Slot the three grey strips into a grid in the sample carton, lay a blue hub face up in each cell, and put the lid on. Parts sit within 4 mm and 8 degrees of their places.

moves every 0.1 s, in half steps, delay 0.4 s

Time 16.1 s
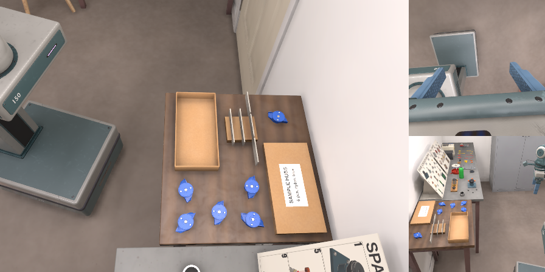C562 R387638329501600499473500404110e345543398

hold
B504500502
B513500506
B526500512
B538501518
B548501523
B556501526
B562502528
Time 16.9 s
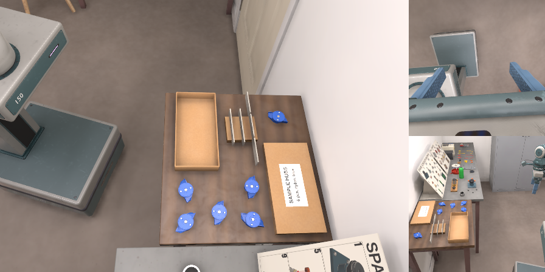C562 R392638329501600499474500403110e350543397

B564502530
B563502529
B560501526
B554501524
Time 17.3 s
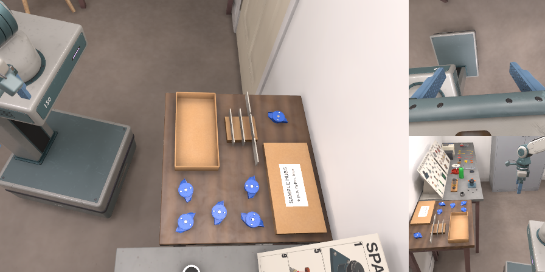C562 R416638327501600500481500402110e367543394

B545501521
B534501516
B521501509
B509500502
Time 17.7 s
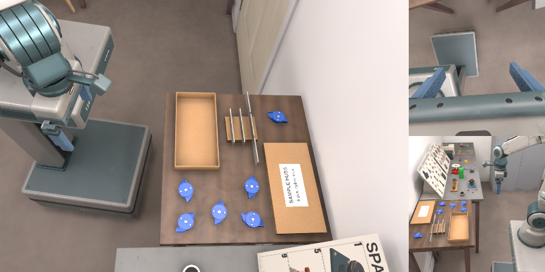C562 R449638328501600500489500401110e394543390

hold
hold
hold
hold
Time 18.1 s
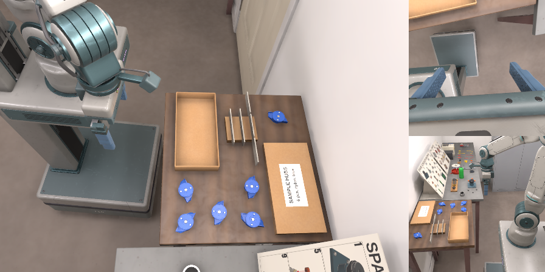C562 R465638329501600500493500400110e409543388

R514504501500492500460
R532508505500482500460
R550514506500474500460
R560518508500468500500
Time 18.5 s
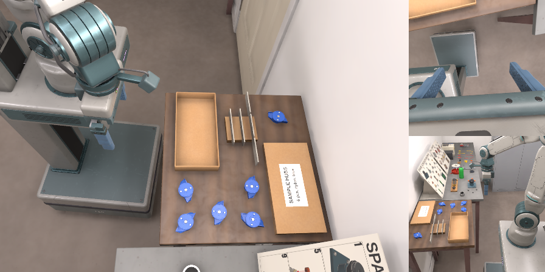C562 R464638329501600500493500400110e410543388

R566518507500464500500
R568518509500462500460
R568518509500462500460
R566520507500464500460
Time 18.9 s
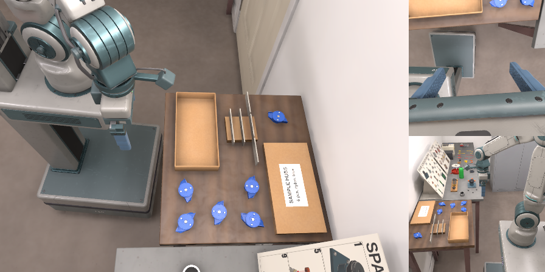C562 R474641331501600500511500401096e418543386

R566518507500464498488
R566518509500464498500
R564518509500464500500
R566518509500464500500
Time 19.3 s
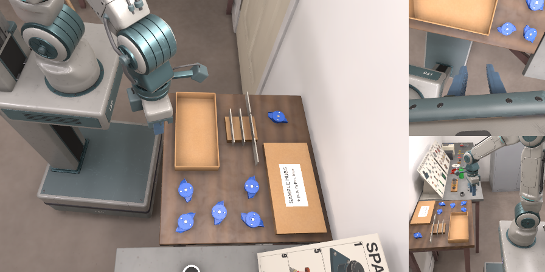C562 R486644332500600500535500406022e427543384

R566518507500464500500
R566518507500464498500
R568520507500462498500
R566518507500462500500
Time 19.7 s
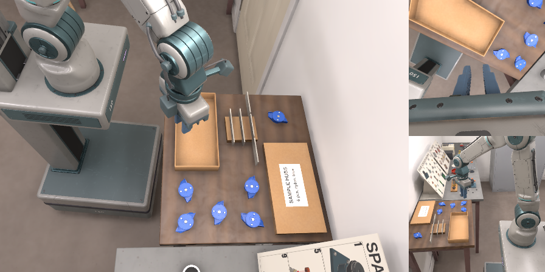C562 R501648334500600500559500419020e440546383

R566518509500464500500
R566518509500464500500
R566520507500464500500
R566520507500464498500
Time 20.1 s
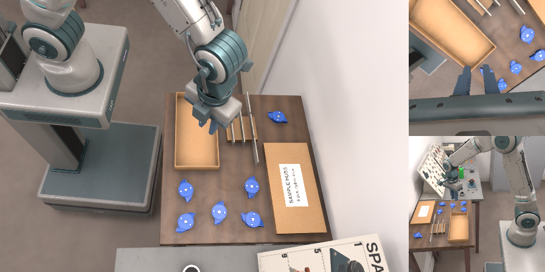C562 R517653336500600500581500442020e454551380

R566518509500464498500
R566518509500464500500
R566522509500464500500
R566528507500464500500
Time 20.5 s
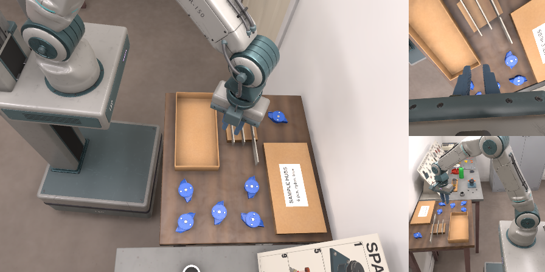C562 R531657339500600500594500466020e465556378

R558546506500468500500e552542490
R548562506500472498500e550544492
R530560505500482498500
R512542502
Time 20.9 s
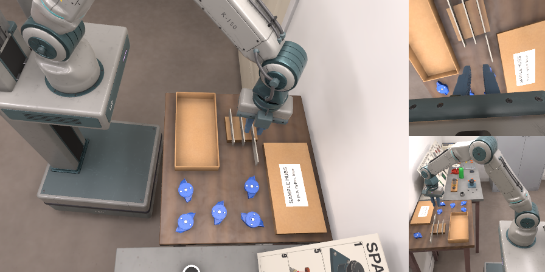C562 R544661340500600500599500489020e473562376

R502520500
R500506500
R500500500500500500500
hold
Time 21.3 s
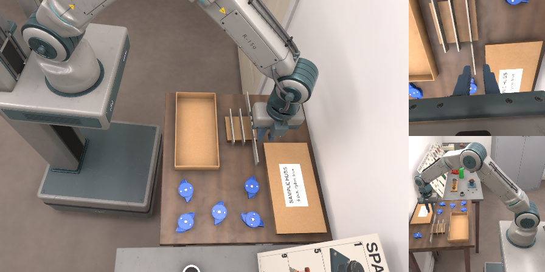C562 R553673342500600500600500506020e483571373

R498502500
R496512502
R494526506
R490548510
R489564514500498500500
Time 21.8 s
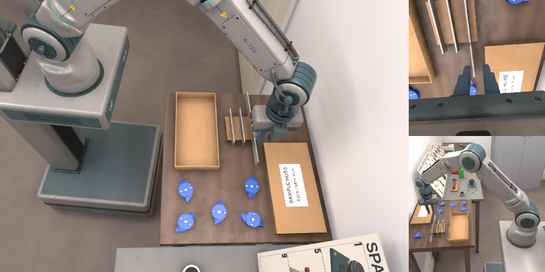C562 R553674342500600500600500506020e484572373

R490556510
R496538504
R498520500
R500510500
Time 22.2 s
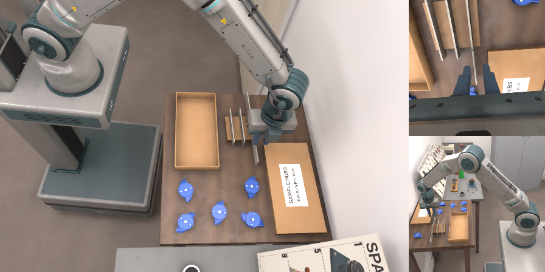C562 R551684344500600500600500506020e486574373

hold
R500500500
R500500500500500500480
hold
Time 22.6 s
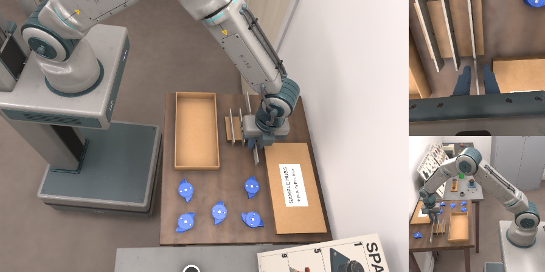C562 R550689344500600500600500507020e488576372

R500500500
hold
R500496500
R500484500
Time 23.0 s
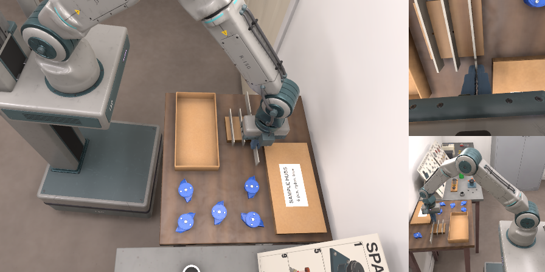C562 R550690344500600500600500507002e488576372

R498466500
R490442498
R476430497
R442452494500502500500
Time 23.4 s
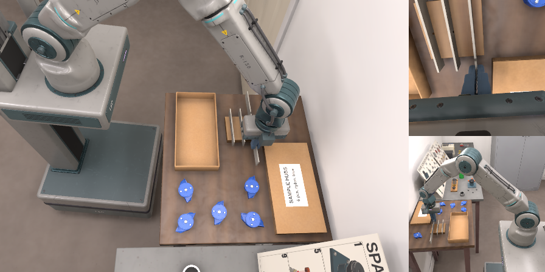C562 R550688344500600500600500507002e487576372

R408486492498502500500e446452512
R394506490498502500500
R392512492496502500500
R394512490
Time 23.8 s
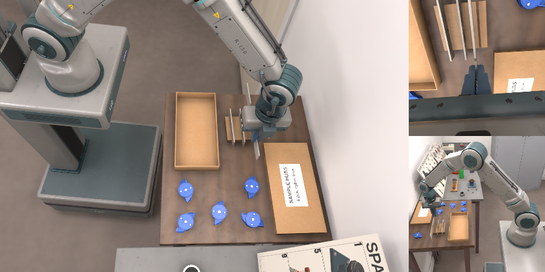C562 R544677344500600500600500506002e479567373

R400512492498502502500
R424508493498504502500
R452506496
R476502499
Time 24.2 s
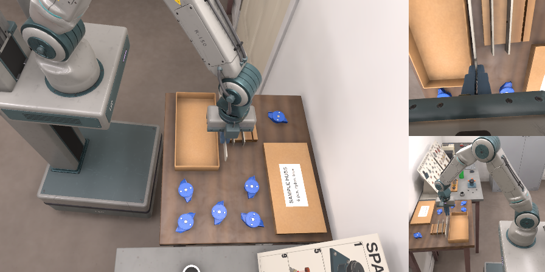C562 R521679341501600497600499505002e467558375

hold
R500500500
hold
hold
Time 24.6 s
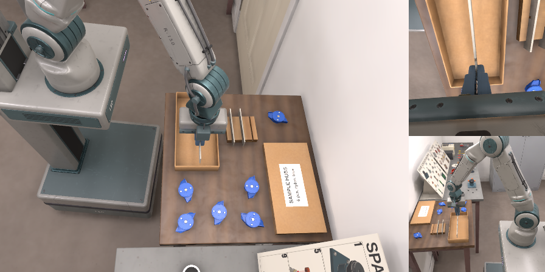C562 R510680340500600496600500503002e462555375

R498502498
R498506498
R498508500
R500510500
R500508502
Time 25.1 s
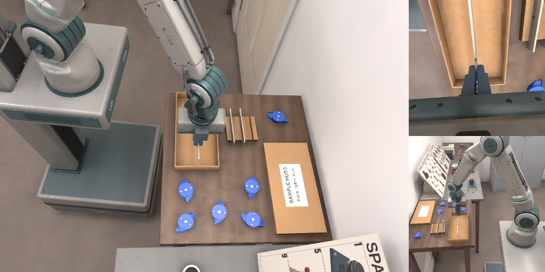C562 R509680340500600496600500503002e462555375

R500506504
R500508504
R500510502
R500512498
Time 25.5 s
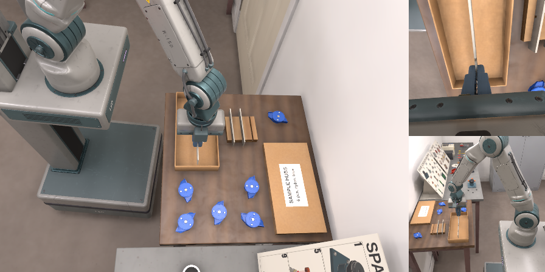C562 R509682340500600496600501503002e463556374

R500512498502500500500
R500512500504500500500
R500510500506500500500
R500510498
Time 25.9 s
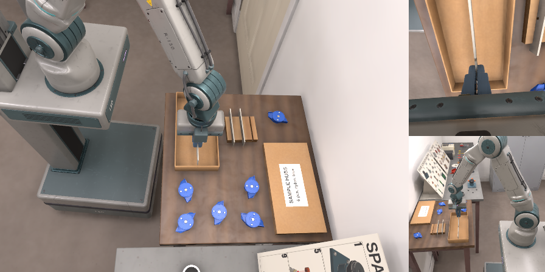C562 R509684341500600496600500503002e464557373

R500510498502500500500
R500512500
R500512500
R500512500
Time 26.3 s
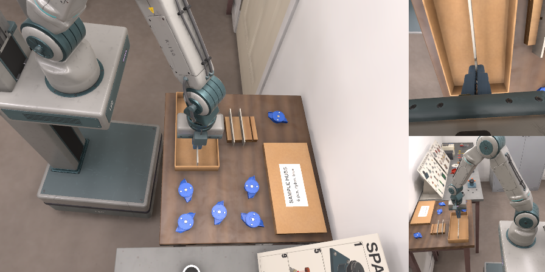C562 R509686340500600499600500503002e465558371

R500510500
R500510500
R500508500
hold
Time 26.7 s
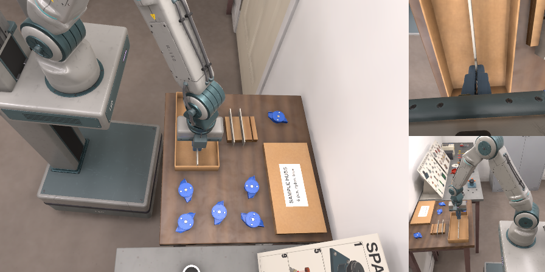C562 R509689340500600499600500503002e467559370

hold
hold
R500502502502500500516
hold
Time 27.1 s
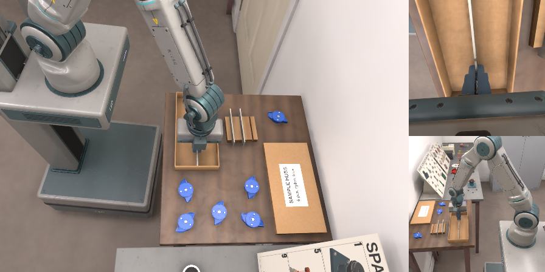C562 R509691340500600499600500503002e468560369

hold
hold
R500498498
R500486498
R500470500
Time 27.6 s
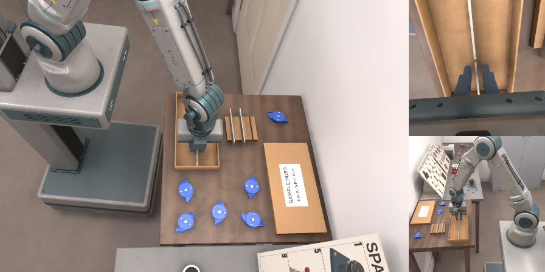C562 R509691340500600500600500503018e468560369

R508450506
R520438511
R549458526500498500500e501492530
R578490541500496500500
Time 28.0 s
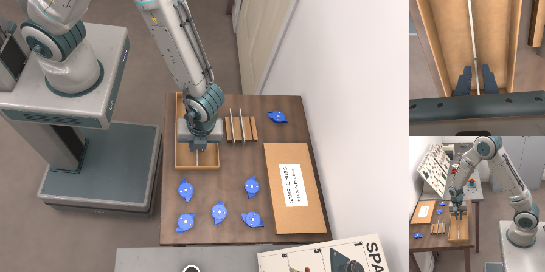C562 R509689340500600500600500503018e467560369

R592510550
R588514548500496500500
R568512537
R547510526
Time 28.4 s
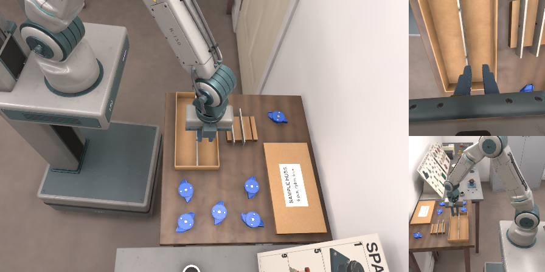C562 R519679346500600500600500505018e466557375

R523504513
hold
R500500500
hold
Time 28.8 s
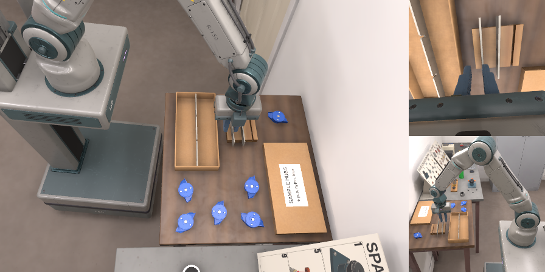C562 R533682354500600500600500507018e474562378

hold
hold
R500512498
R500526498500498500500
R500532500
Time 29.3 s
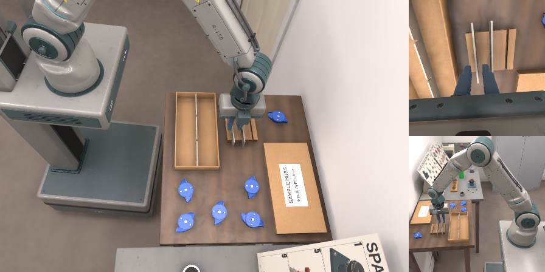C562 R535682355500600500600500506018e475563378

R498528500
R498520500
R500512498
hold
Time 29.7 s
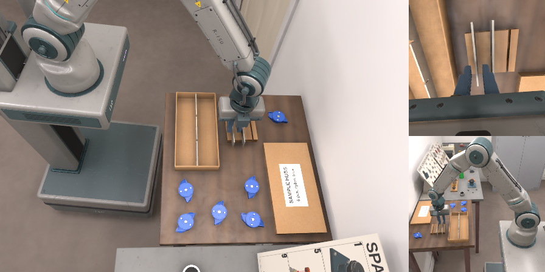C562 R535687355500600500600500507018e478565377

hold
R500498500500500500482
hold
hold
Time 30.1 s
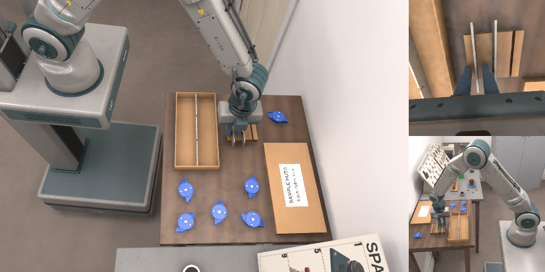C562 R535690354500600500600500507018e479567377

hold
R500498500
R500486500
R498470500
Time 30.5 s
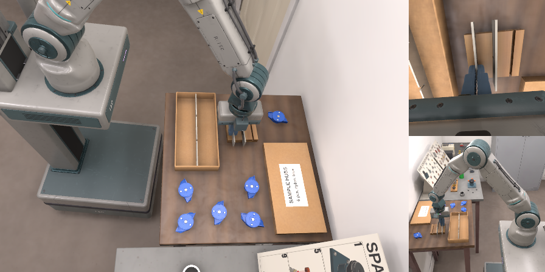C562 R535689354500600500600500507002e479566377

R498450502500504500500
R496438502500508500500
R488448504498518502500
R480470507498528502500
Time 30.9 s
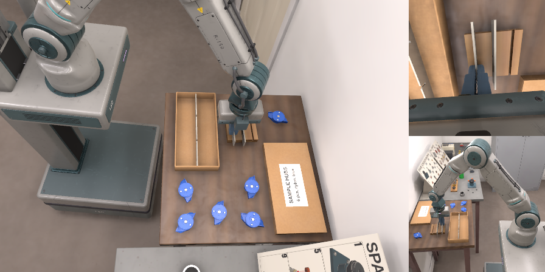C562 R535686355500600500600500507003e477565377

R476490509498534502500e487488525
R474500509500536500500e491492522
R476504509500536500500
R474504509498536502500
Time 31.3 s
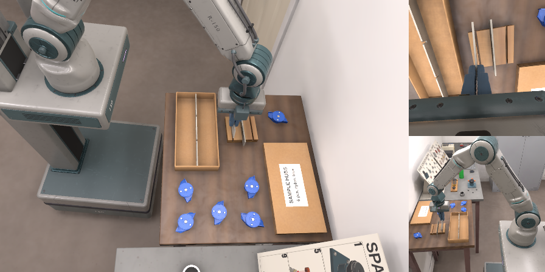C562 R532676355500600499600500494002e471560381

R476504509498536502500
R476504511498536502500
R474504509498536502500
R476504509498536500500
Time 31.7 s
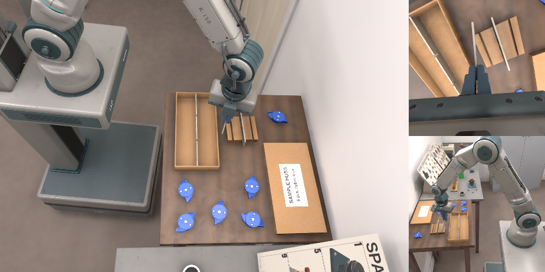C562 R527677357499600499595501468002e469558385

R476504509498536500500
R476504509500536502500
R474504509500536502500
R474504509498536502500
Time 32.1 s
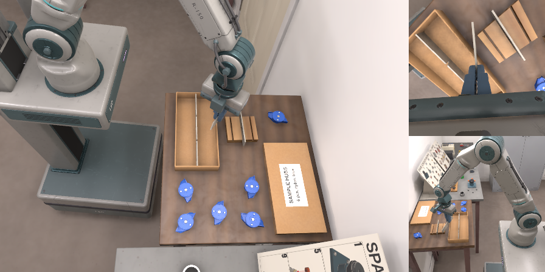C562 R522677359498600498582501443002e467557388

R476504509498536500500
R476504511498536500500
R474504509498536502500
R472506509498536504500
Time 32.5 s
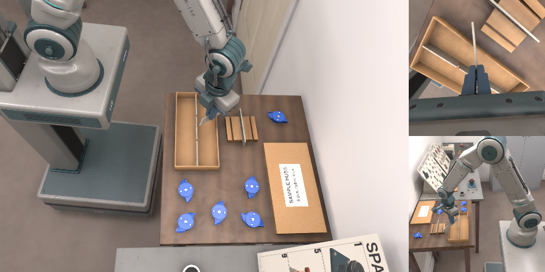C562 R517678361496600499567502425002e466556389

R474508509498536504500
R472510511498536504500
R472510511498534504500
R472510509498534504500
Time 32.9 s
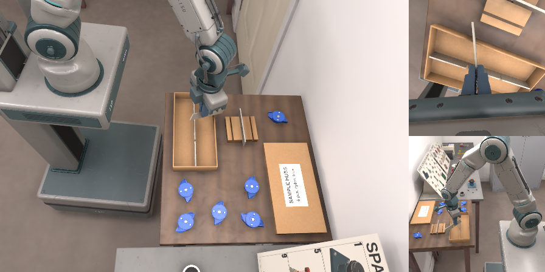C562 R511679363496600499541500409002e463554393

R476508507500530504500
R480508507500524504500
R486506505500514504500
hold
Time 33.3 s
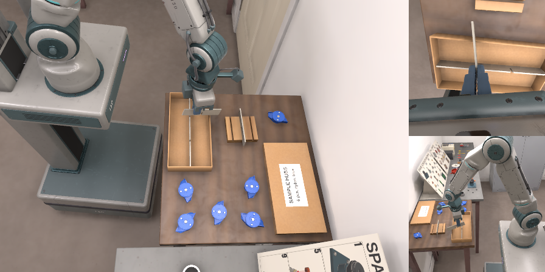C562 R507680365496600499519500402002e462553394

R498506500500500504500
hold
R498502500
R496494500
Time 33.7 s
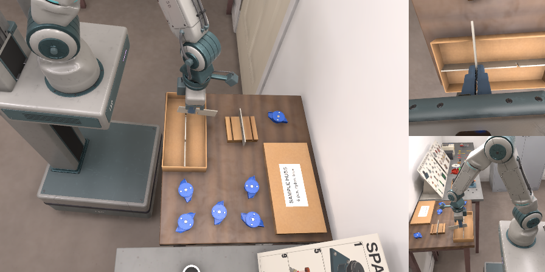C562 R504680366495600500503500400002e460553395

R494484498500500500500
R480488497500500490500
R464500497499502482500
R462508498501502480500
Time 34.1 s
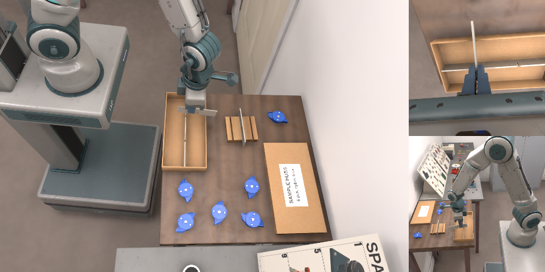C562 R504680366495600500503500400002e460553395

R472508497501502484500
R484504499500502490500
hold
hold
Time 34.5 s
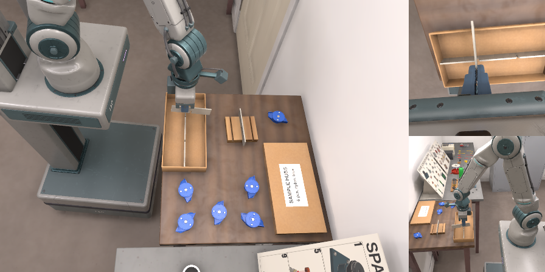C562 R497679366505600500502500400002e451549392

hold
hold
hold
R500502498
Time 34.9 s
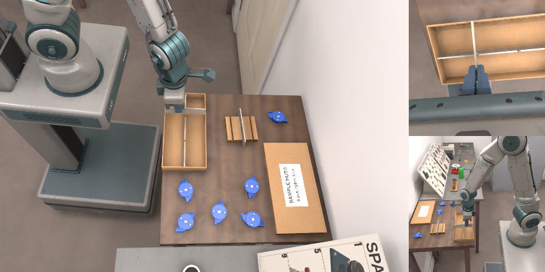C562 R495679366509600500501500400002e448548391

R498506498500500502500
R498510498500500504500
R500512500
R502510500
R502508500
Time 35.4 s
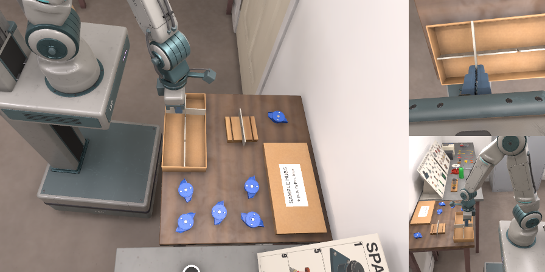C562 R495680365508600500501500400002e449548391

R502506500
R502508500
R500510500500500498500
R498512500502500496500
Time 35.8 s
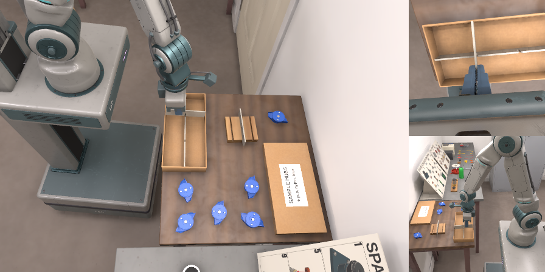C562 R495682365507600500501500400002e452549391

R498512500502500494500
R500510500500500492500
R500510500500500492500
R498510500
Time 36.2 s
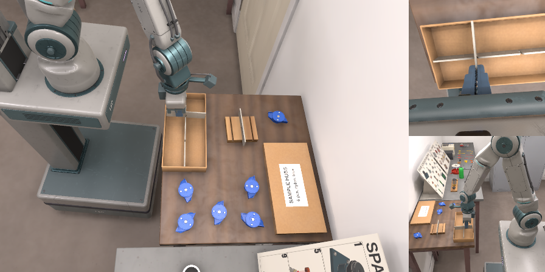C562 R495684365509600500501500400002e454550390

R498512500
R500512500
R500512500
R500510500
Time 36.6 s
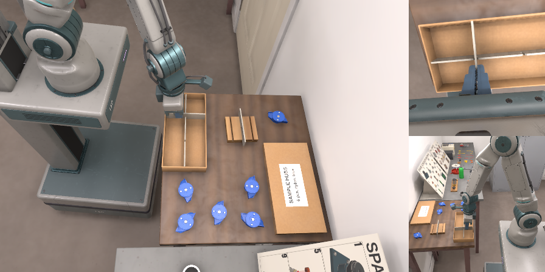C562 R495687365513599500501500400002e454550387

R500510500
R500508500
hold
hold
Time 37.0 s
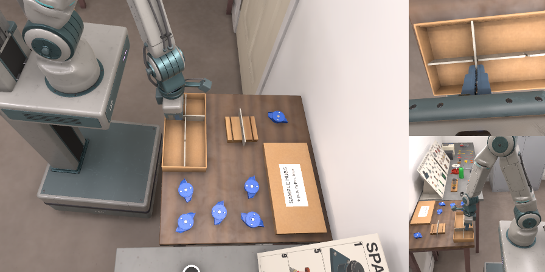C562 R495689365513599500501500400002e456551385

R500500500500500500500
hold
hold
hold
R500500500500500500516
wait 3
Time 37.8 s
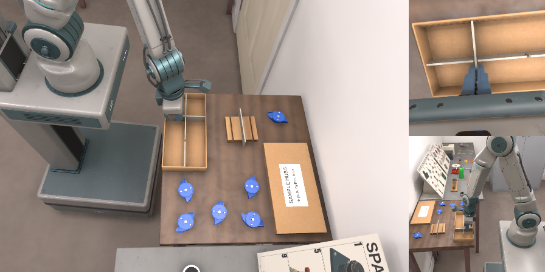C562 R495690365514599500501500400002e457551384

R500498500
R500486500
R500472498
R502454498500496500500
R510446498498490502500
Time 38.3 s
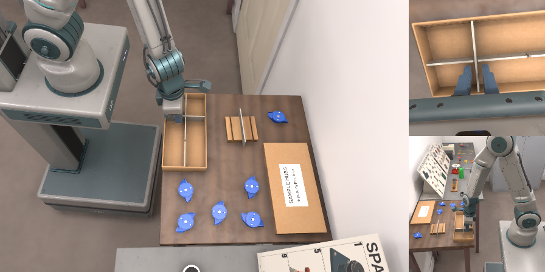C562 R495690365514599500501500400018e457551384

R522458495498478502500
R532480493498468502500
R538496490498464502500
R538502492498464502500
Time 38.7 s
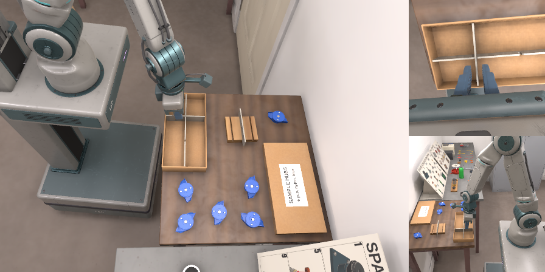C562 R496681365513599501505500400018e449548389

R536504493498464502500
R536504491496464502500
R538504492496464502500
R538504492498464502500
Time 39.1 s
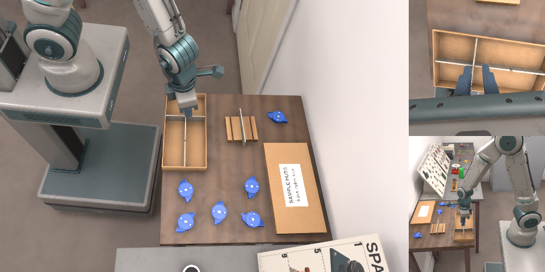C562 R503678363511599502530499404018e452549388

R536504491498464502500
R536502493498464502500
R536502493498464502500
R538504492498464502500
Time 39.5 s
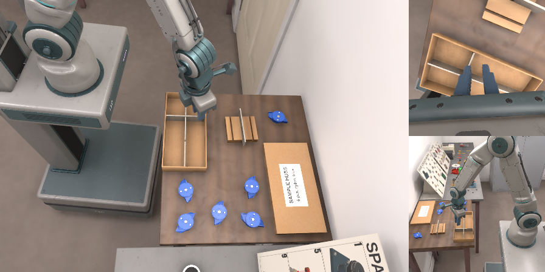C562 R511679362509600503554497416018e458552386

R536504491498464502500
R536504493498464502500
R536504493498464502500e528516497
R536504491498464502500
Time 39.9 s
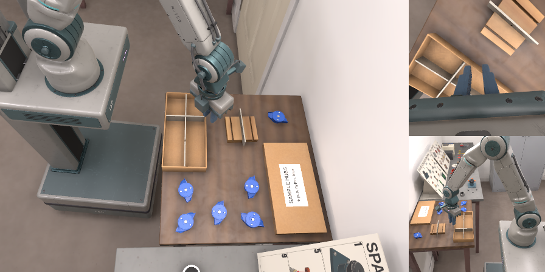C562 R519680360506600503575497434018e464555384

R536502493496464502500
R536504491496464502500
R538504492498464502500
R538504490498464502500
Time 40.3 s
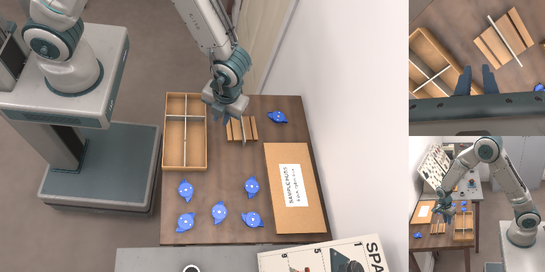C562 R527681359503600503590498457018e470559382

R536502491498464502500
R536504493498466502500
R532504493498470500500
R524502493498476500500
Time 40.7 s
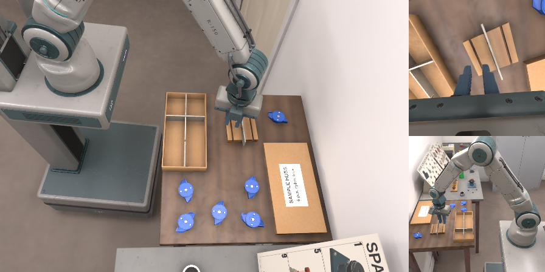C562 R535682357501600501598499483018e475563380

R512500496500486500500
R504500500500496500500
hold
hold
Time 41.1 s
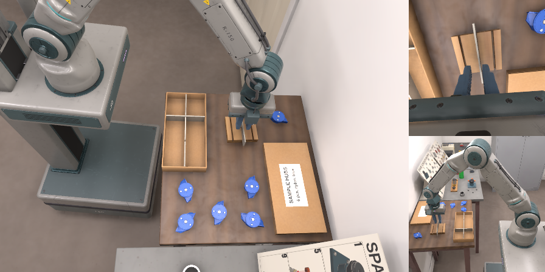C562 R542682355500600500600500505018e479566378

R500512500
R500526500500498500500
R500532502
R500530500
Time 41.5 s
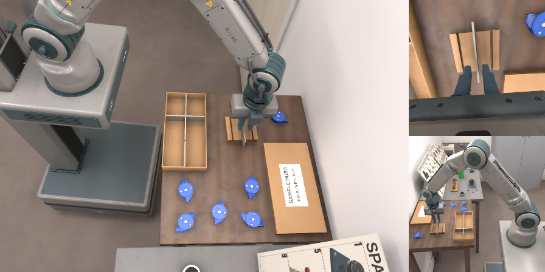C562 R542682355500600500600500507018e479566377

R500520500
R500510500
hold
hold
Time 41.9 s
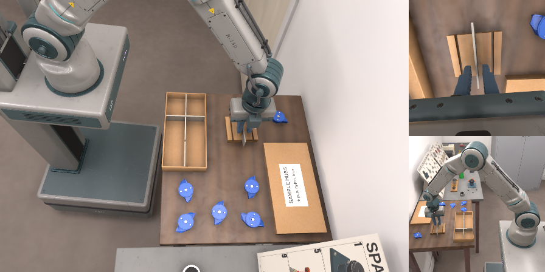C562 R542688355500600500600500508018e482569377

R500500498500500500482
hold
R500500500
hold
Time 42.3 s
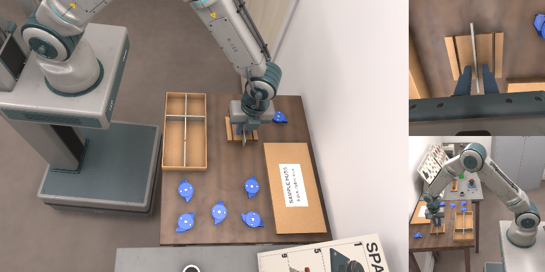C562 R542689355500600500600500508018e483570376

R500498500
R500486500
R500468500
R496448500500504500500
R492436498500508500500
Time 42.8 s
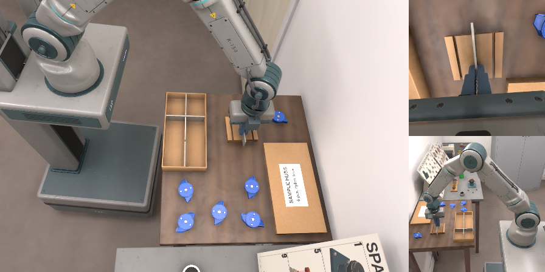C562 R542689355500600500600500508002e483570376

R480450495500520500500
R470472493500530502500
R466492493498536502500e483486519
R464500493498536502500e487488519
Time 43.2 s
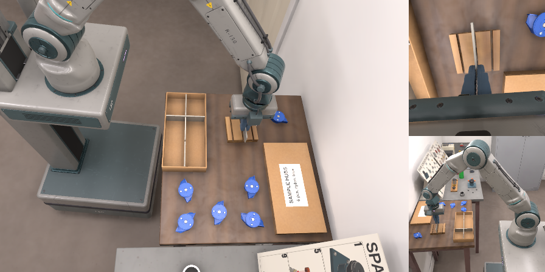C562 R542681355500600500600500506002e480567377

R464504493498536502500
R464504490498538502500
R464504492498536500500
R462504494498536500500
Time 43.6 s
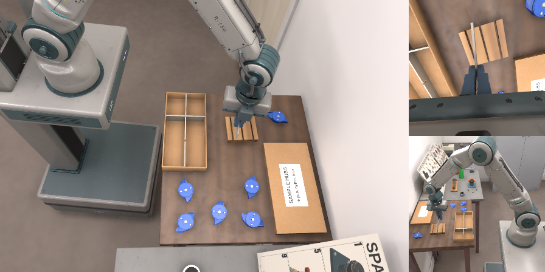C562 R535676354499600499598501481002e473561381

R462504492498536502500
R464504492500536502500
R464504492500536502500
R464504493498536502500
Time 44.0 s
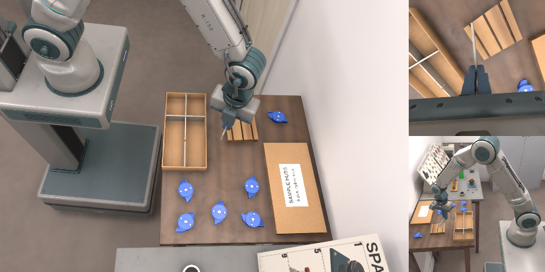C562 R527677352498600498589501454002e470559382

R464504493498536500500
R464504493498536500500
R464504492498536502500
R464504492498536502500
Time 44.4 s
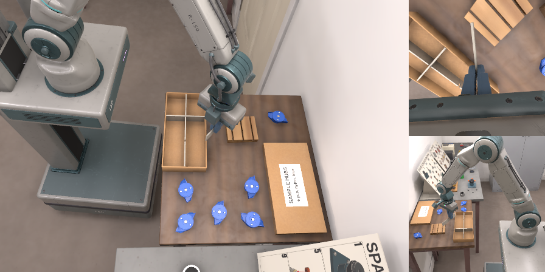C562 R519678350496600499573502432002e468557383

R464504493500536502500
R462502494500538500500
R464504492498538500500
R464504492498536502500
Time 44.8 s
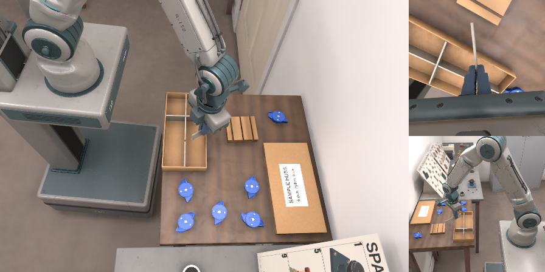C562 R512679348496600498555501417002e466556384

R464504493498536502500
R466504493498534502500e494496508
R468504493498530502500e496498508
R476502495500526500500e496498504
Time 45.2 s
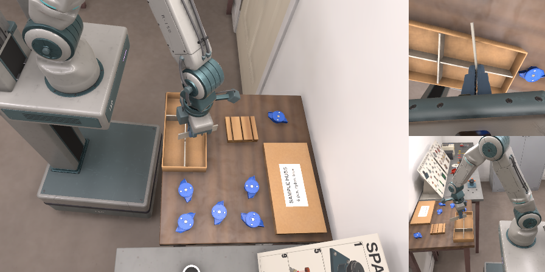C562 R503680346495600499527501404002e463554385

R486500497500516500500
hold
hold
hold
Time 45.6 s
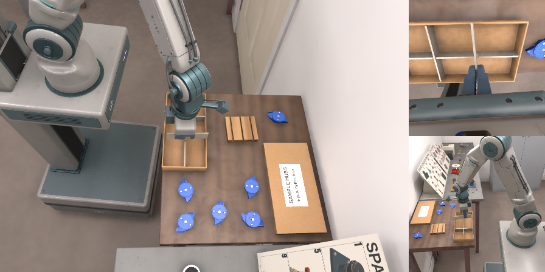C562 R496681345494600500504500400002e462554386

R500502500
R500504502
R500506502
R500508502
R502510500
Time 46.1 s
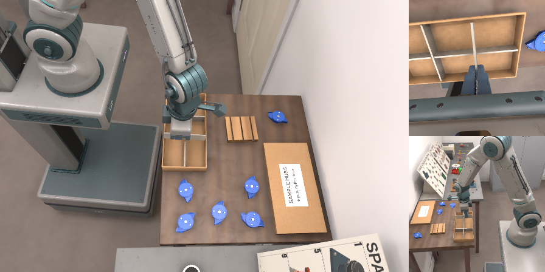C562 R496681345494600500501500400002e462554386

R502510500
R504508500
R502508500
R502510500
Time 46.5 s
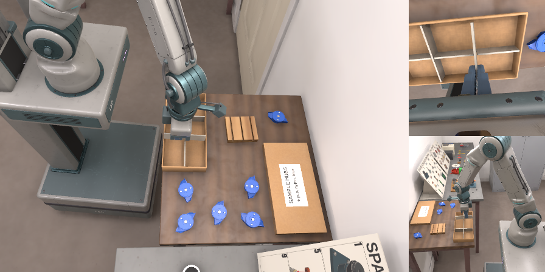C562 R496682345494600500501500400002e464555386

R500510500500500496500
R498510500500500494500
R496510500500500492500
R498510500500500492500
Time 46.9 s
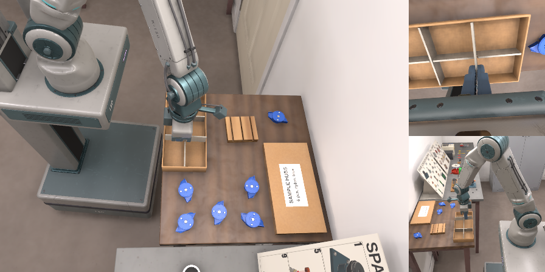C562 R496684345494600500501500400002e465556385

R500510500
R500512500502500498500
R500512500
R500512500
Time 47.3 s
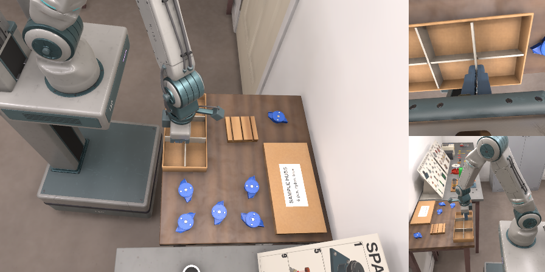C562 R496686345498600500501500400002e464555383

R500512502
R500512500
R500508498
hold
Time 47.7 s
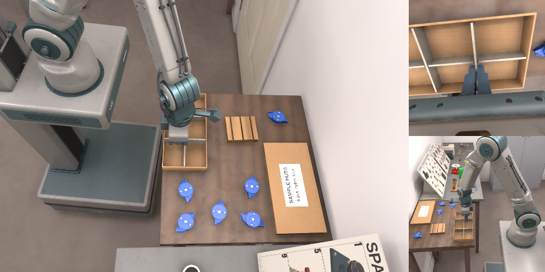C562 R496689345500600500501500400002e466556381

hold
R500500500
hold
hold
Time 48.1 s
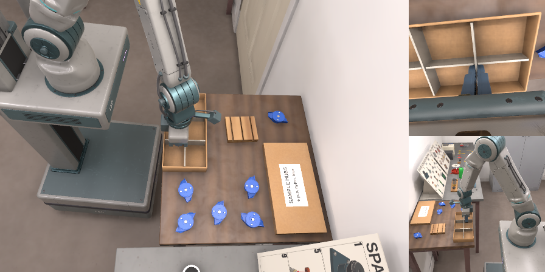C562 R496691345500600500501500400002e467557380

hold
R500500500500500500516
hold
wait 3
R500492500
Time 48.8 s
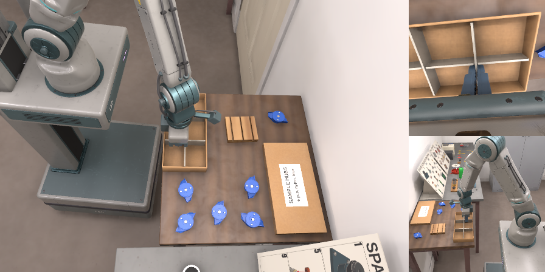C562 R496691345500600500501500400018e467557380

R500480500
R500462498
R502446492500496500530
R505454474500486500500
R510474448500476500500
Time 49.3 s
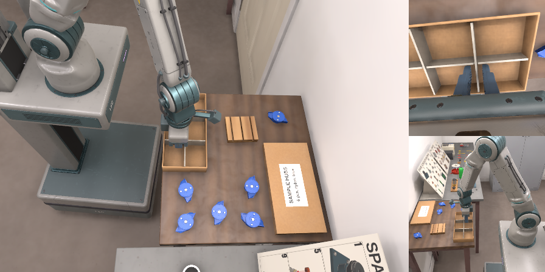C562 R496689345500600500501500400018e465556381

R513496431500470502500
R513510429500466500500
R513514429500466500500
R513516429500466500500
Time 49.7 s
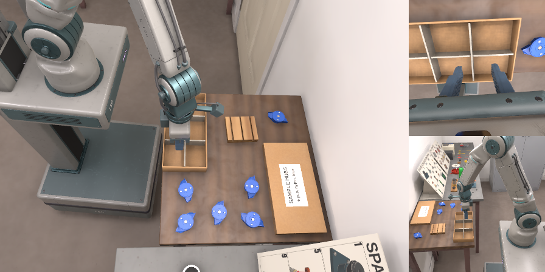C562 R497680339500600500511500401048e460553381

R513516429500466500500
R513516431500468498500
R510512444500474498500
R506508460500482500500
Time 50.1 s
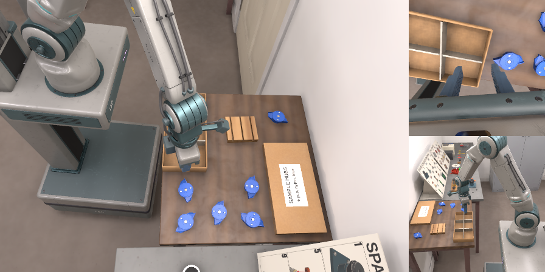C562 R500682324499600500536501407048e465558371

R505504480498490500500
hold
hold
R498512500e510508500
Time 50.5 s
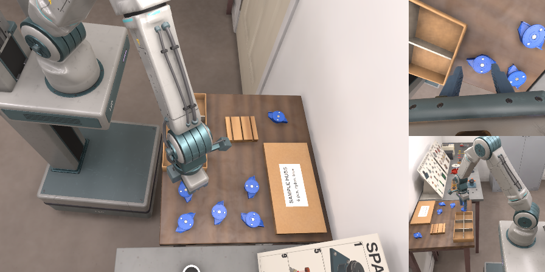C562 R503685312500600501553501415048e468563362

R498528498
R498534498
R498530498
R498520500
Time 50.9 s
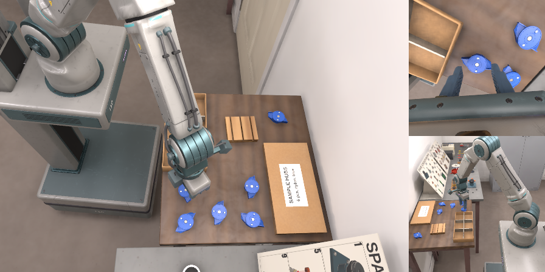C562 R503686311500600500555500416048e469564361

R500512502
R500504500
hold
R500500500500500500484
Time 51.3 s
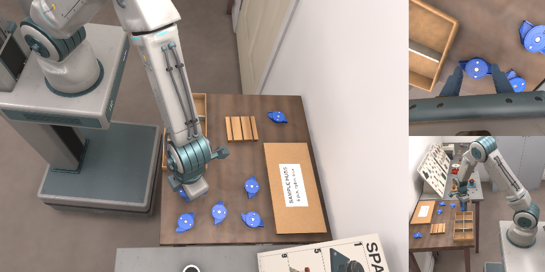C562 R502692311500600500554500416048e472567359

hold
hold
hold
R500496500
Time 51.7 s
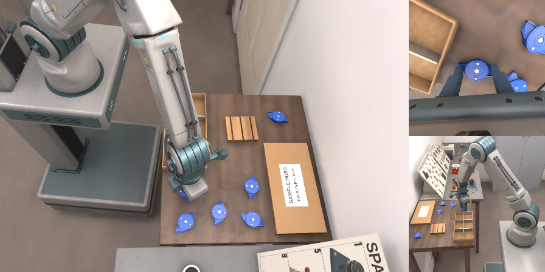C562 R502693311500600500554500416048e472567358

R500486500
R500470500500500500490
R500444502
R500426512500502500500
R506442542500510500500
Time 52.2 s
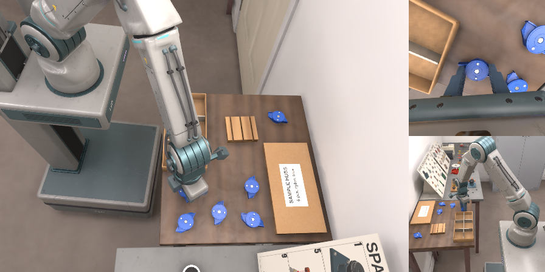C562 R502692311500600500554500416039e472566359

R511472574500518500500
R514496592500522502500
R512506598502524500500
R512510598502524500500e500488554
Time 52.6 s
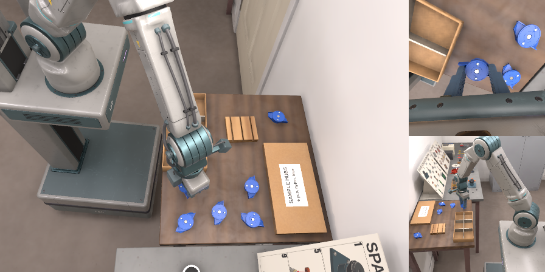C562 R503682312500600499554499416039e467561363

R512510596500522500500
R514510594500522500500
R512510586500520500500
R509508564500514500500
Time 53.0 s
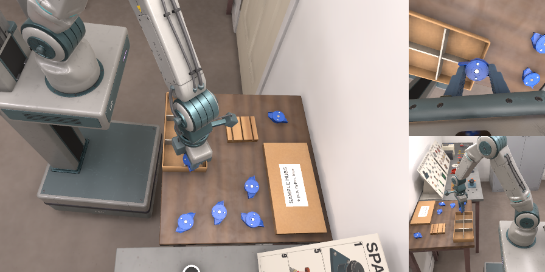C562 R505679330500600500541500409039e464557375

R506504542502510500500
R501502520
R500500506
hold
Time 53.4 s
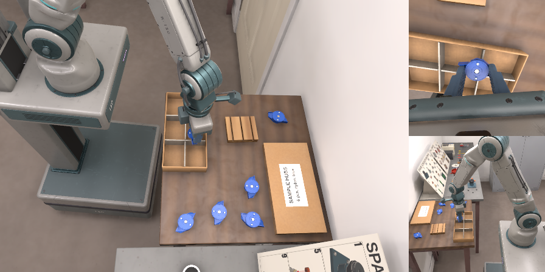C562 R507681350500600500525500403039e464555385

hold
R500514500
R500528500
R500538500
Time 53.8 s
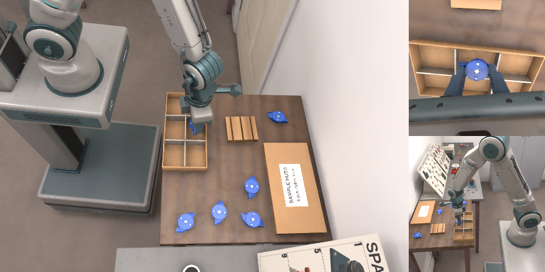C562 R508682355500600500520500402039e464555388

R498540500
R498534502
R500522500498500500515
R500510500498500500503
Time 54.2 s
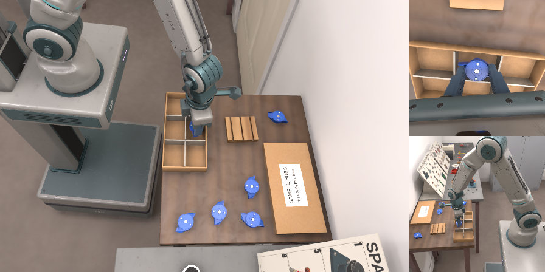C562 R508687355500600500521500402039e467557386

R500500500500500500500
R500484500
R500470500
R500452500
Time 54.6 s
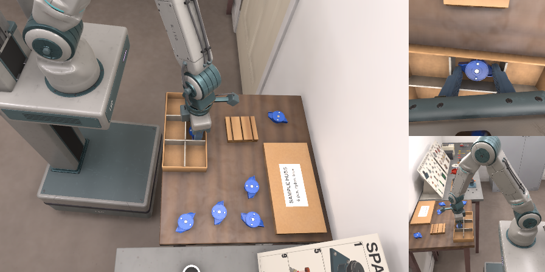C562 R508692356500600500521500402042e471559385

R504444494500500500506
R525452473500502500500
R550468448
R565492431500502502500
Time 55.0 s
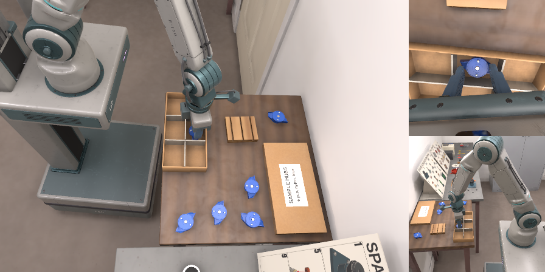C562 R508686356500600500521500402042e467556387

R569508427500504500500e561542473
R569514427
R571514427500504500500
R571516425
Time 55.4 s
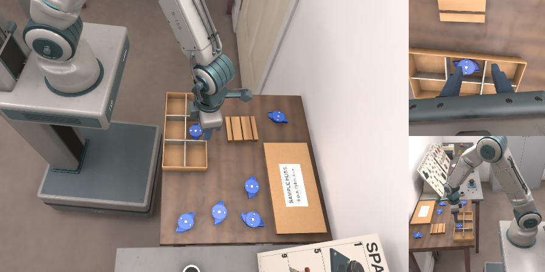C562 R517679346500600500519500402048e469558384

R569516425
R567514429498504498500
R563512433
R550510450
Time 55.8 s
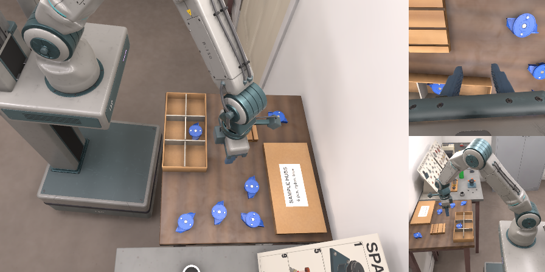C562 R532682330499600500517501401048e482569377

R531508467500502500500
R513502485
R506500496
R500500500
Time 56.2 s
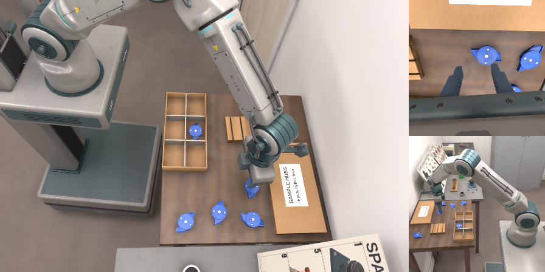C562 R546685317499600500515500401048e490581368

hold
R500502500
R498514500
R498526500
R498532500
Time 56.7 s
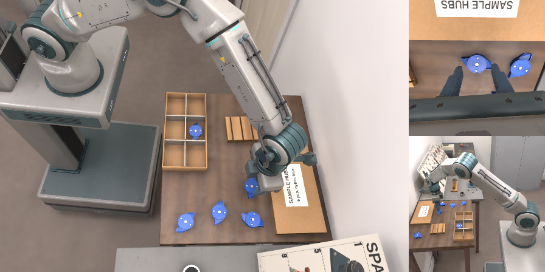C562 R547685315499600500514500401048e492583367

R498530500
R498522500
R498512500
hold
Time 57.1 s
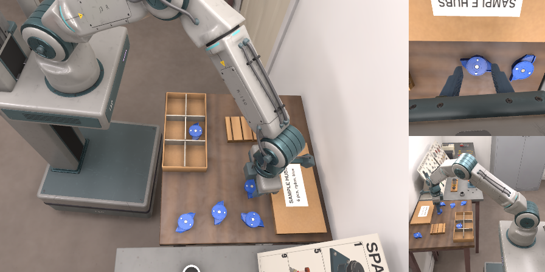C562 R547690315499600500514500401048e493585366

hold
R500498498500500498484
hold
R500500500500500500500
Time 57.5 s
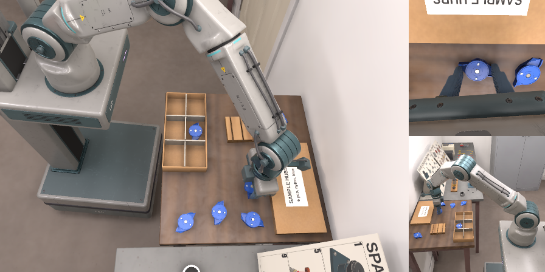C562 R547693315499600500514500401048e494586365

hold
R502498500
R500482500
R496464502500500500490e493482512
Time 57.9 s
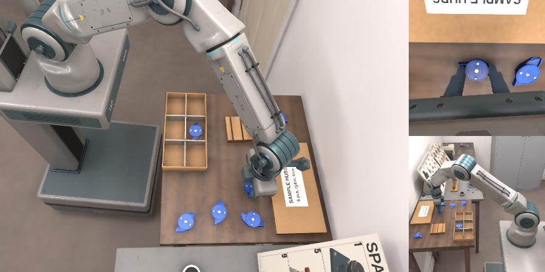C562 R547693315500600500514500401039e493586365

R482440509e479462523
R467428519
R439446535500498500500
R416480546500496502500
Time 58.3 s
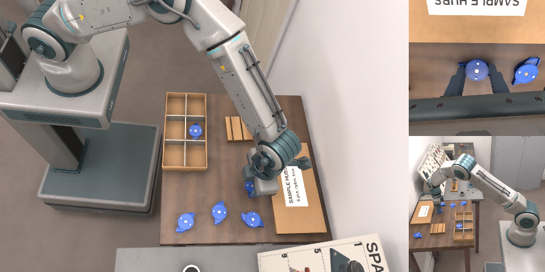C562 R547689315500600500514500401039e492584366

R406504552500494502500
R404510552502494500500
R406510552502494500500
R412510550
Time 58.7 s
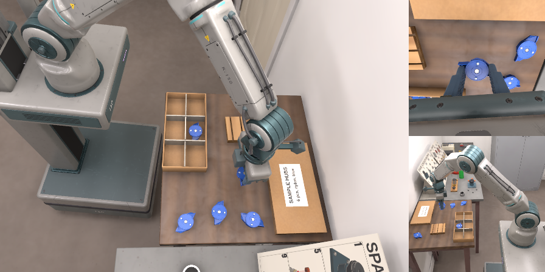C562 R537679320500600500515499401039e486574371

R432508539500498502500
R455506524500498502500
R478502511
hold
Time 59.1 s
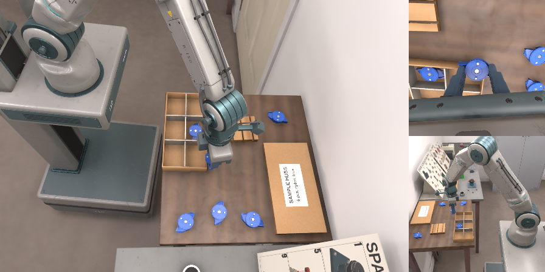C562 R514681332501600500519500402039e471560377

R500500500
hold
R500502498
R500512498
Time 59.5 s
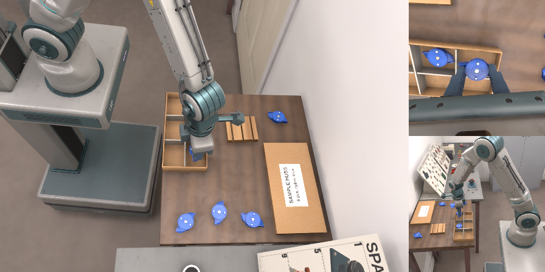C562 R508682335500600500520500402039e468558378

R500526500500498500500
R498538500
R498542498
R498534498e522516491
R500520500500500500514e514510497
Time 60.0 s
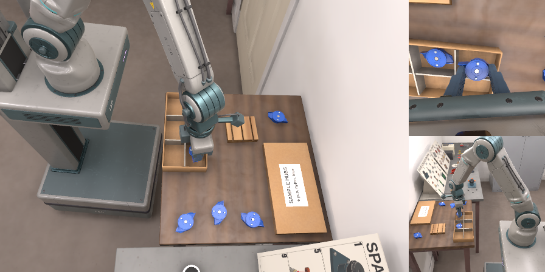C562 R508685335500600500521500402039e470559377

R500508502500500500503e506504500
R500500500
R500488498
R500472500
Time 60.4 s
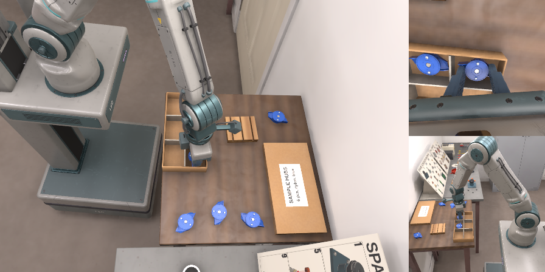C562 R508692335499600500521500402041e473562375

R500456500
R502448496
R513452471500502500500
R524466445500506500506
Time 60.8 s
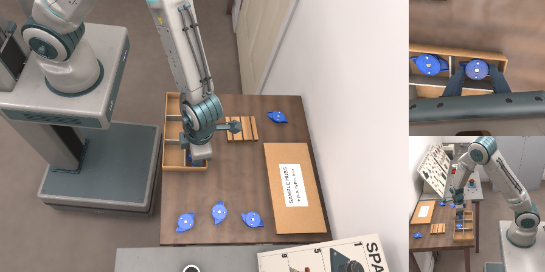C562 R508690335500600500521500402042e474562375

R531490425500508500500
R536508414500508500500
R538518410500510500500
R538520412500510500500e546552452
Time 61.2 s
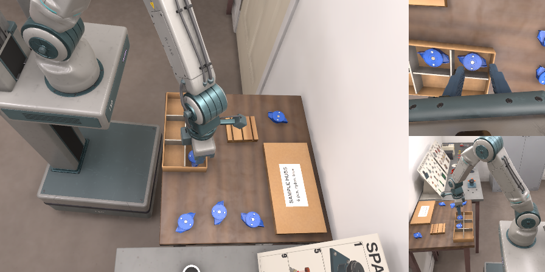C562 R510680331500600500520500402042e469559377

R537518416500508500500e540554454
R535516422500508500500e532552455
R523514439e521540465
R514508461498504498500
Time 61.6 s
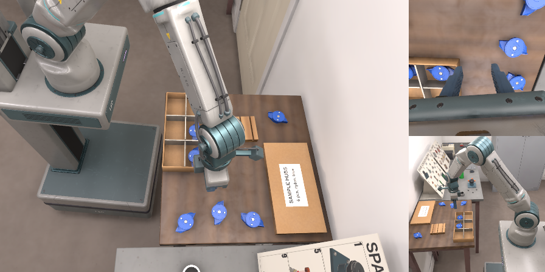C562 R518682313499600500513500401048e476566368

R507502484
hold
hold
R500500500
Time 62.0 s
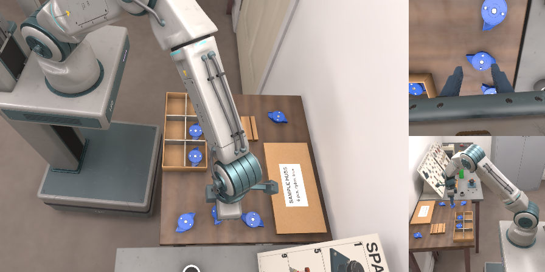C562 R524685298499600501508501400048e483577359

R500502500
R500514500
R498526500
R498534498
R498532498
R500522500
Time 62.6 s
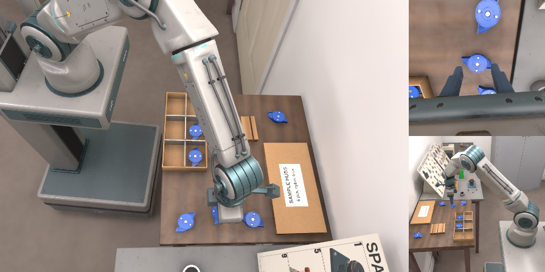C562 R525686297500600500508500400048e484579357

R500510502
hold
hold
R500500500500500500484
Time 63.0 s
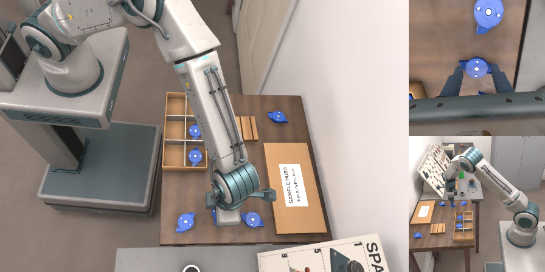C562 R524692297500600500507500400048e486582356

hold
hold
hold
R500498500
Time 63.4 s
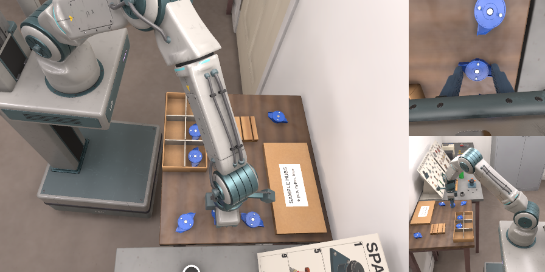C562 R524693297500600500508500400048e486582356

R500486500
R498468500500500500490
R492442508
R483430523
R464444546500496500500
R447472566502492500500
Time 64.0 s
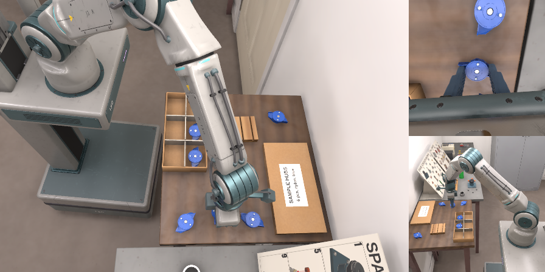C562 R524691297500600500508500400039e485580356

R439494577502492502500
R437506579500492502500
R437510579500492500500
R437508579500492500500e462462538
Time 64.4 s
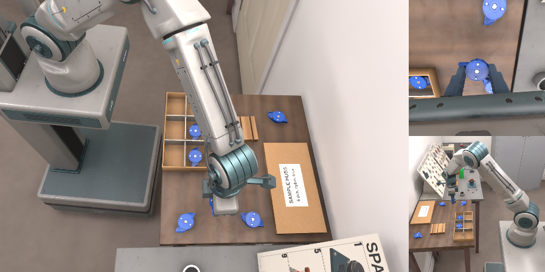C562 R520680302500600499509499400039e479571362

R439508577502492502500e464468538
R445510572502492502500
R458508554500494500500
R473502533
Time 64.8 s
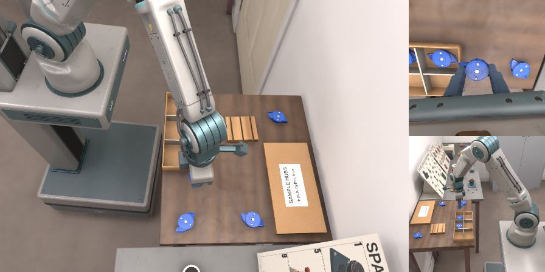C562 R505680320500600500515500401039e467559372

R489502516
hold
R500500500
hold
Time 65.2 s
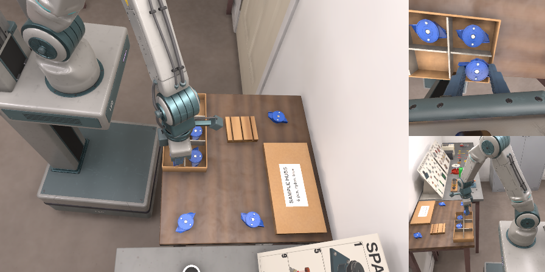C562 R494682334500600500520499402039e460554377

R500502500
R500512500
R500526500500498500500
R500536500
R498542498
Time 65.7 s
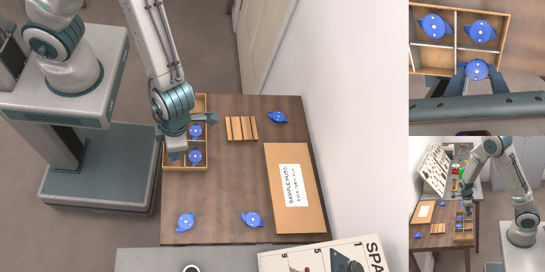C562 R494682335500600500520500402039e460554377

R500534500
R500520500500500500514
R500508500500500500503
R500500500
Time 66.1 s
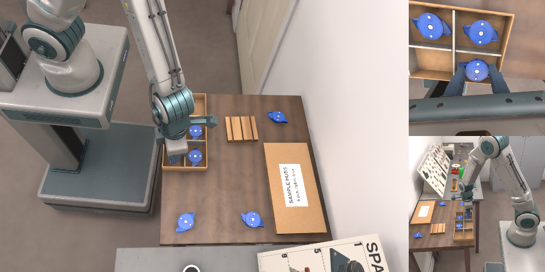C562 R494688335500600500521500402039e465557374

R500486500
R500468500
R500450498
R502440492500504500506
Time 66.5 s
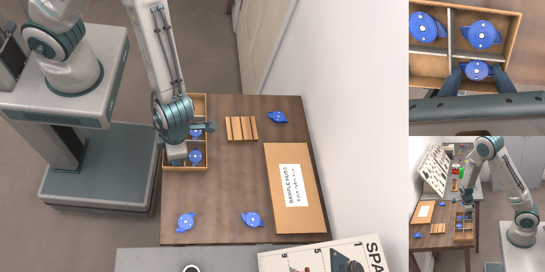C562 R494692335500600500521500402043e467559373

R508454462500516500500
R515476427500528500500
R520500409500534502500
R520512405500536500500e552540458
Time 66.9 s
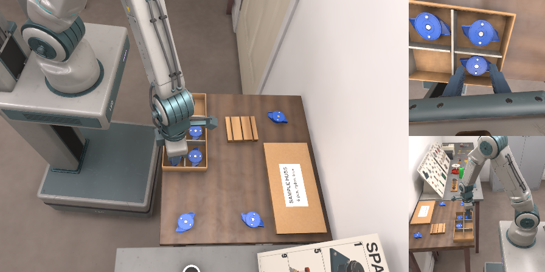C562 R494684334500600500521500402042e460554377

R520516405500538500500
R520516403500538500500
R520518405500536500500
R518516411498534500500
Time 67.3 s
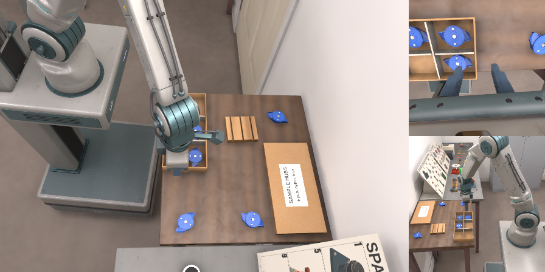C562 R497680319500600500500500400048e467559370

R515512431498528500500
R510508454498518498500
R505504478498508498500
hold
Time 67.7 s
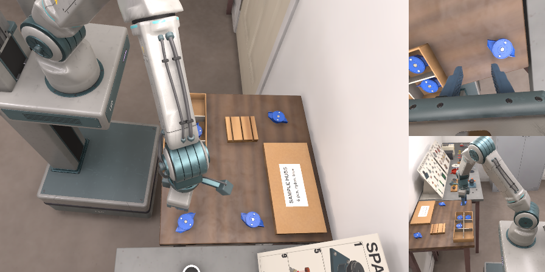C562 R502684299499600501473501404048e476570359

R500500502500500500500
hold
R500502500
R500512500
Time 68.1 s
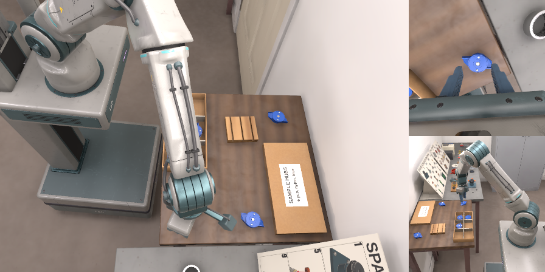C562 R503685290500600500462500408048e478574356

R498526498
R496532498
R496532498
R498522500
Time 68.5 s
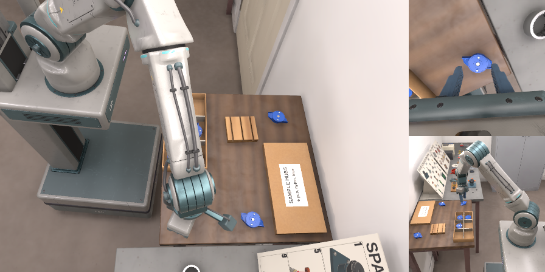C562 R504686290500600500462500408048e479574355

R500510500
R500502500
hold
R500500500500498500484
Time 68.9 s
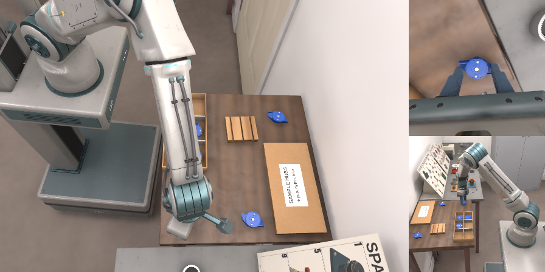C562 R503693290500600500462500408048e480577353

hold
hold
hold
R500492500
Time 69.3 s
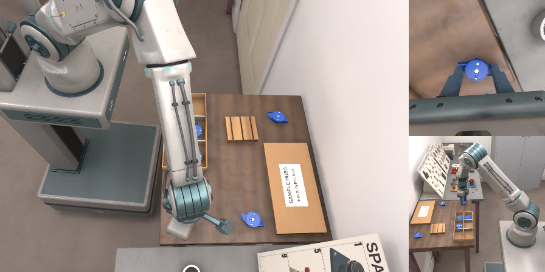C562 R503693290500600500462500407043e480577353

R500476500
R500452510500498500490
R497428524500494500500e480458541
R492432550500488500500
R489462581500480500500
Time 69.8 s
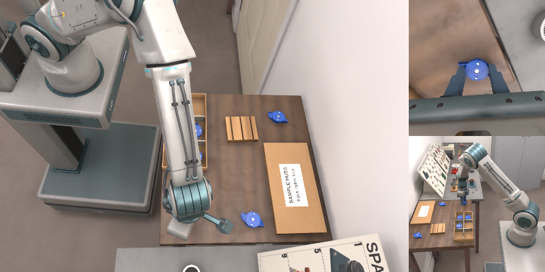C562 R503692290500600500463500407039e480577353

R486490601500474500500
R486502607502472502500
R484506607502472502500
R484508607500472500500
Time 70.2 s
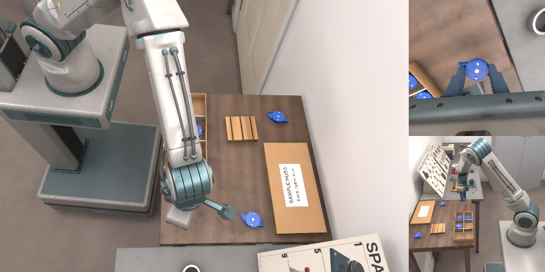C562 R502679298500600500469500405039e473566364

R484508607500472500500
R484508607502472500500
R486508605502472500500
R486506601500472500500
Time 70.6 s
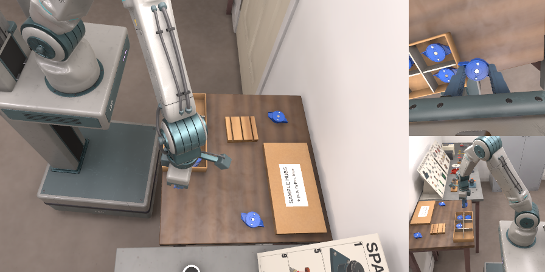C562 R498680321500600500489500401039e465557375

R488506587500478502500
R491504562502484502500e487492527
R495502534502490500500
hold
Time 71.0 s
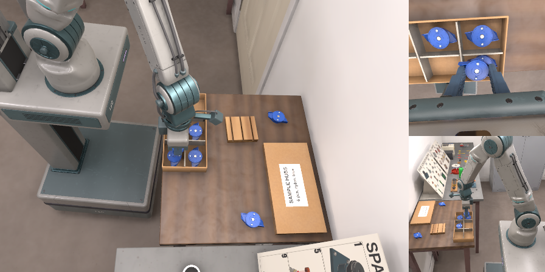C562 R495681343500600500510500401039e458552383

R500500502
hold
hold
R500514500
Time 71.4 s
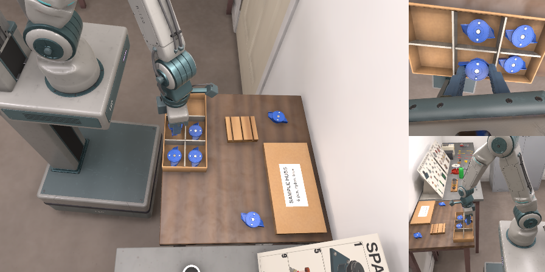C562 R493682355500600500521500402039e456551387

R500528500
R500538502500502500500
R498540502
R498532502
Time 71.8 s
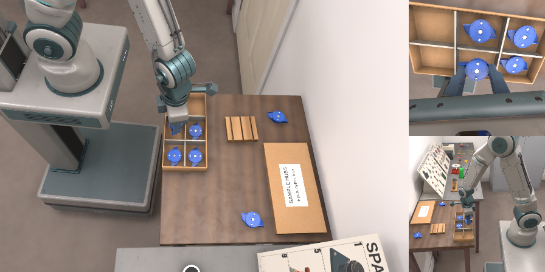C562 R493683355500600500521500402039e457551387

R500520500500500500515
R500510500500500500503
R500500500
R500486500
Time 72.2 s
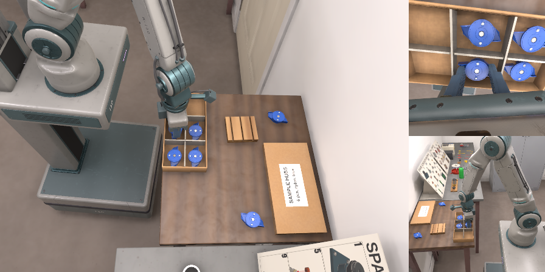C562 R493690355500600500520500402039e462554384

R500470500
R502452500
R506442502500496500506
R530450505500486500500
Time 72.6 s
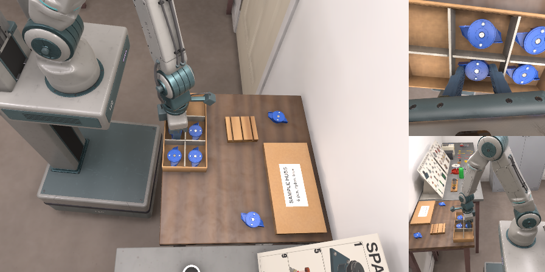C562 R493692355500600500520500402042e464555383

R556466510500474500500
R575486513500466500500
R577502517500464500500
R577508515500464500500
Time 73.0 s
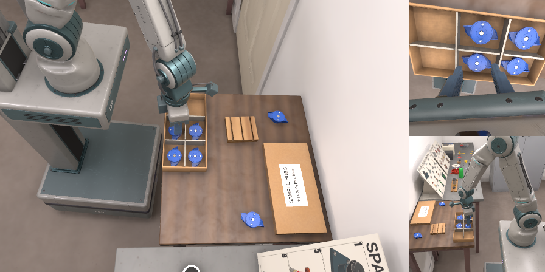C562 R496680356500600500524500403048e455550387

R579508515500464500500
R579508515500464500500e548528506
R579510515500464500500e548530506
R579508517500464500500e544530502
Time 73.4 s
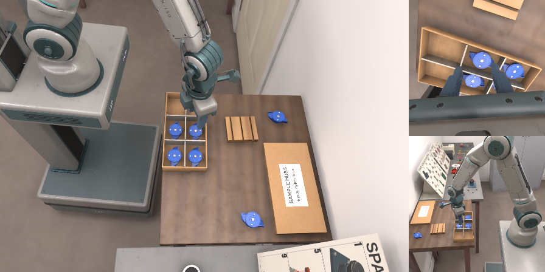C562 R512679359500600500549500413048e462554388

R579508515500464498500e542530498
R579508515500464498500
R579508515500464500500
R577508515502464500500
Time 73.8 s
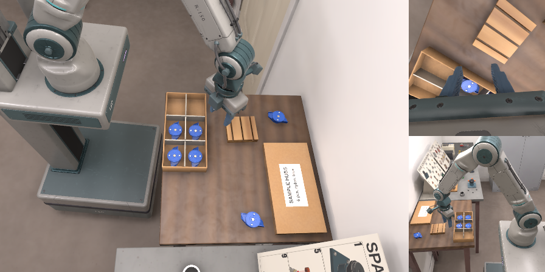C562 R529681363499600500570500429048e473560389

R577508515502464500500
R579508515500464498500
R579508517500466498500
R577508515500466500500
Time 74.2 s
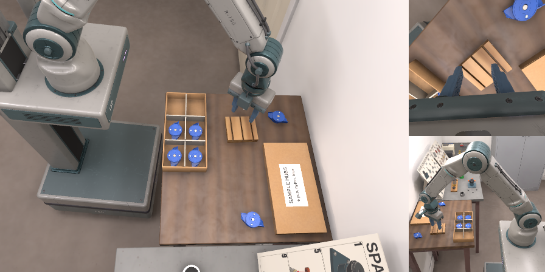C562 R546683366499600500587501451048e482568388

R575508513500466500500
R561508512500472498500
R540504508500480498500
R520502503
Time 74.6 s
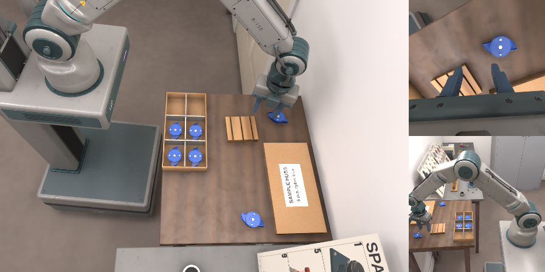C562 R560684370499600500596501472048e489575387

hold
hold
hold
R500512502
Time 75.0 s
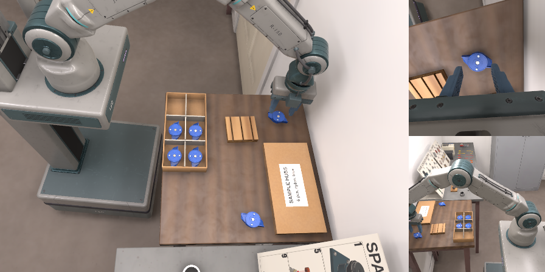C562 R572685372500600500600500490048e496584386

R498526502
R498532502
R498530500e508512506
R498520500
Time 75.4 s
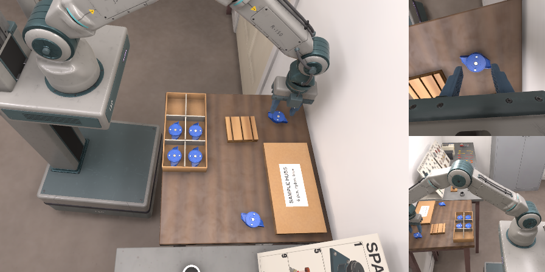C562 R572686372500600500600500490048e497585386

R498510500
hold
hold
R502500500500500500484
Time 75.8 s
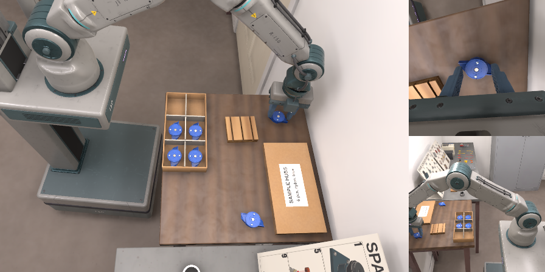C562 R572692372500600500600500490048e498587386

hold
R500500500
hold
R500498500
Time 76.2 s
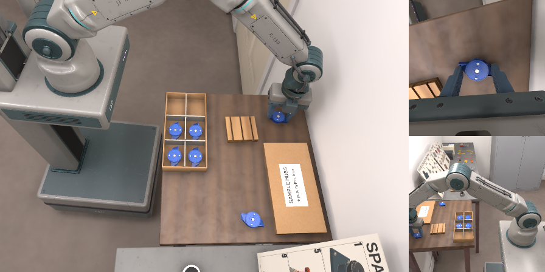C562 R571693372500600500599500490048e498587386

R500484500500500500490
R498466500
R486442501500508500500
R470430503500518500500
R452444504500526500500
R440472504500532500500
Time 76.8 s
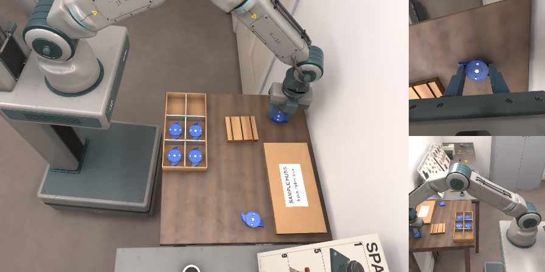C562 R572691372500600500599500490039e497586386

R436494503500536502500
R434500505500538502500
R434504505500538500500
R434504505500536500500
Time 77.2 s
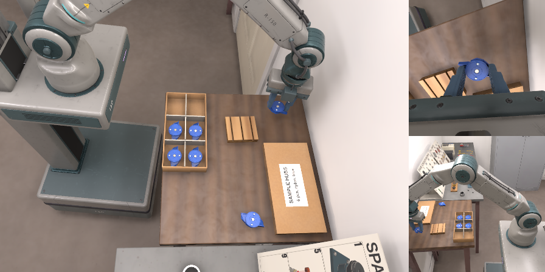C562 R564679373500600500597500475039e489574389

R434504503500536500500e467472519
R436504503500538500500
R436504505500538502500
R434504505500536502500
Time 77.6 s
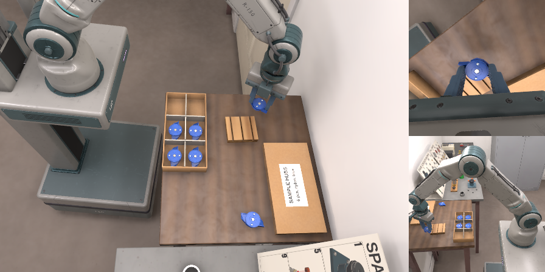C562 R550679374500600500586500450039e481567391

R434504505500536500500
R434504505500536500500
R436504503500536500500
R436504505500536500500
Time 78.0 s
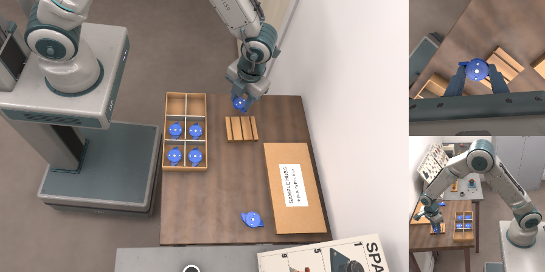C562 R538680374500600500571500430039e476562394

R434504505500538502500
R436504505500536502500
R448504502500530500500
R460502504500522500500
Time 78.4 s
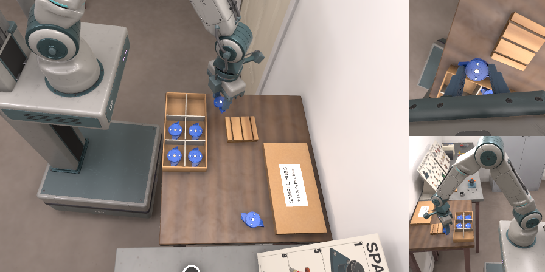C562 R522681375501600500547500412039e466556396

R478502501500512502500
hold
R500500500
hold
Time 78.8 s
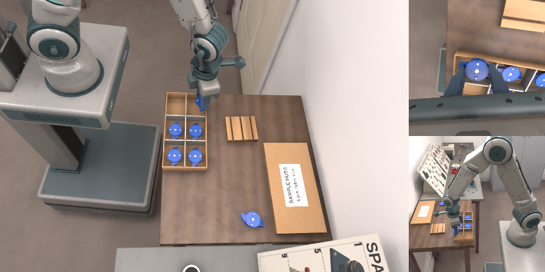C562 R511682375500600500526500403039e461553397

hold
hold
R500514500
R500528500
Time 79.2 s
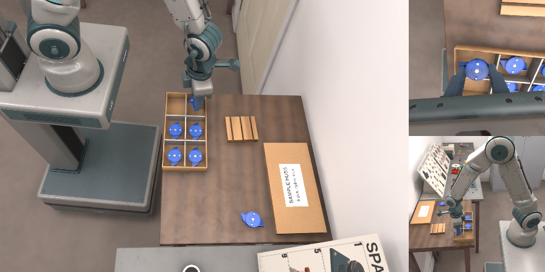C562 R508682376499600500521500402039e460553397

R500538500
R498540500
R498532502
R500520500500502498515
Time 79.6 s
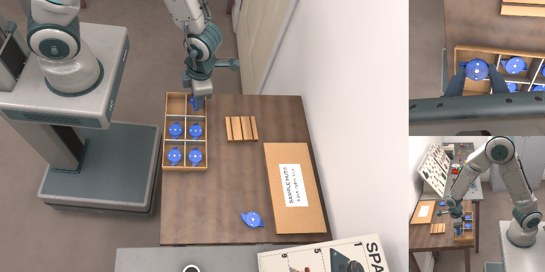C562 R508683376500600500521500402039e461553397

R500510500500500498503
R500500500500500500500
R500486500
R500470500
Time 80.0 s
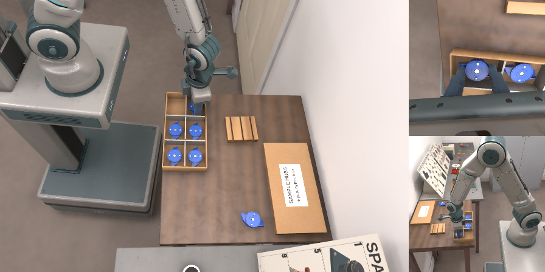C562 R508691376499600500521500402039e468557396

R500452498e461478514
R504440494500498500506
R515450469500486500500
R525468439500474500500
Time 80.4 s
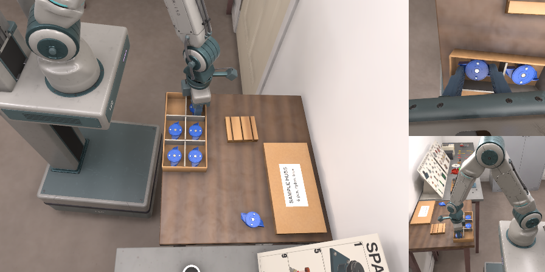C562 R508690376500600500520500402042e466556396

R535488420500466502500
R537500418500464502500
R539508418500464500500
R539508416500464498500
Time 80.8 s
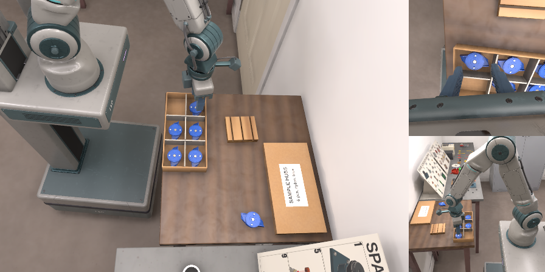C562 R509680373500600500525500403048e460553396

R539508416500464500500
R539508416500464500500
R537510416500464500500
R537508416500464498500e532534451
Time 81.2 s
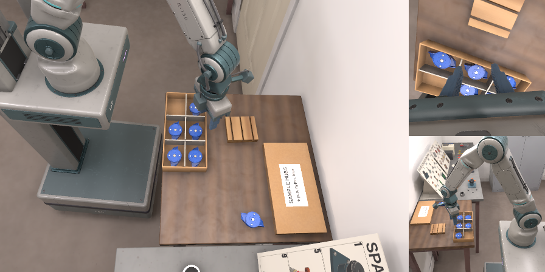C562 R518679354500600500552500414048e468558385

R539508416500464498500
R539508416500464500500
R537508416500464500500
R537508416500464498500
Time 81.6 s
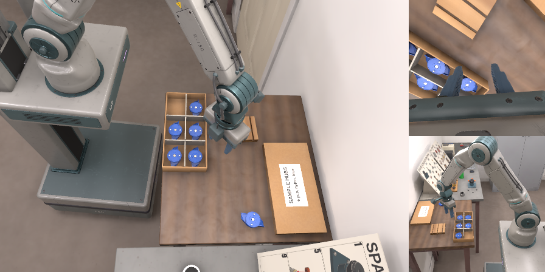C562 R525681338499600500570501429048e474563376

R539508418500464498500
R539508416500464500500
R537508418500464500500
R535508422500466498500
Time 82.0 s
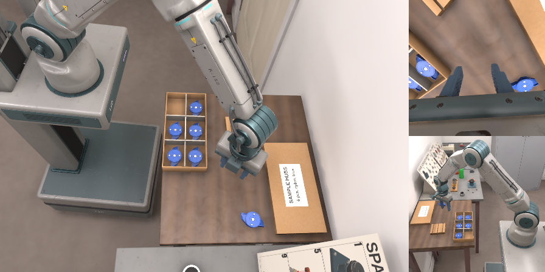C562 R534683320499600500587501451048e480571365

R527506439500474498500
R518504459498482500500
R509502482498490500500
R504500496
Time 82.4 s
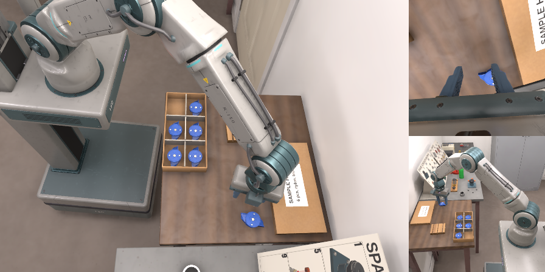C562 R543684300499600500598501479048e485586349

hold
hold
R500514500
R500528500
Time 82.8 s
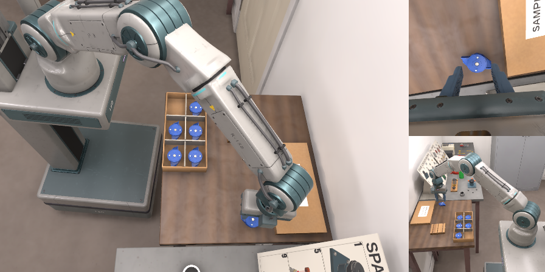C562 R546685293499600500600501491048e486590345

R498534500
R498530502
R500520500
R500510500
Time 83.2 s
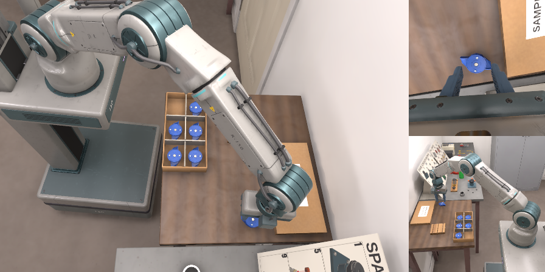C562 R546688292500600500600500491048e487592344

R500504500
hold
R500500500500500500484
hold
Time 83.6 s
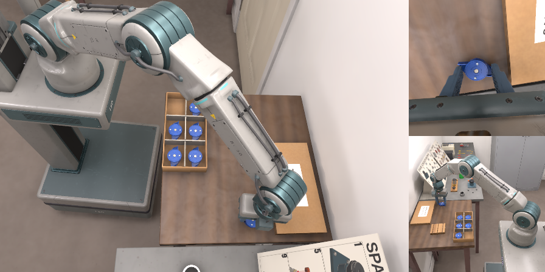C562 R546693293500600500600500491048e487594344

hold
hold
R500498500
R500484500500502500490
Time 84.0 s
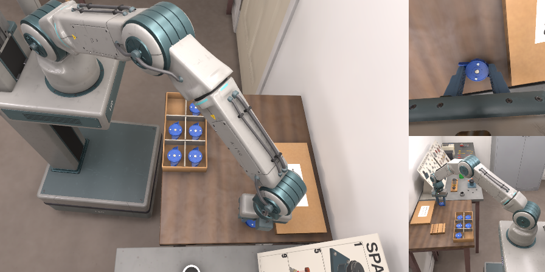C562 R546693293500600500600500491039e487594344

R498464502e497480512
R491438516500506500500e487456527
R479424533500514500500e476436537
R462442558500526500500e470426549
R451474578500534500500e470428559
R446496586500538500500e473434563
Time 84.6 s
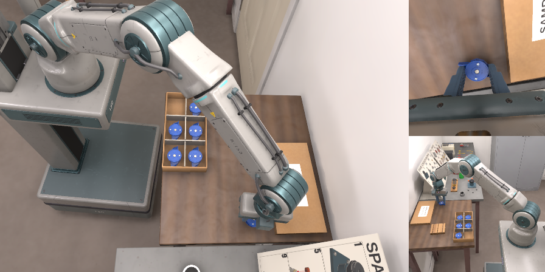C562 R546688293500600500599500489039e486589346

R444502588500538502500
R444504588500538502500
R444504588500538500500
R444504588500538500500
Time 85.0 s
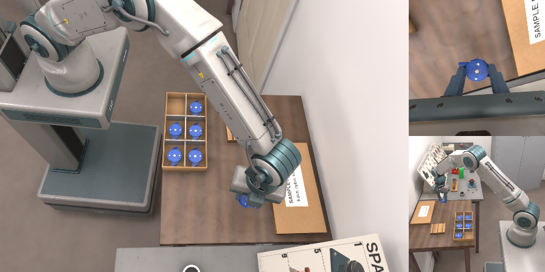C562 R537678307500600500595499469039e479573358

R446504588502538500500
R446506588502538502500
R444504586500538502500
R444504588500538500500
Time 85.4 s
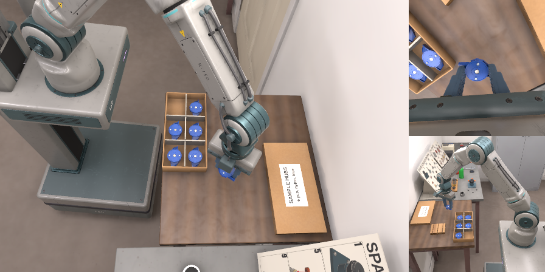C562 R525679325500600499582499443039e473563371

R446504588500538500500
R446504588500538502500
R446504586500538502500
R446504586500538500500
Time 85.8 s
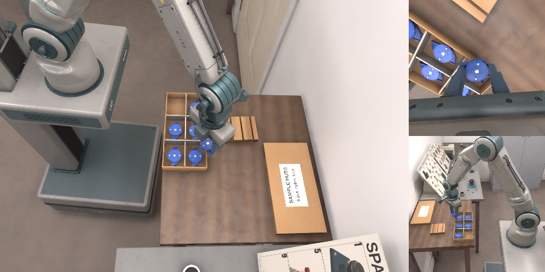C562 R514680342500600500566500425039e467557379

R447504582500536500500
R459504564502528500500
R474504541502518500500
R489502520
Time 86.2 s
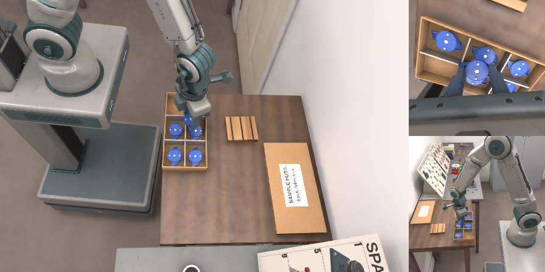C562 R501681363500600499538499408039e456550391

R496500506500502502500
hold
hold
R500512500
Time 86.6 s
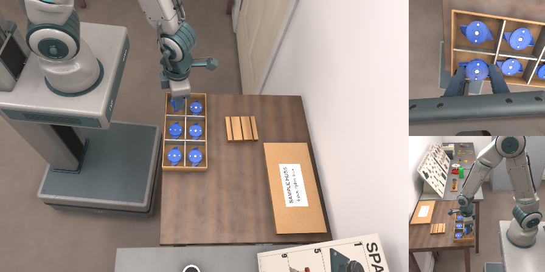C562 R493682375500600500522500402039e451549394

R500526500
R502538500e540518504
R500542500e544520500
R500534500e534516495
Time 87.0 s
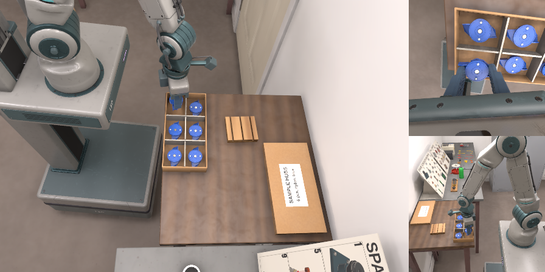C562 R493682375500600500521500402039e452549394

R500520500500500498514e520508493
R500508500500500498503
R500500500500500500500
R500486500
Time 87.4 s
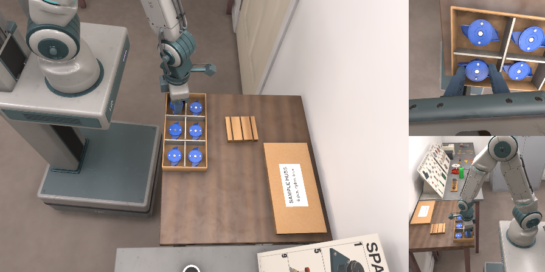C562 R493690376499600500521500402039e460553394

R500470500
R500452500
R506442496500500500518
R533450481500502500500
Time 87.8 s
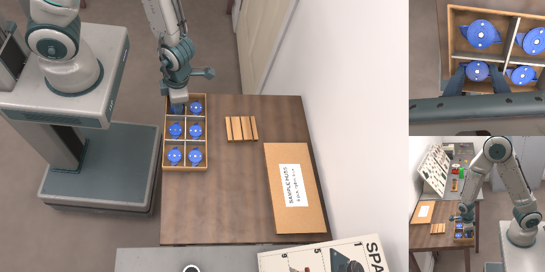C562 R493692375500600500521500402042e460553394

R563466463500504500500
R582488453500506502500
R588502450
R590508450500504500500
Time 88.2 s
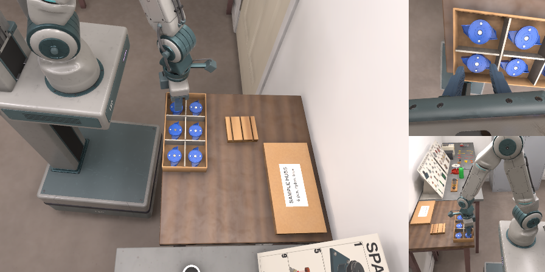C562 R494681375500600500521500402059e451549395

R590508448500506498500
R590508448500506498500e570544489
R590508448500506500500
R592510450498506500500
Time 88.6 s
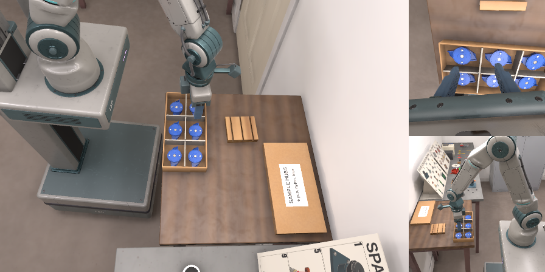C562 R512679365499600500518500402060e464555393

R590510450498504498500
R590508450500504498500
R590508448500506498500
R590508448500506498500
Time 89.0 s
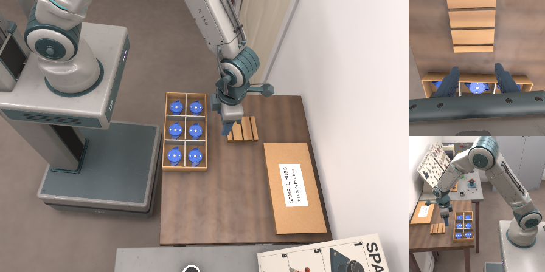C562 R529680355499600500513501401060e476562391

R590508450500506500500
R588508450500506500500
R582510455
R561506465498502498500
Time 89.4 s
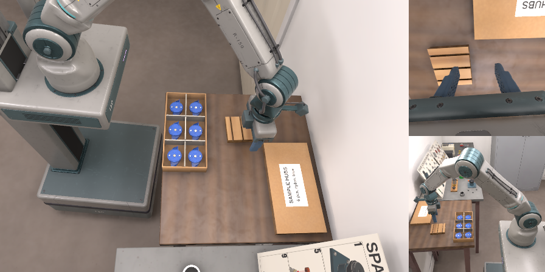C562 R549682345499600500510500400060e488574385

R539504476498502498500
R520500489500502498500
hold
hold
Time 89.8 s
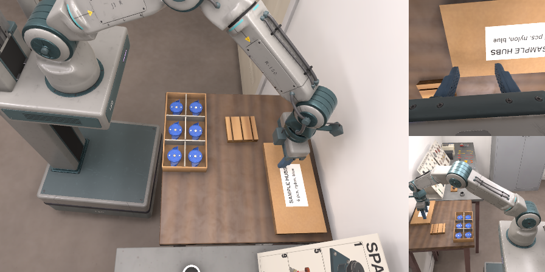C562 R569684334499600500506501400060e501594375

hold
R500510500
R500522498
R498526498
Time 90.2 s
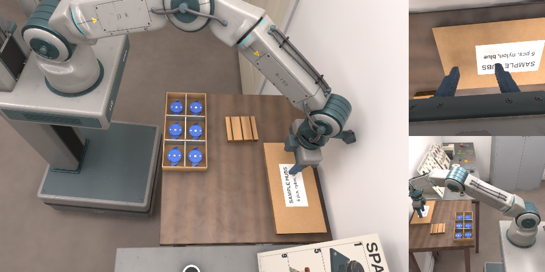C562 R573685331499600500505500400060e502597373

R498524500
R498518502
R500514502
R500506508e502502512
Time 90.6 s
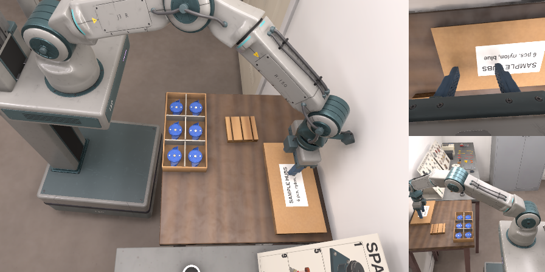C562 R573687331500600500505500400060e502597373

R499506516
R497506534
R496506550
R497506562
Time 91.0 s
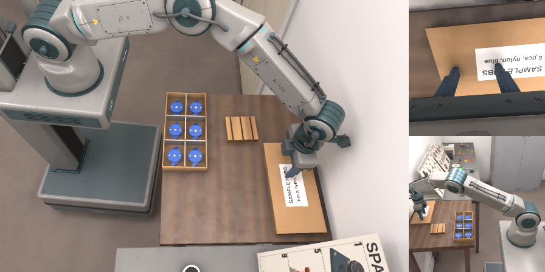C562 R572690331500600500505500400060e503599374

R497506564
R497506562
R497506562500498500500
R497506564
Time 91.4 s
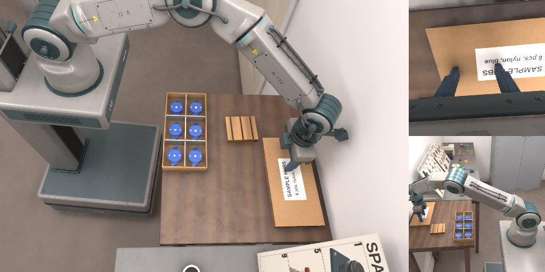C562 R572690339500600500504500400059e502595380

R497506564
R497506564
R497506562
R495506562
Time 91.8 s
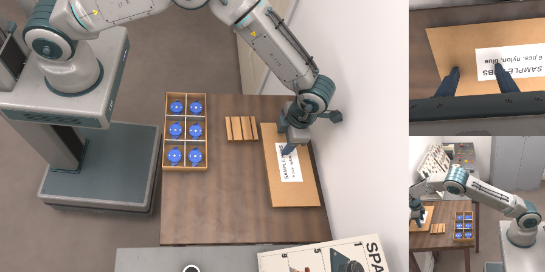C562 R571690352501600500505500400059e501591387

R495506562e494494542
R497506564500498502500
R497506564
R497506562
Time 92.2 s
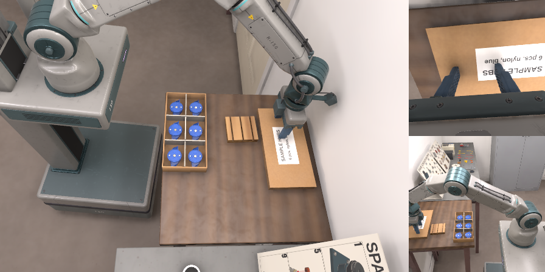C562 R571690365501600500505500400059e499588394

R496506556
R496506542
R497506528
hold
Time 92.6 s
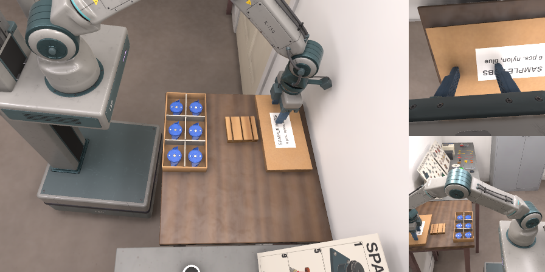C562 R570690376500600500506500400059e498588401

hold
hold
R500490504500498500481
R500474504498498500500
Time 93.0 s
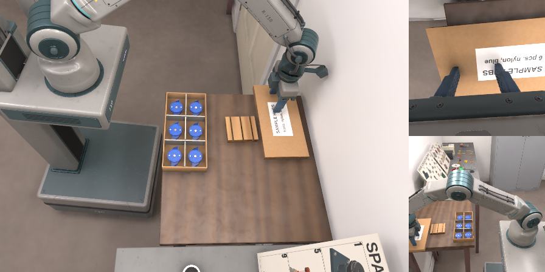C562 R569690385500600500506500400059e497587405

R500462508488500498500
R499462516476500499500
R499476524468500499500
R501492524464500499500
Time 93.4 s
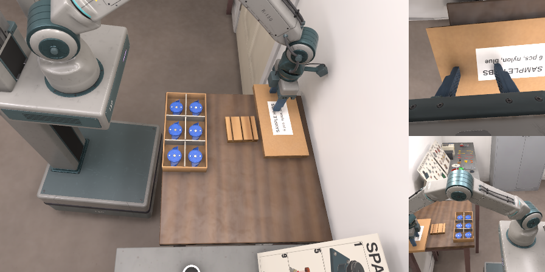C562 R569689386500600500507500400040e496585406

R501500522462500498500
R501500526462500498500
R499498526462500498500
R499498526462500498500e485548583
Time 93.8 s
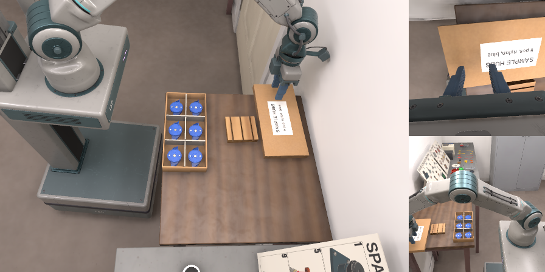C562 R569683389501598482506482402040e492585419

R499498526464500497500
R499496528464500497500
R501496526462500498500
R499498526462500500500
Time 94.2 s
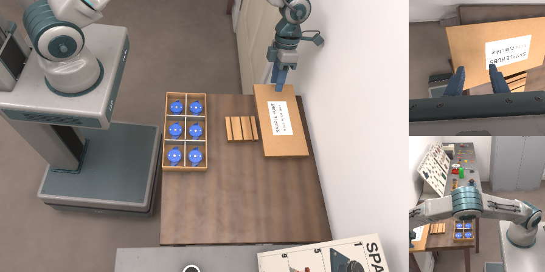C562 R569683394503590456506456410040e489593436

R499498526464500499500
R499500524464500497500
R499502522462500498500
R501506520462500498500
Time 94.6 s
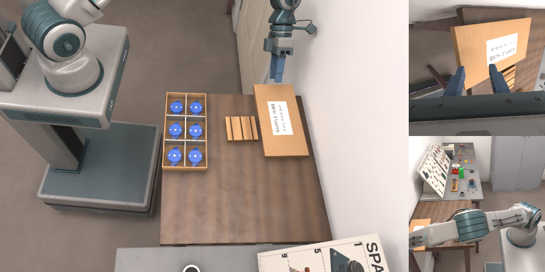C562 R569682400504574433505433426040e486605449

R501512516464500497500
R500516510464500497500
R500522506462500498500
R500524504462500498500
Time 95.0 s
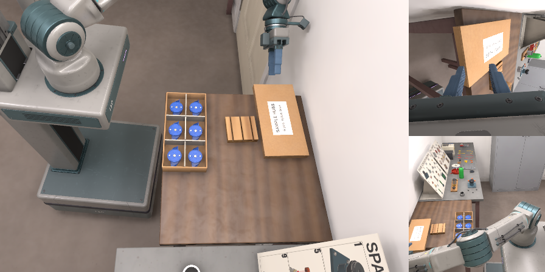C562 R568683405505554416504416447040e484620457

R500528502464500499500
R500528500464500499500
R500526500468500497500
R498522502474500497500
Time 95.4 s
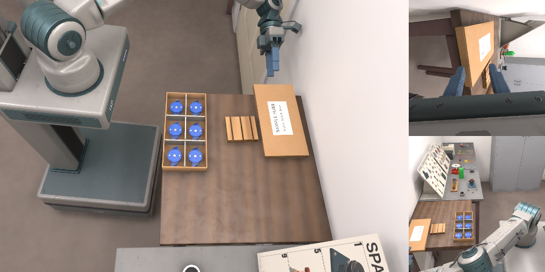C562 R568687407505528404502404472040e484638460

R498512500
R500504498496500500500
hold
hold
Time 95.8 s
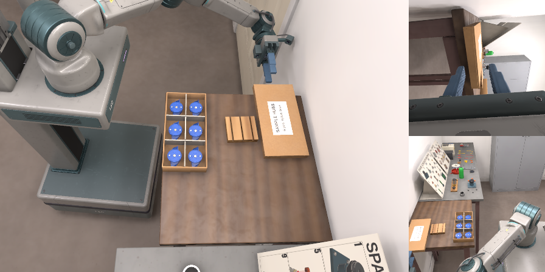C562 R569692408506504400500400496040e486655456

R497502486
R495504474
R495502468
R499500470500500502500
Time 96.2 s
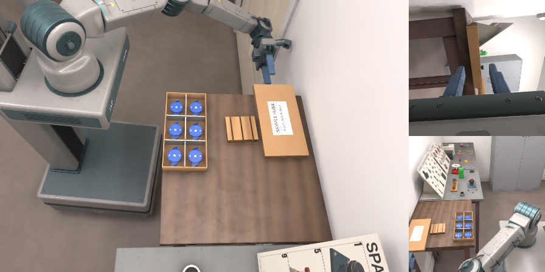C562 R568693408505500400500400500040e486656455

R501500478
R502500488e498506500
hold
hold
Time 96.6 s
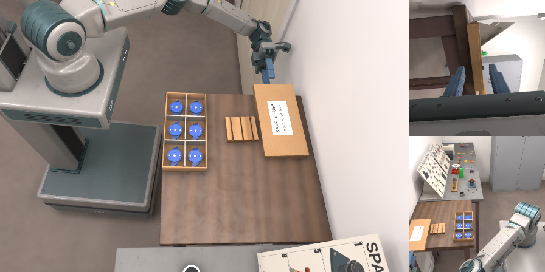C562 R568694402505500400500400500040e486655456

hold
R500500500500500500460
hold
hold
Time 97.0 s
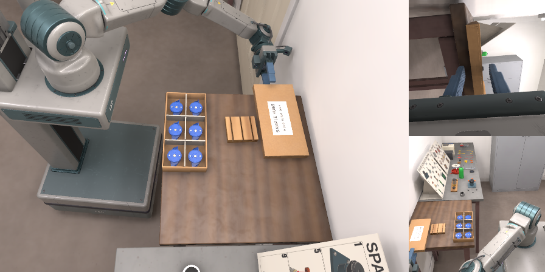C562 R568694400505500400501400500040e485656456

hold
R500492498
R500480498
R492458498
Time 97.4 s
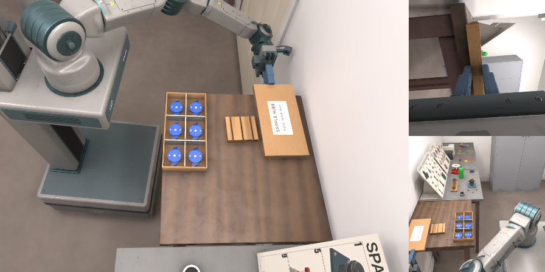C562 R568694400506500400501400500018e485656456

R482434499
R460434494
R429460485502502502500
R409482482502502502500
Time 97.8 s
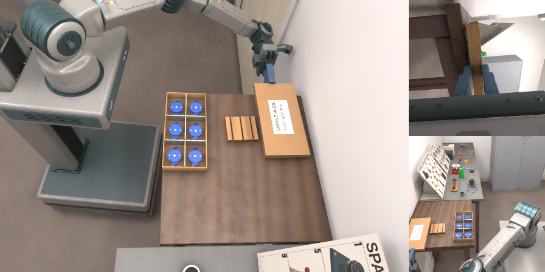C562 R567689400505500400501400500018e484652458

R403490480502502502500
R401492480504504502500
R401494478e432472539
R401494480502504502500e431476535
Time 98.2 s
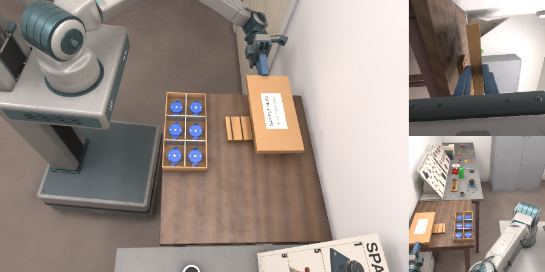C562 R554680397505502400502400498018e473641469

R401494480502502504500e437478529
R401494480504502504500e437474525
R401494478504504502500
R403496480
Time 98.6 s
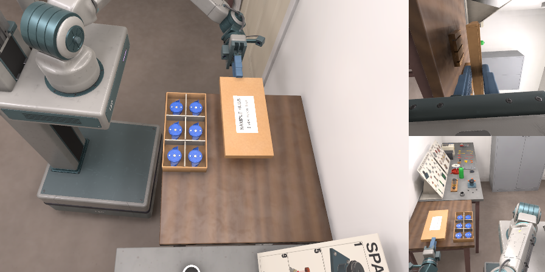C562 R536678393504504400503400496018e462636476

R407494480502502502500
R423494483502502502500
R445496488502502502500
R470500495
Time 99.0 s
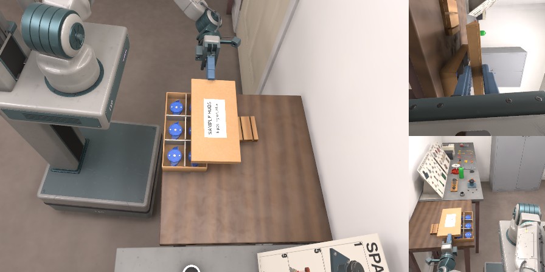C562 R512677388502506400505400494018e444629483

R488500498
hold
hold
R498500500
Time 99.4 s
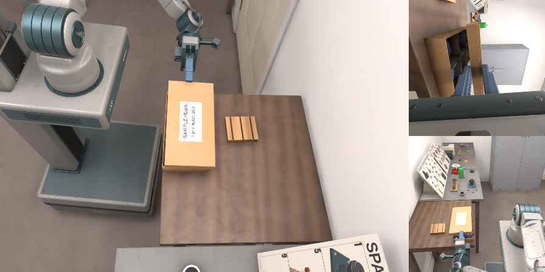C562 R500676385502508400506401492018e437625484

R496504500
R496508502502500502500
R498510502
R498510500
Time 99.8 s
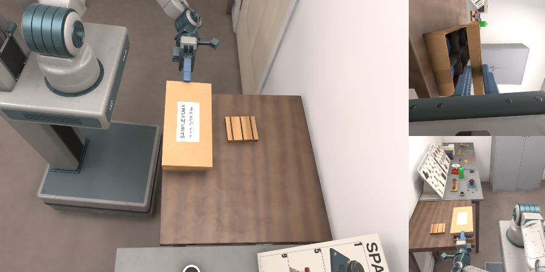C562 R499676385501508400506401492018e436625484

R500510500
R500512500
R498510502
R494504504
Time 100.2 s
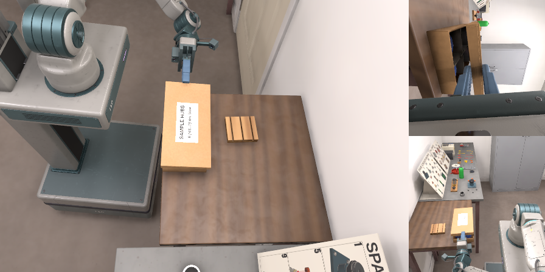C562 R498678385501509400507401491018e436625484

R492500508
R494504506500500496500
R498508502500500490500
R500512502500502490500
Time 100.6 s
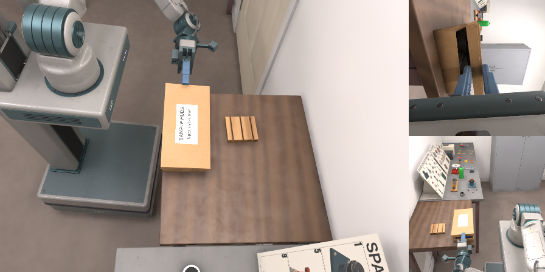C562 R498680386501509400507401491018e436626484

R500510502500502494500
R502510502498500498500
R502510502496500500500
R500512502496500500500
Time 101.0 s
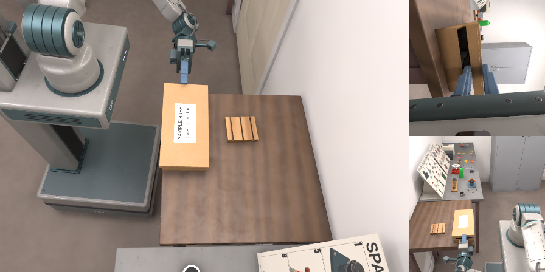C562 R497682387501509400502400491018e435628485

R500510500496500500500
R500510500
R500510500496500500500
R500510500
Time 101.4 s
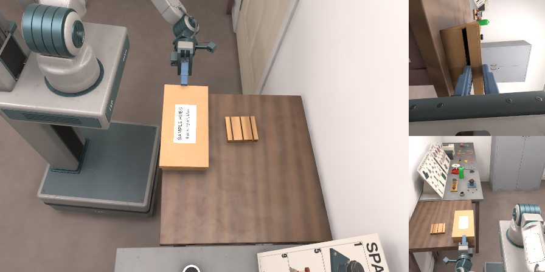C562 R497684387501506400501400494018e435631485

R500510500496500500500
R500510500496500500500
R500510500496498500500
R500508500496498500500
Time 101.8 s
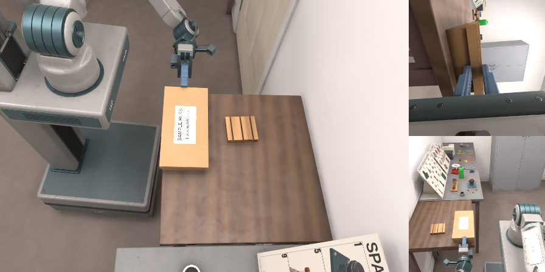C562 R497686387501504400501400496018e435635485

R500506500
R500506500
hold
hold
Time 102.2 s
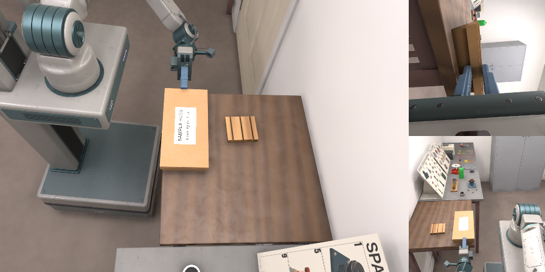C562 R497688387502501400501400499018e435638485

hold
R500500500500500500514
R500498500500500500505
hold
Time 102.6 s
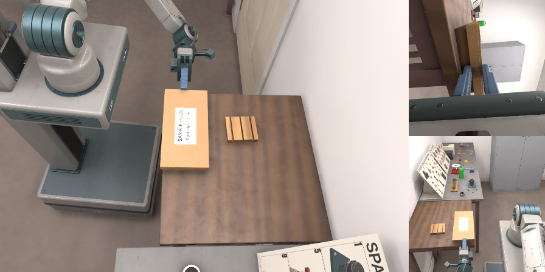C562 R497689387502501400501400499018e435639485

hold
R500500512
R501500526
R500496544
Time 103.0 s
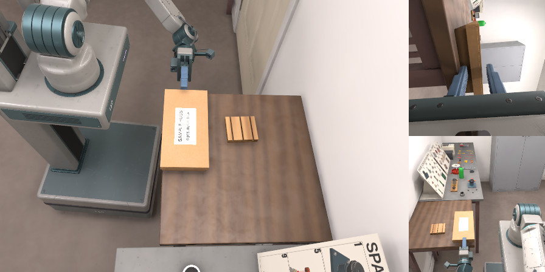C562 R497689387502501400501400499032e435639485

R500488554500502500527e474486505
R500470558e476472503
R498456552e476460501
R499458536
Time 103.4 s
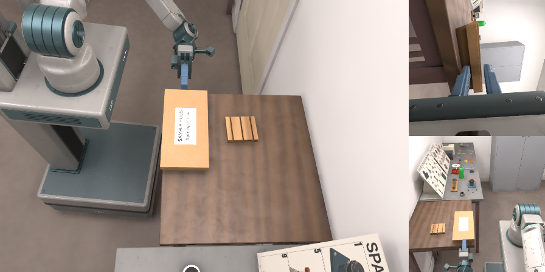C562 R497689393502501400501400500023e433637485

R499470522
R500484508
hold
R500500500
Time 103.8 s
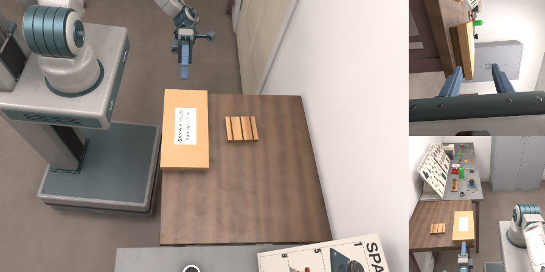C562 R497682403501501400501400499050e429632486

R500500500
hold
hold
hold
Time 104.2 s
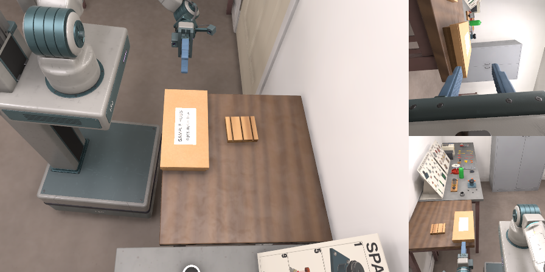C562 R497679405501501400501400499050e428629486

hold
hold
hold
hold
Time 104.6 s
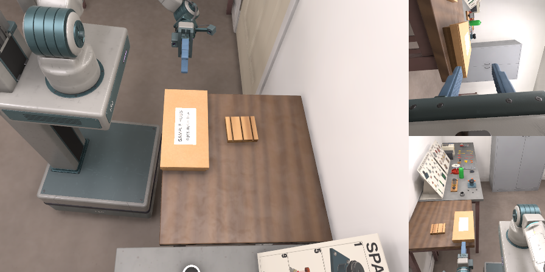C562 R497679405501500400501400500050e428629486

hold
hold
hold
hold
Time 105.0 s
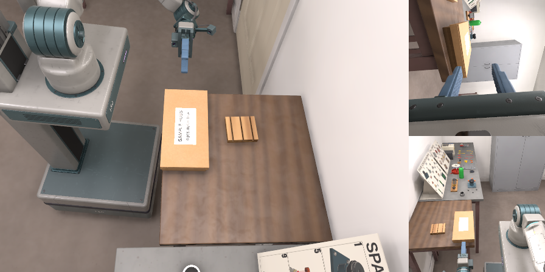C562 R497679405501500400501400500050e428629486

done
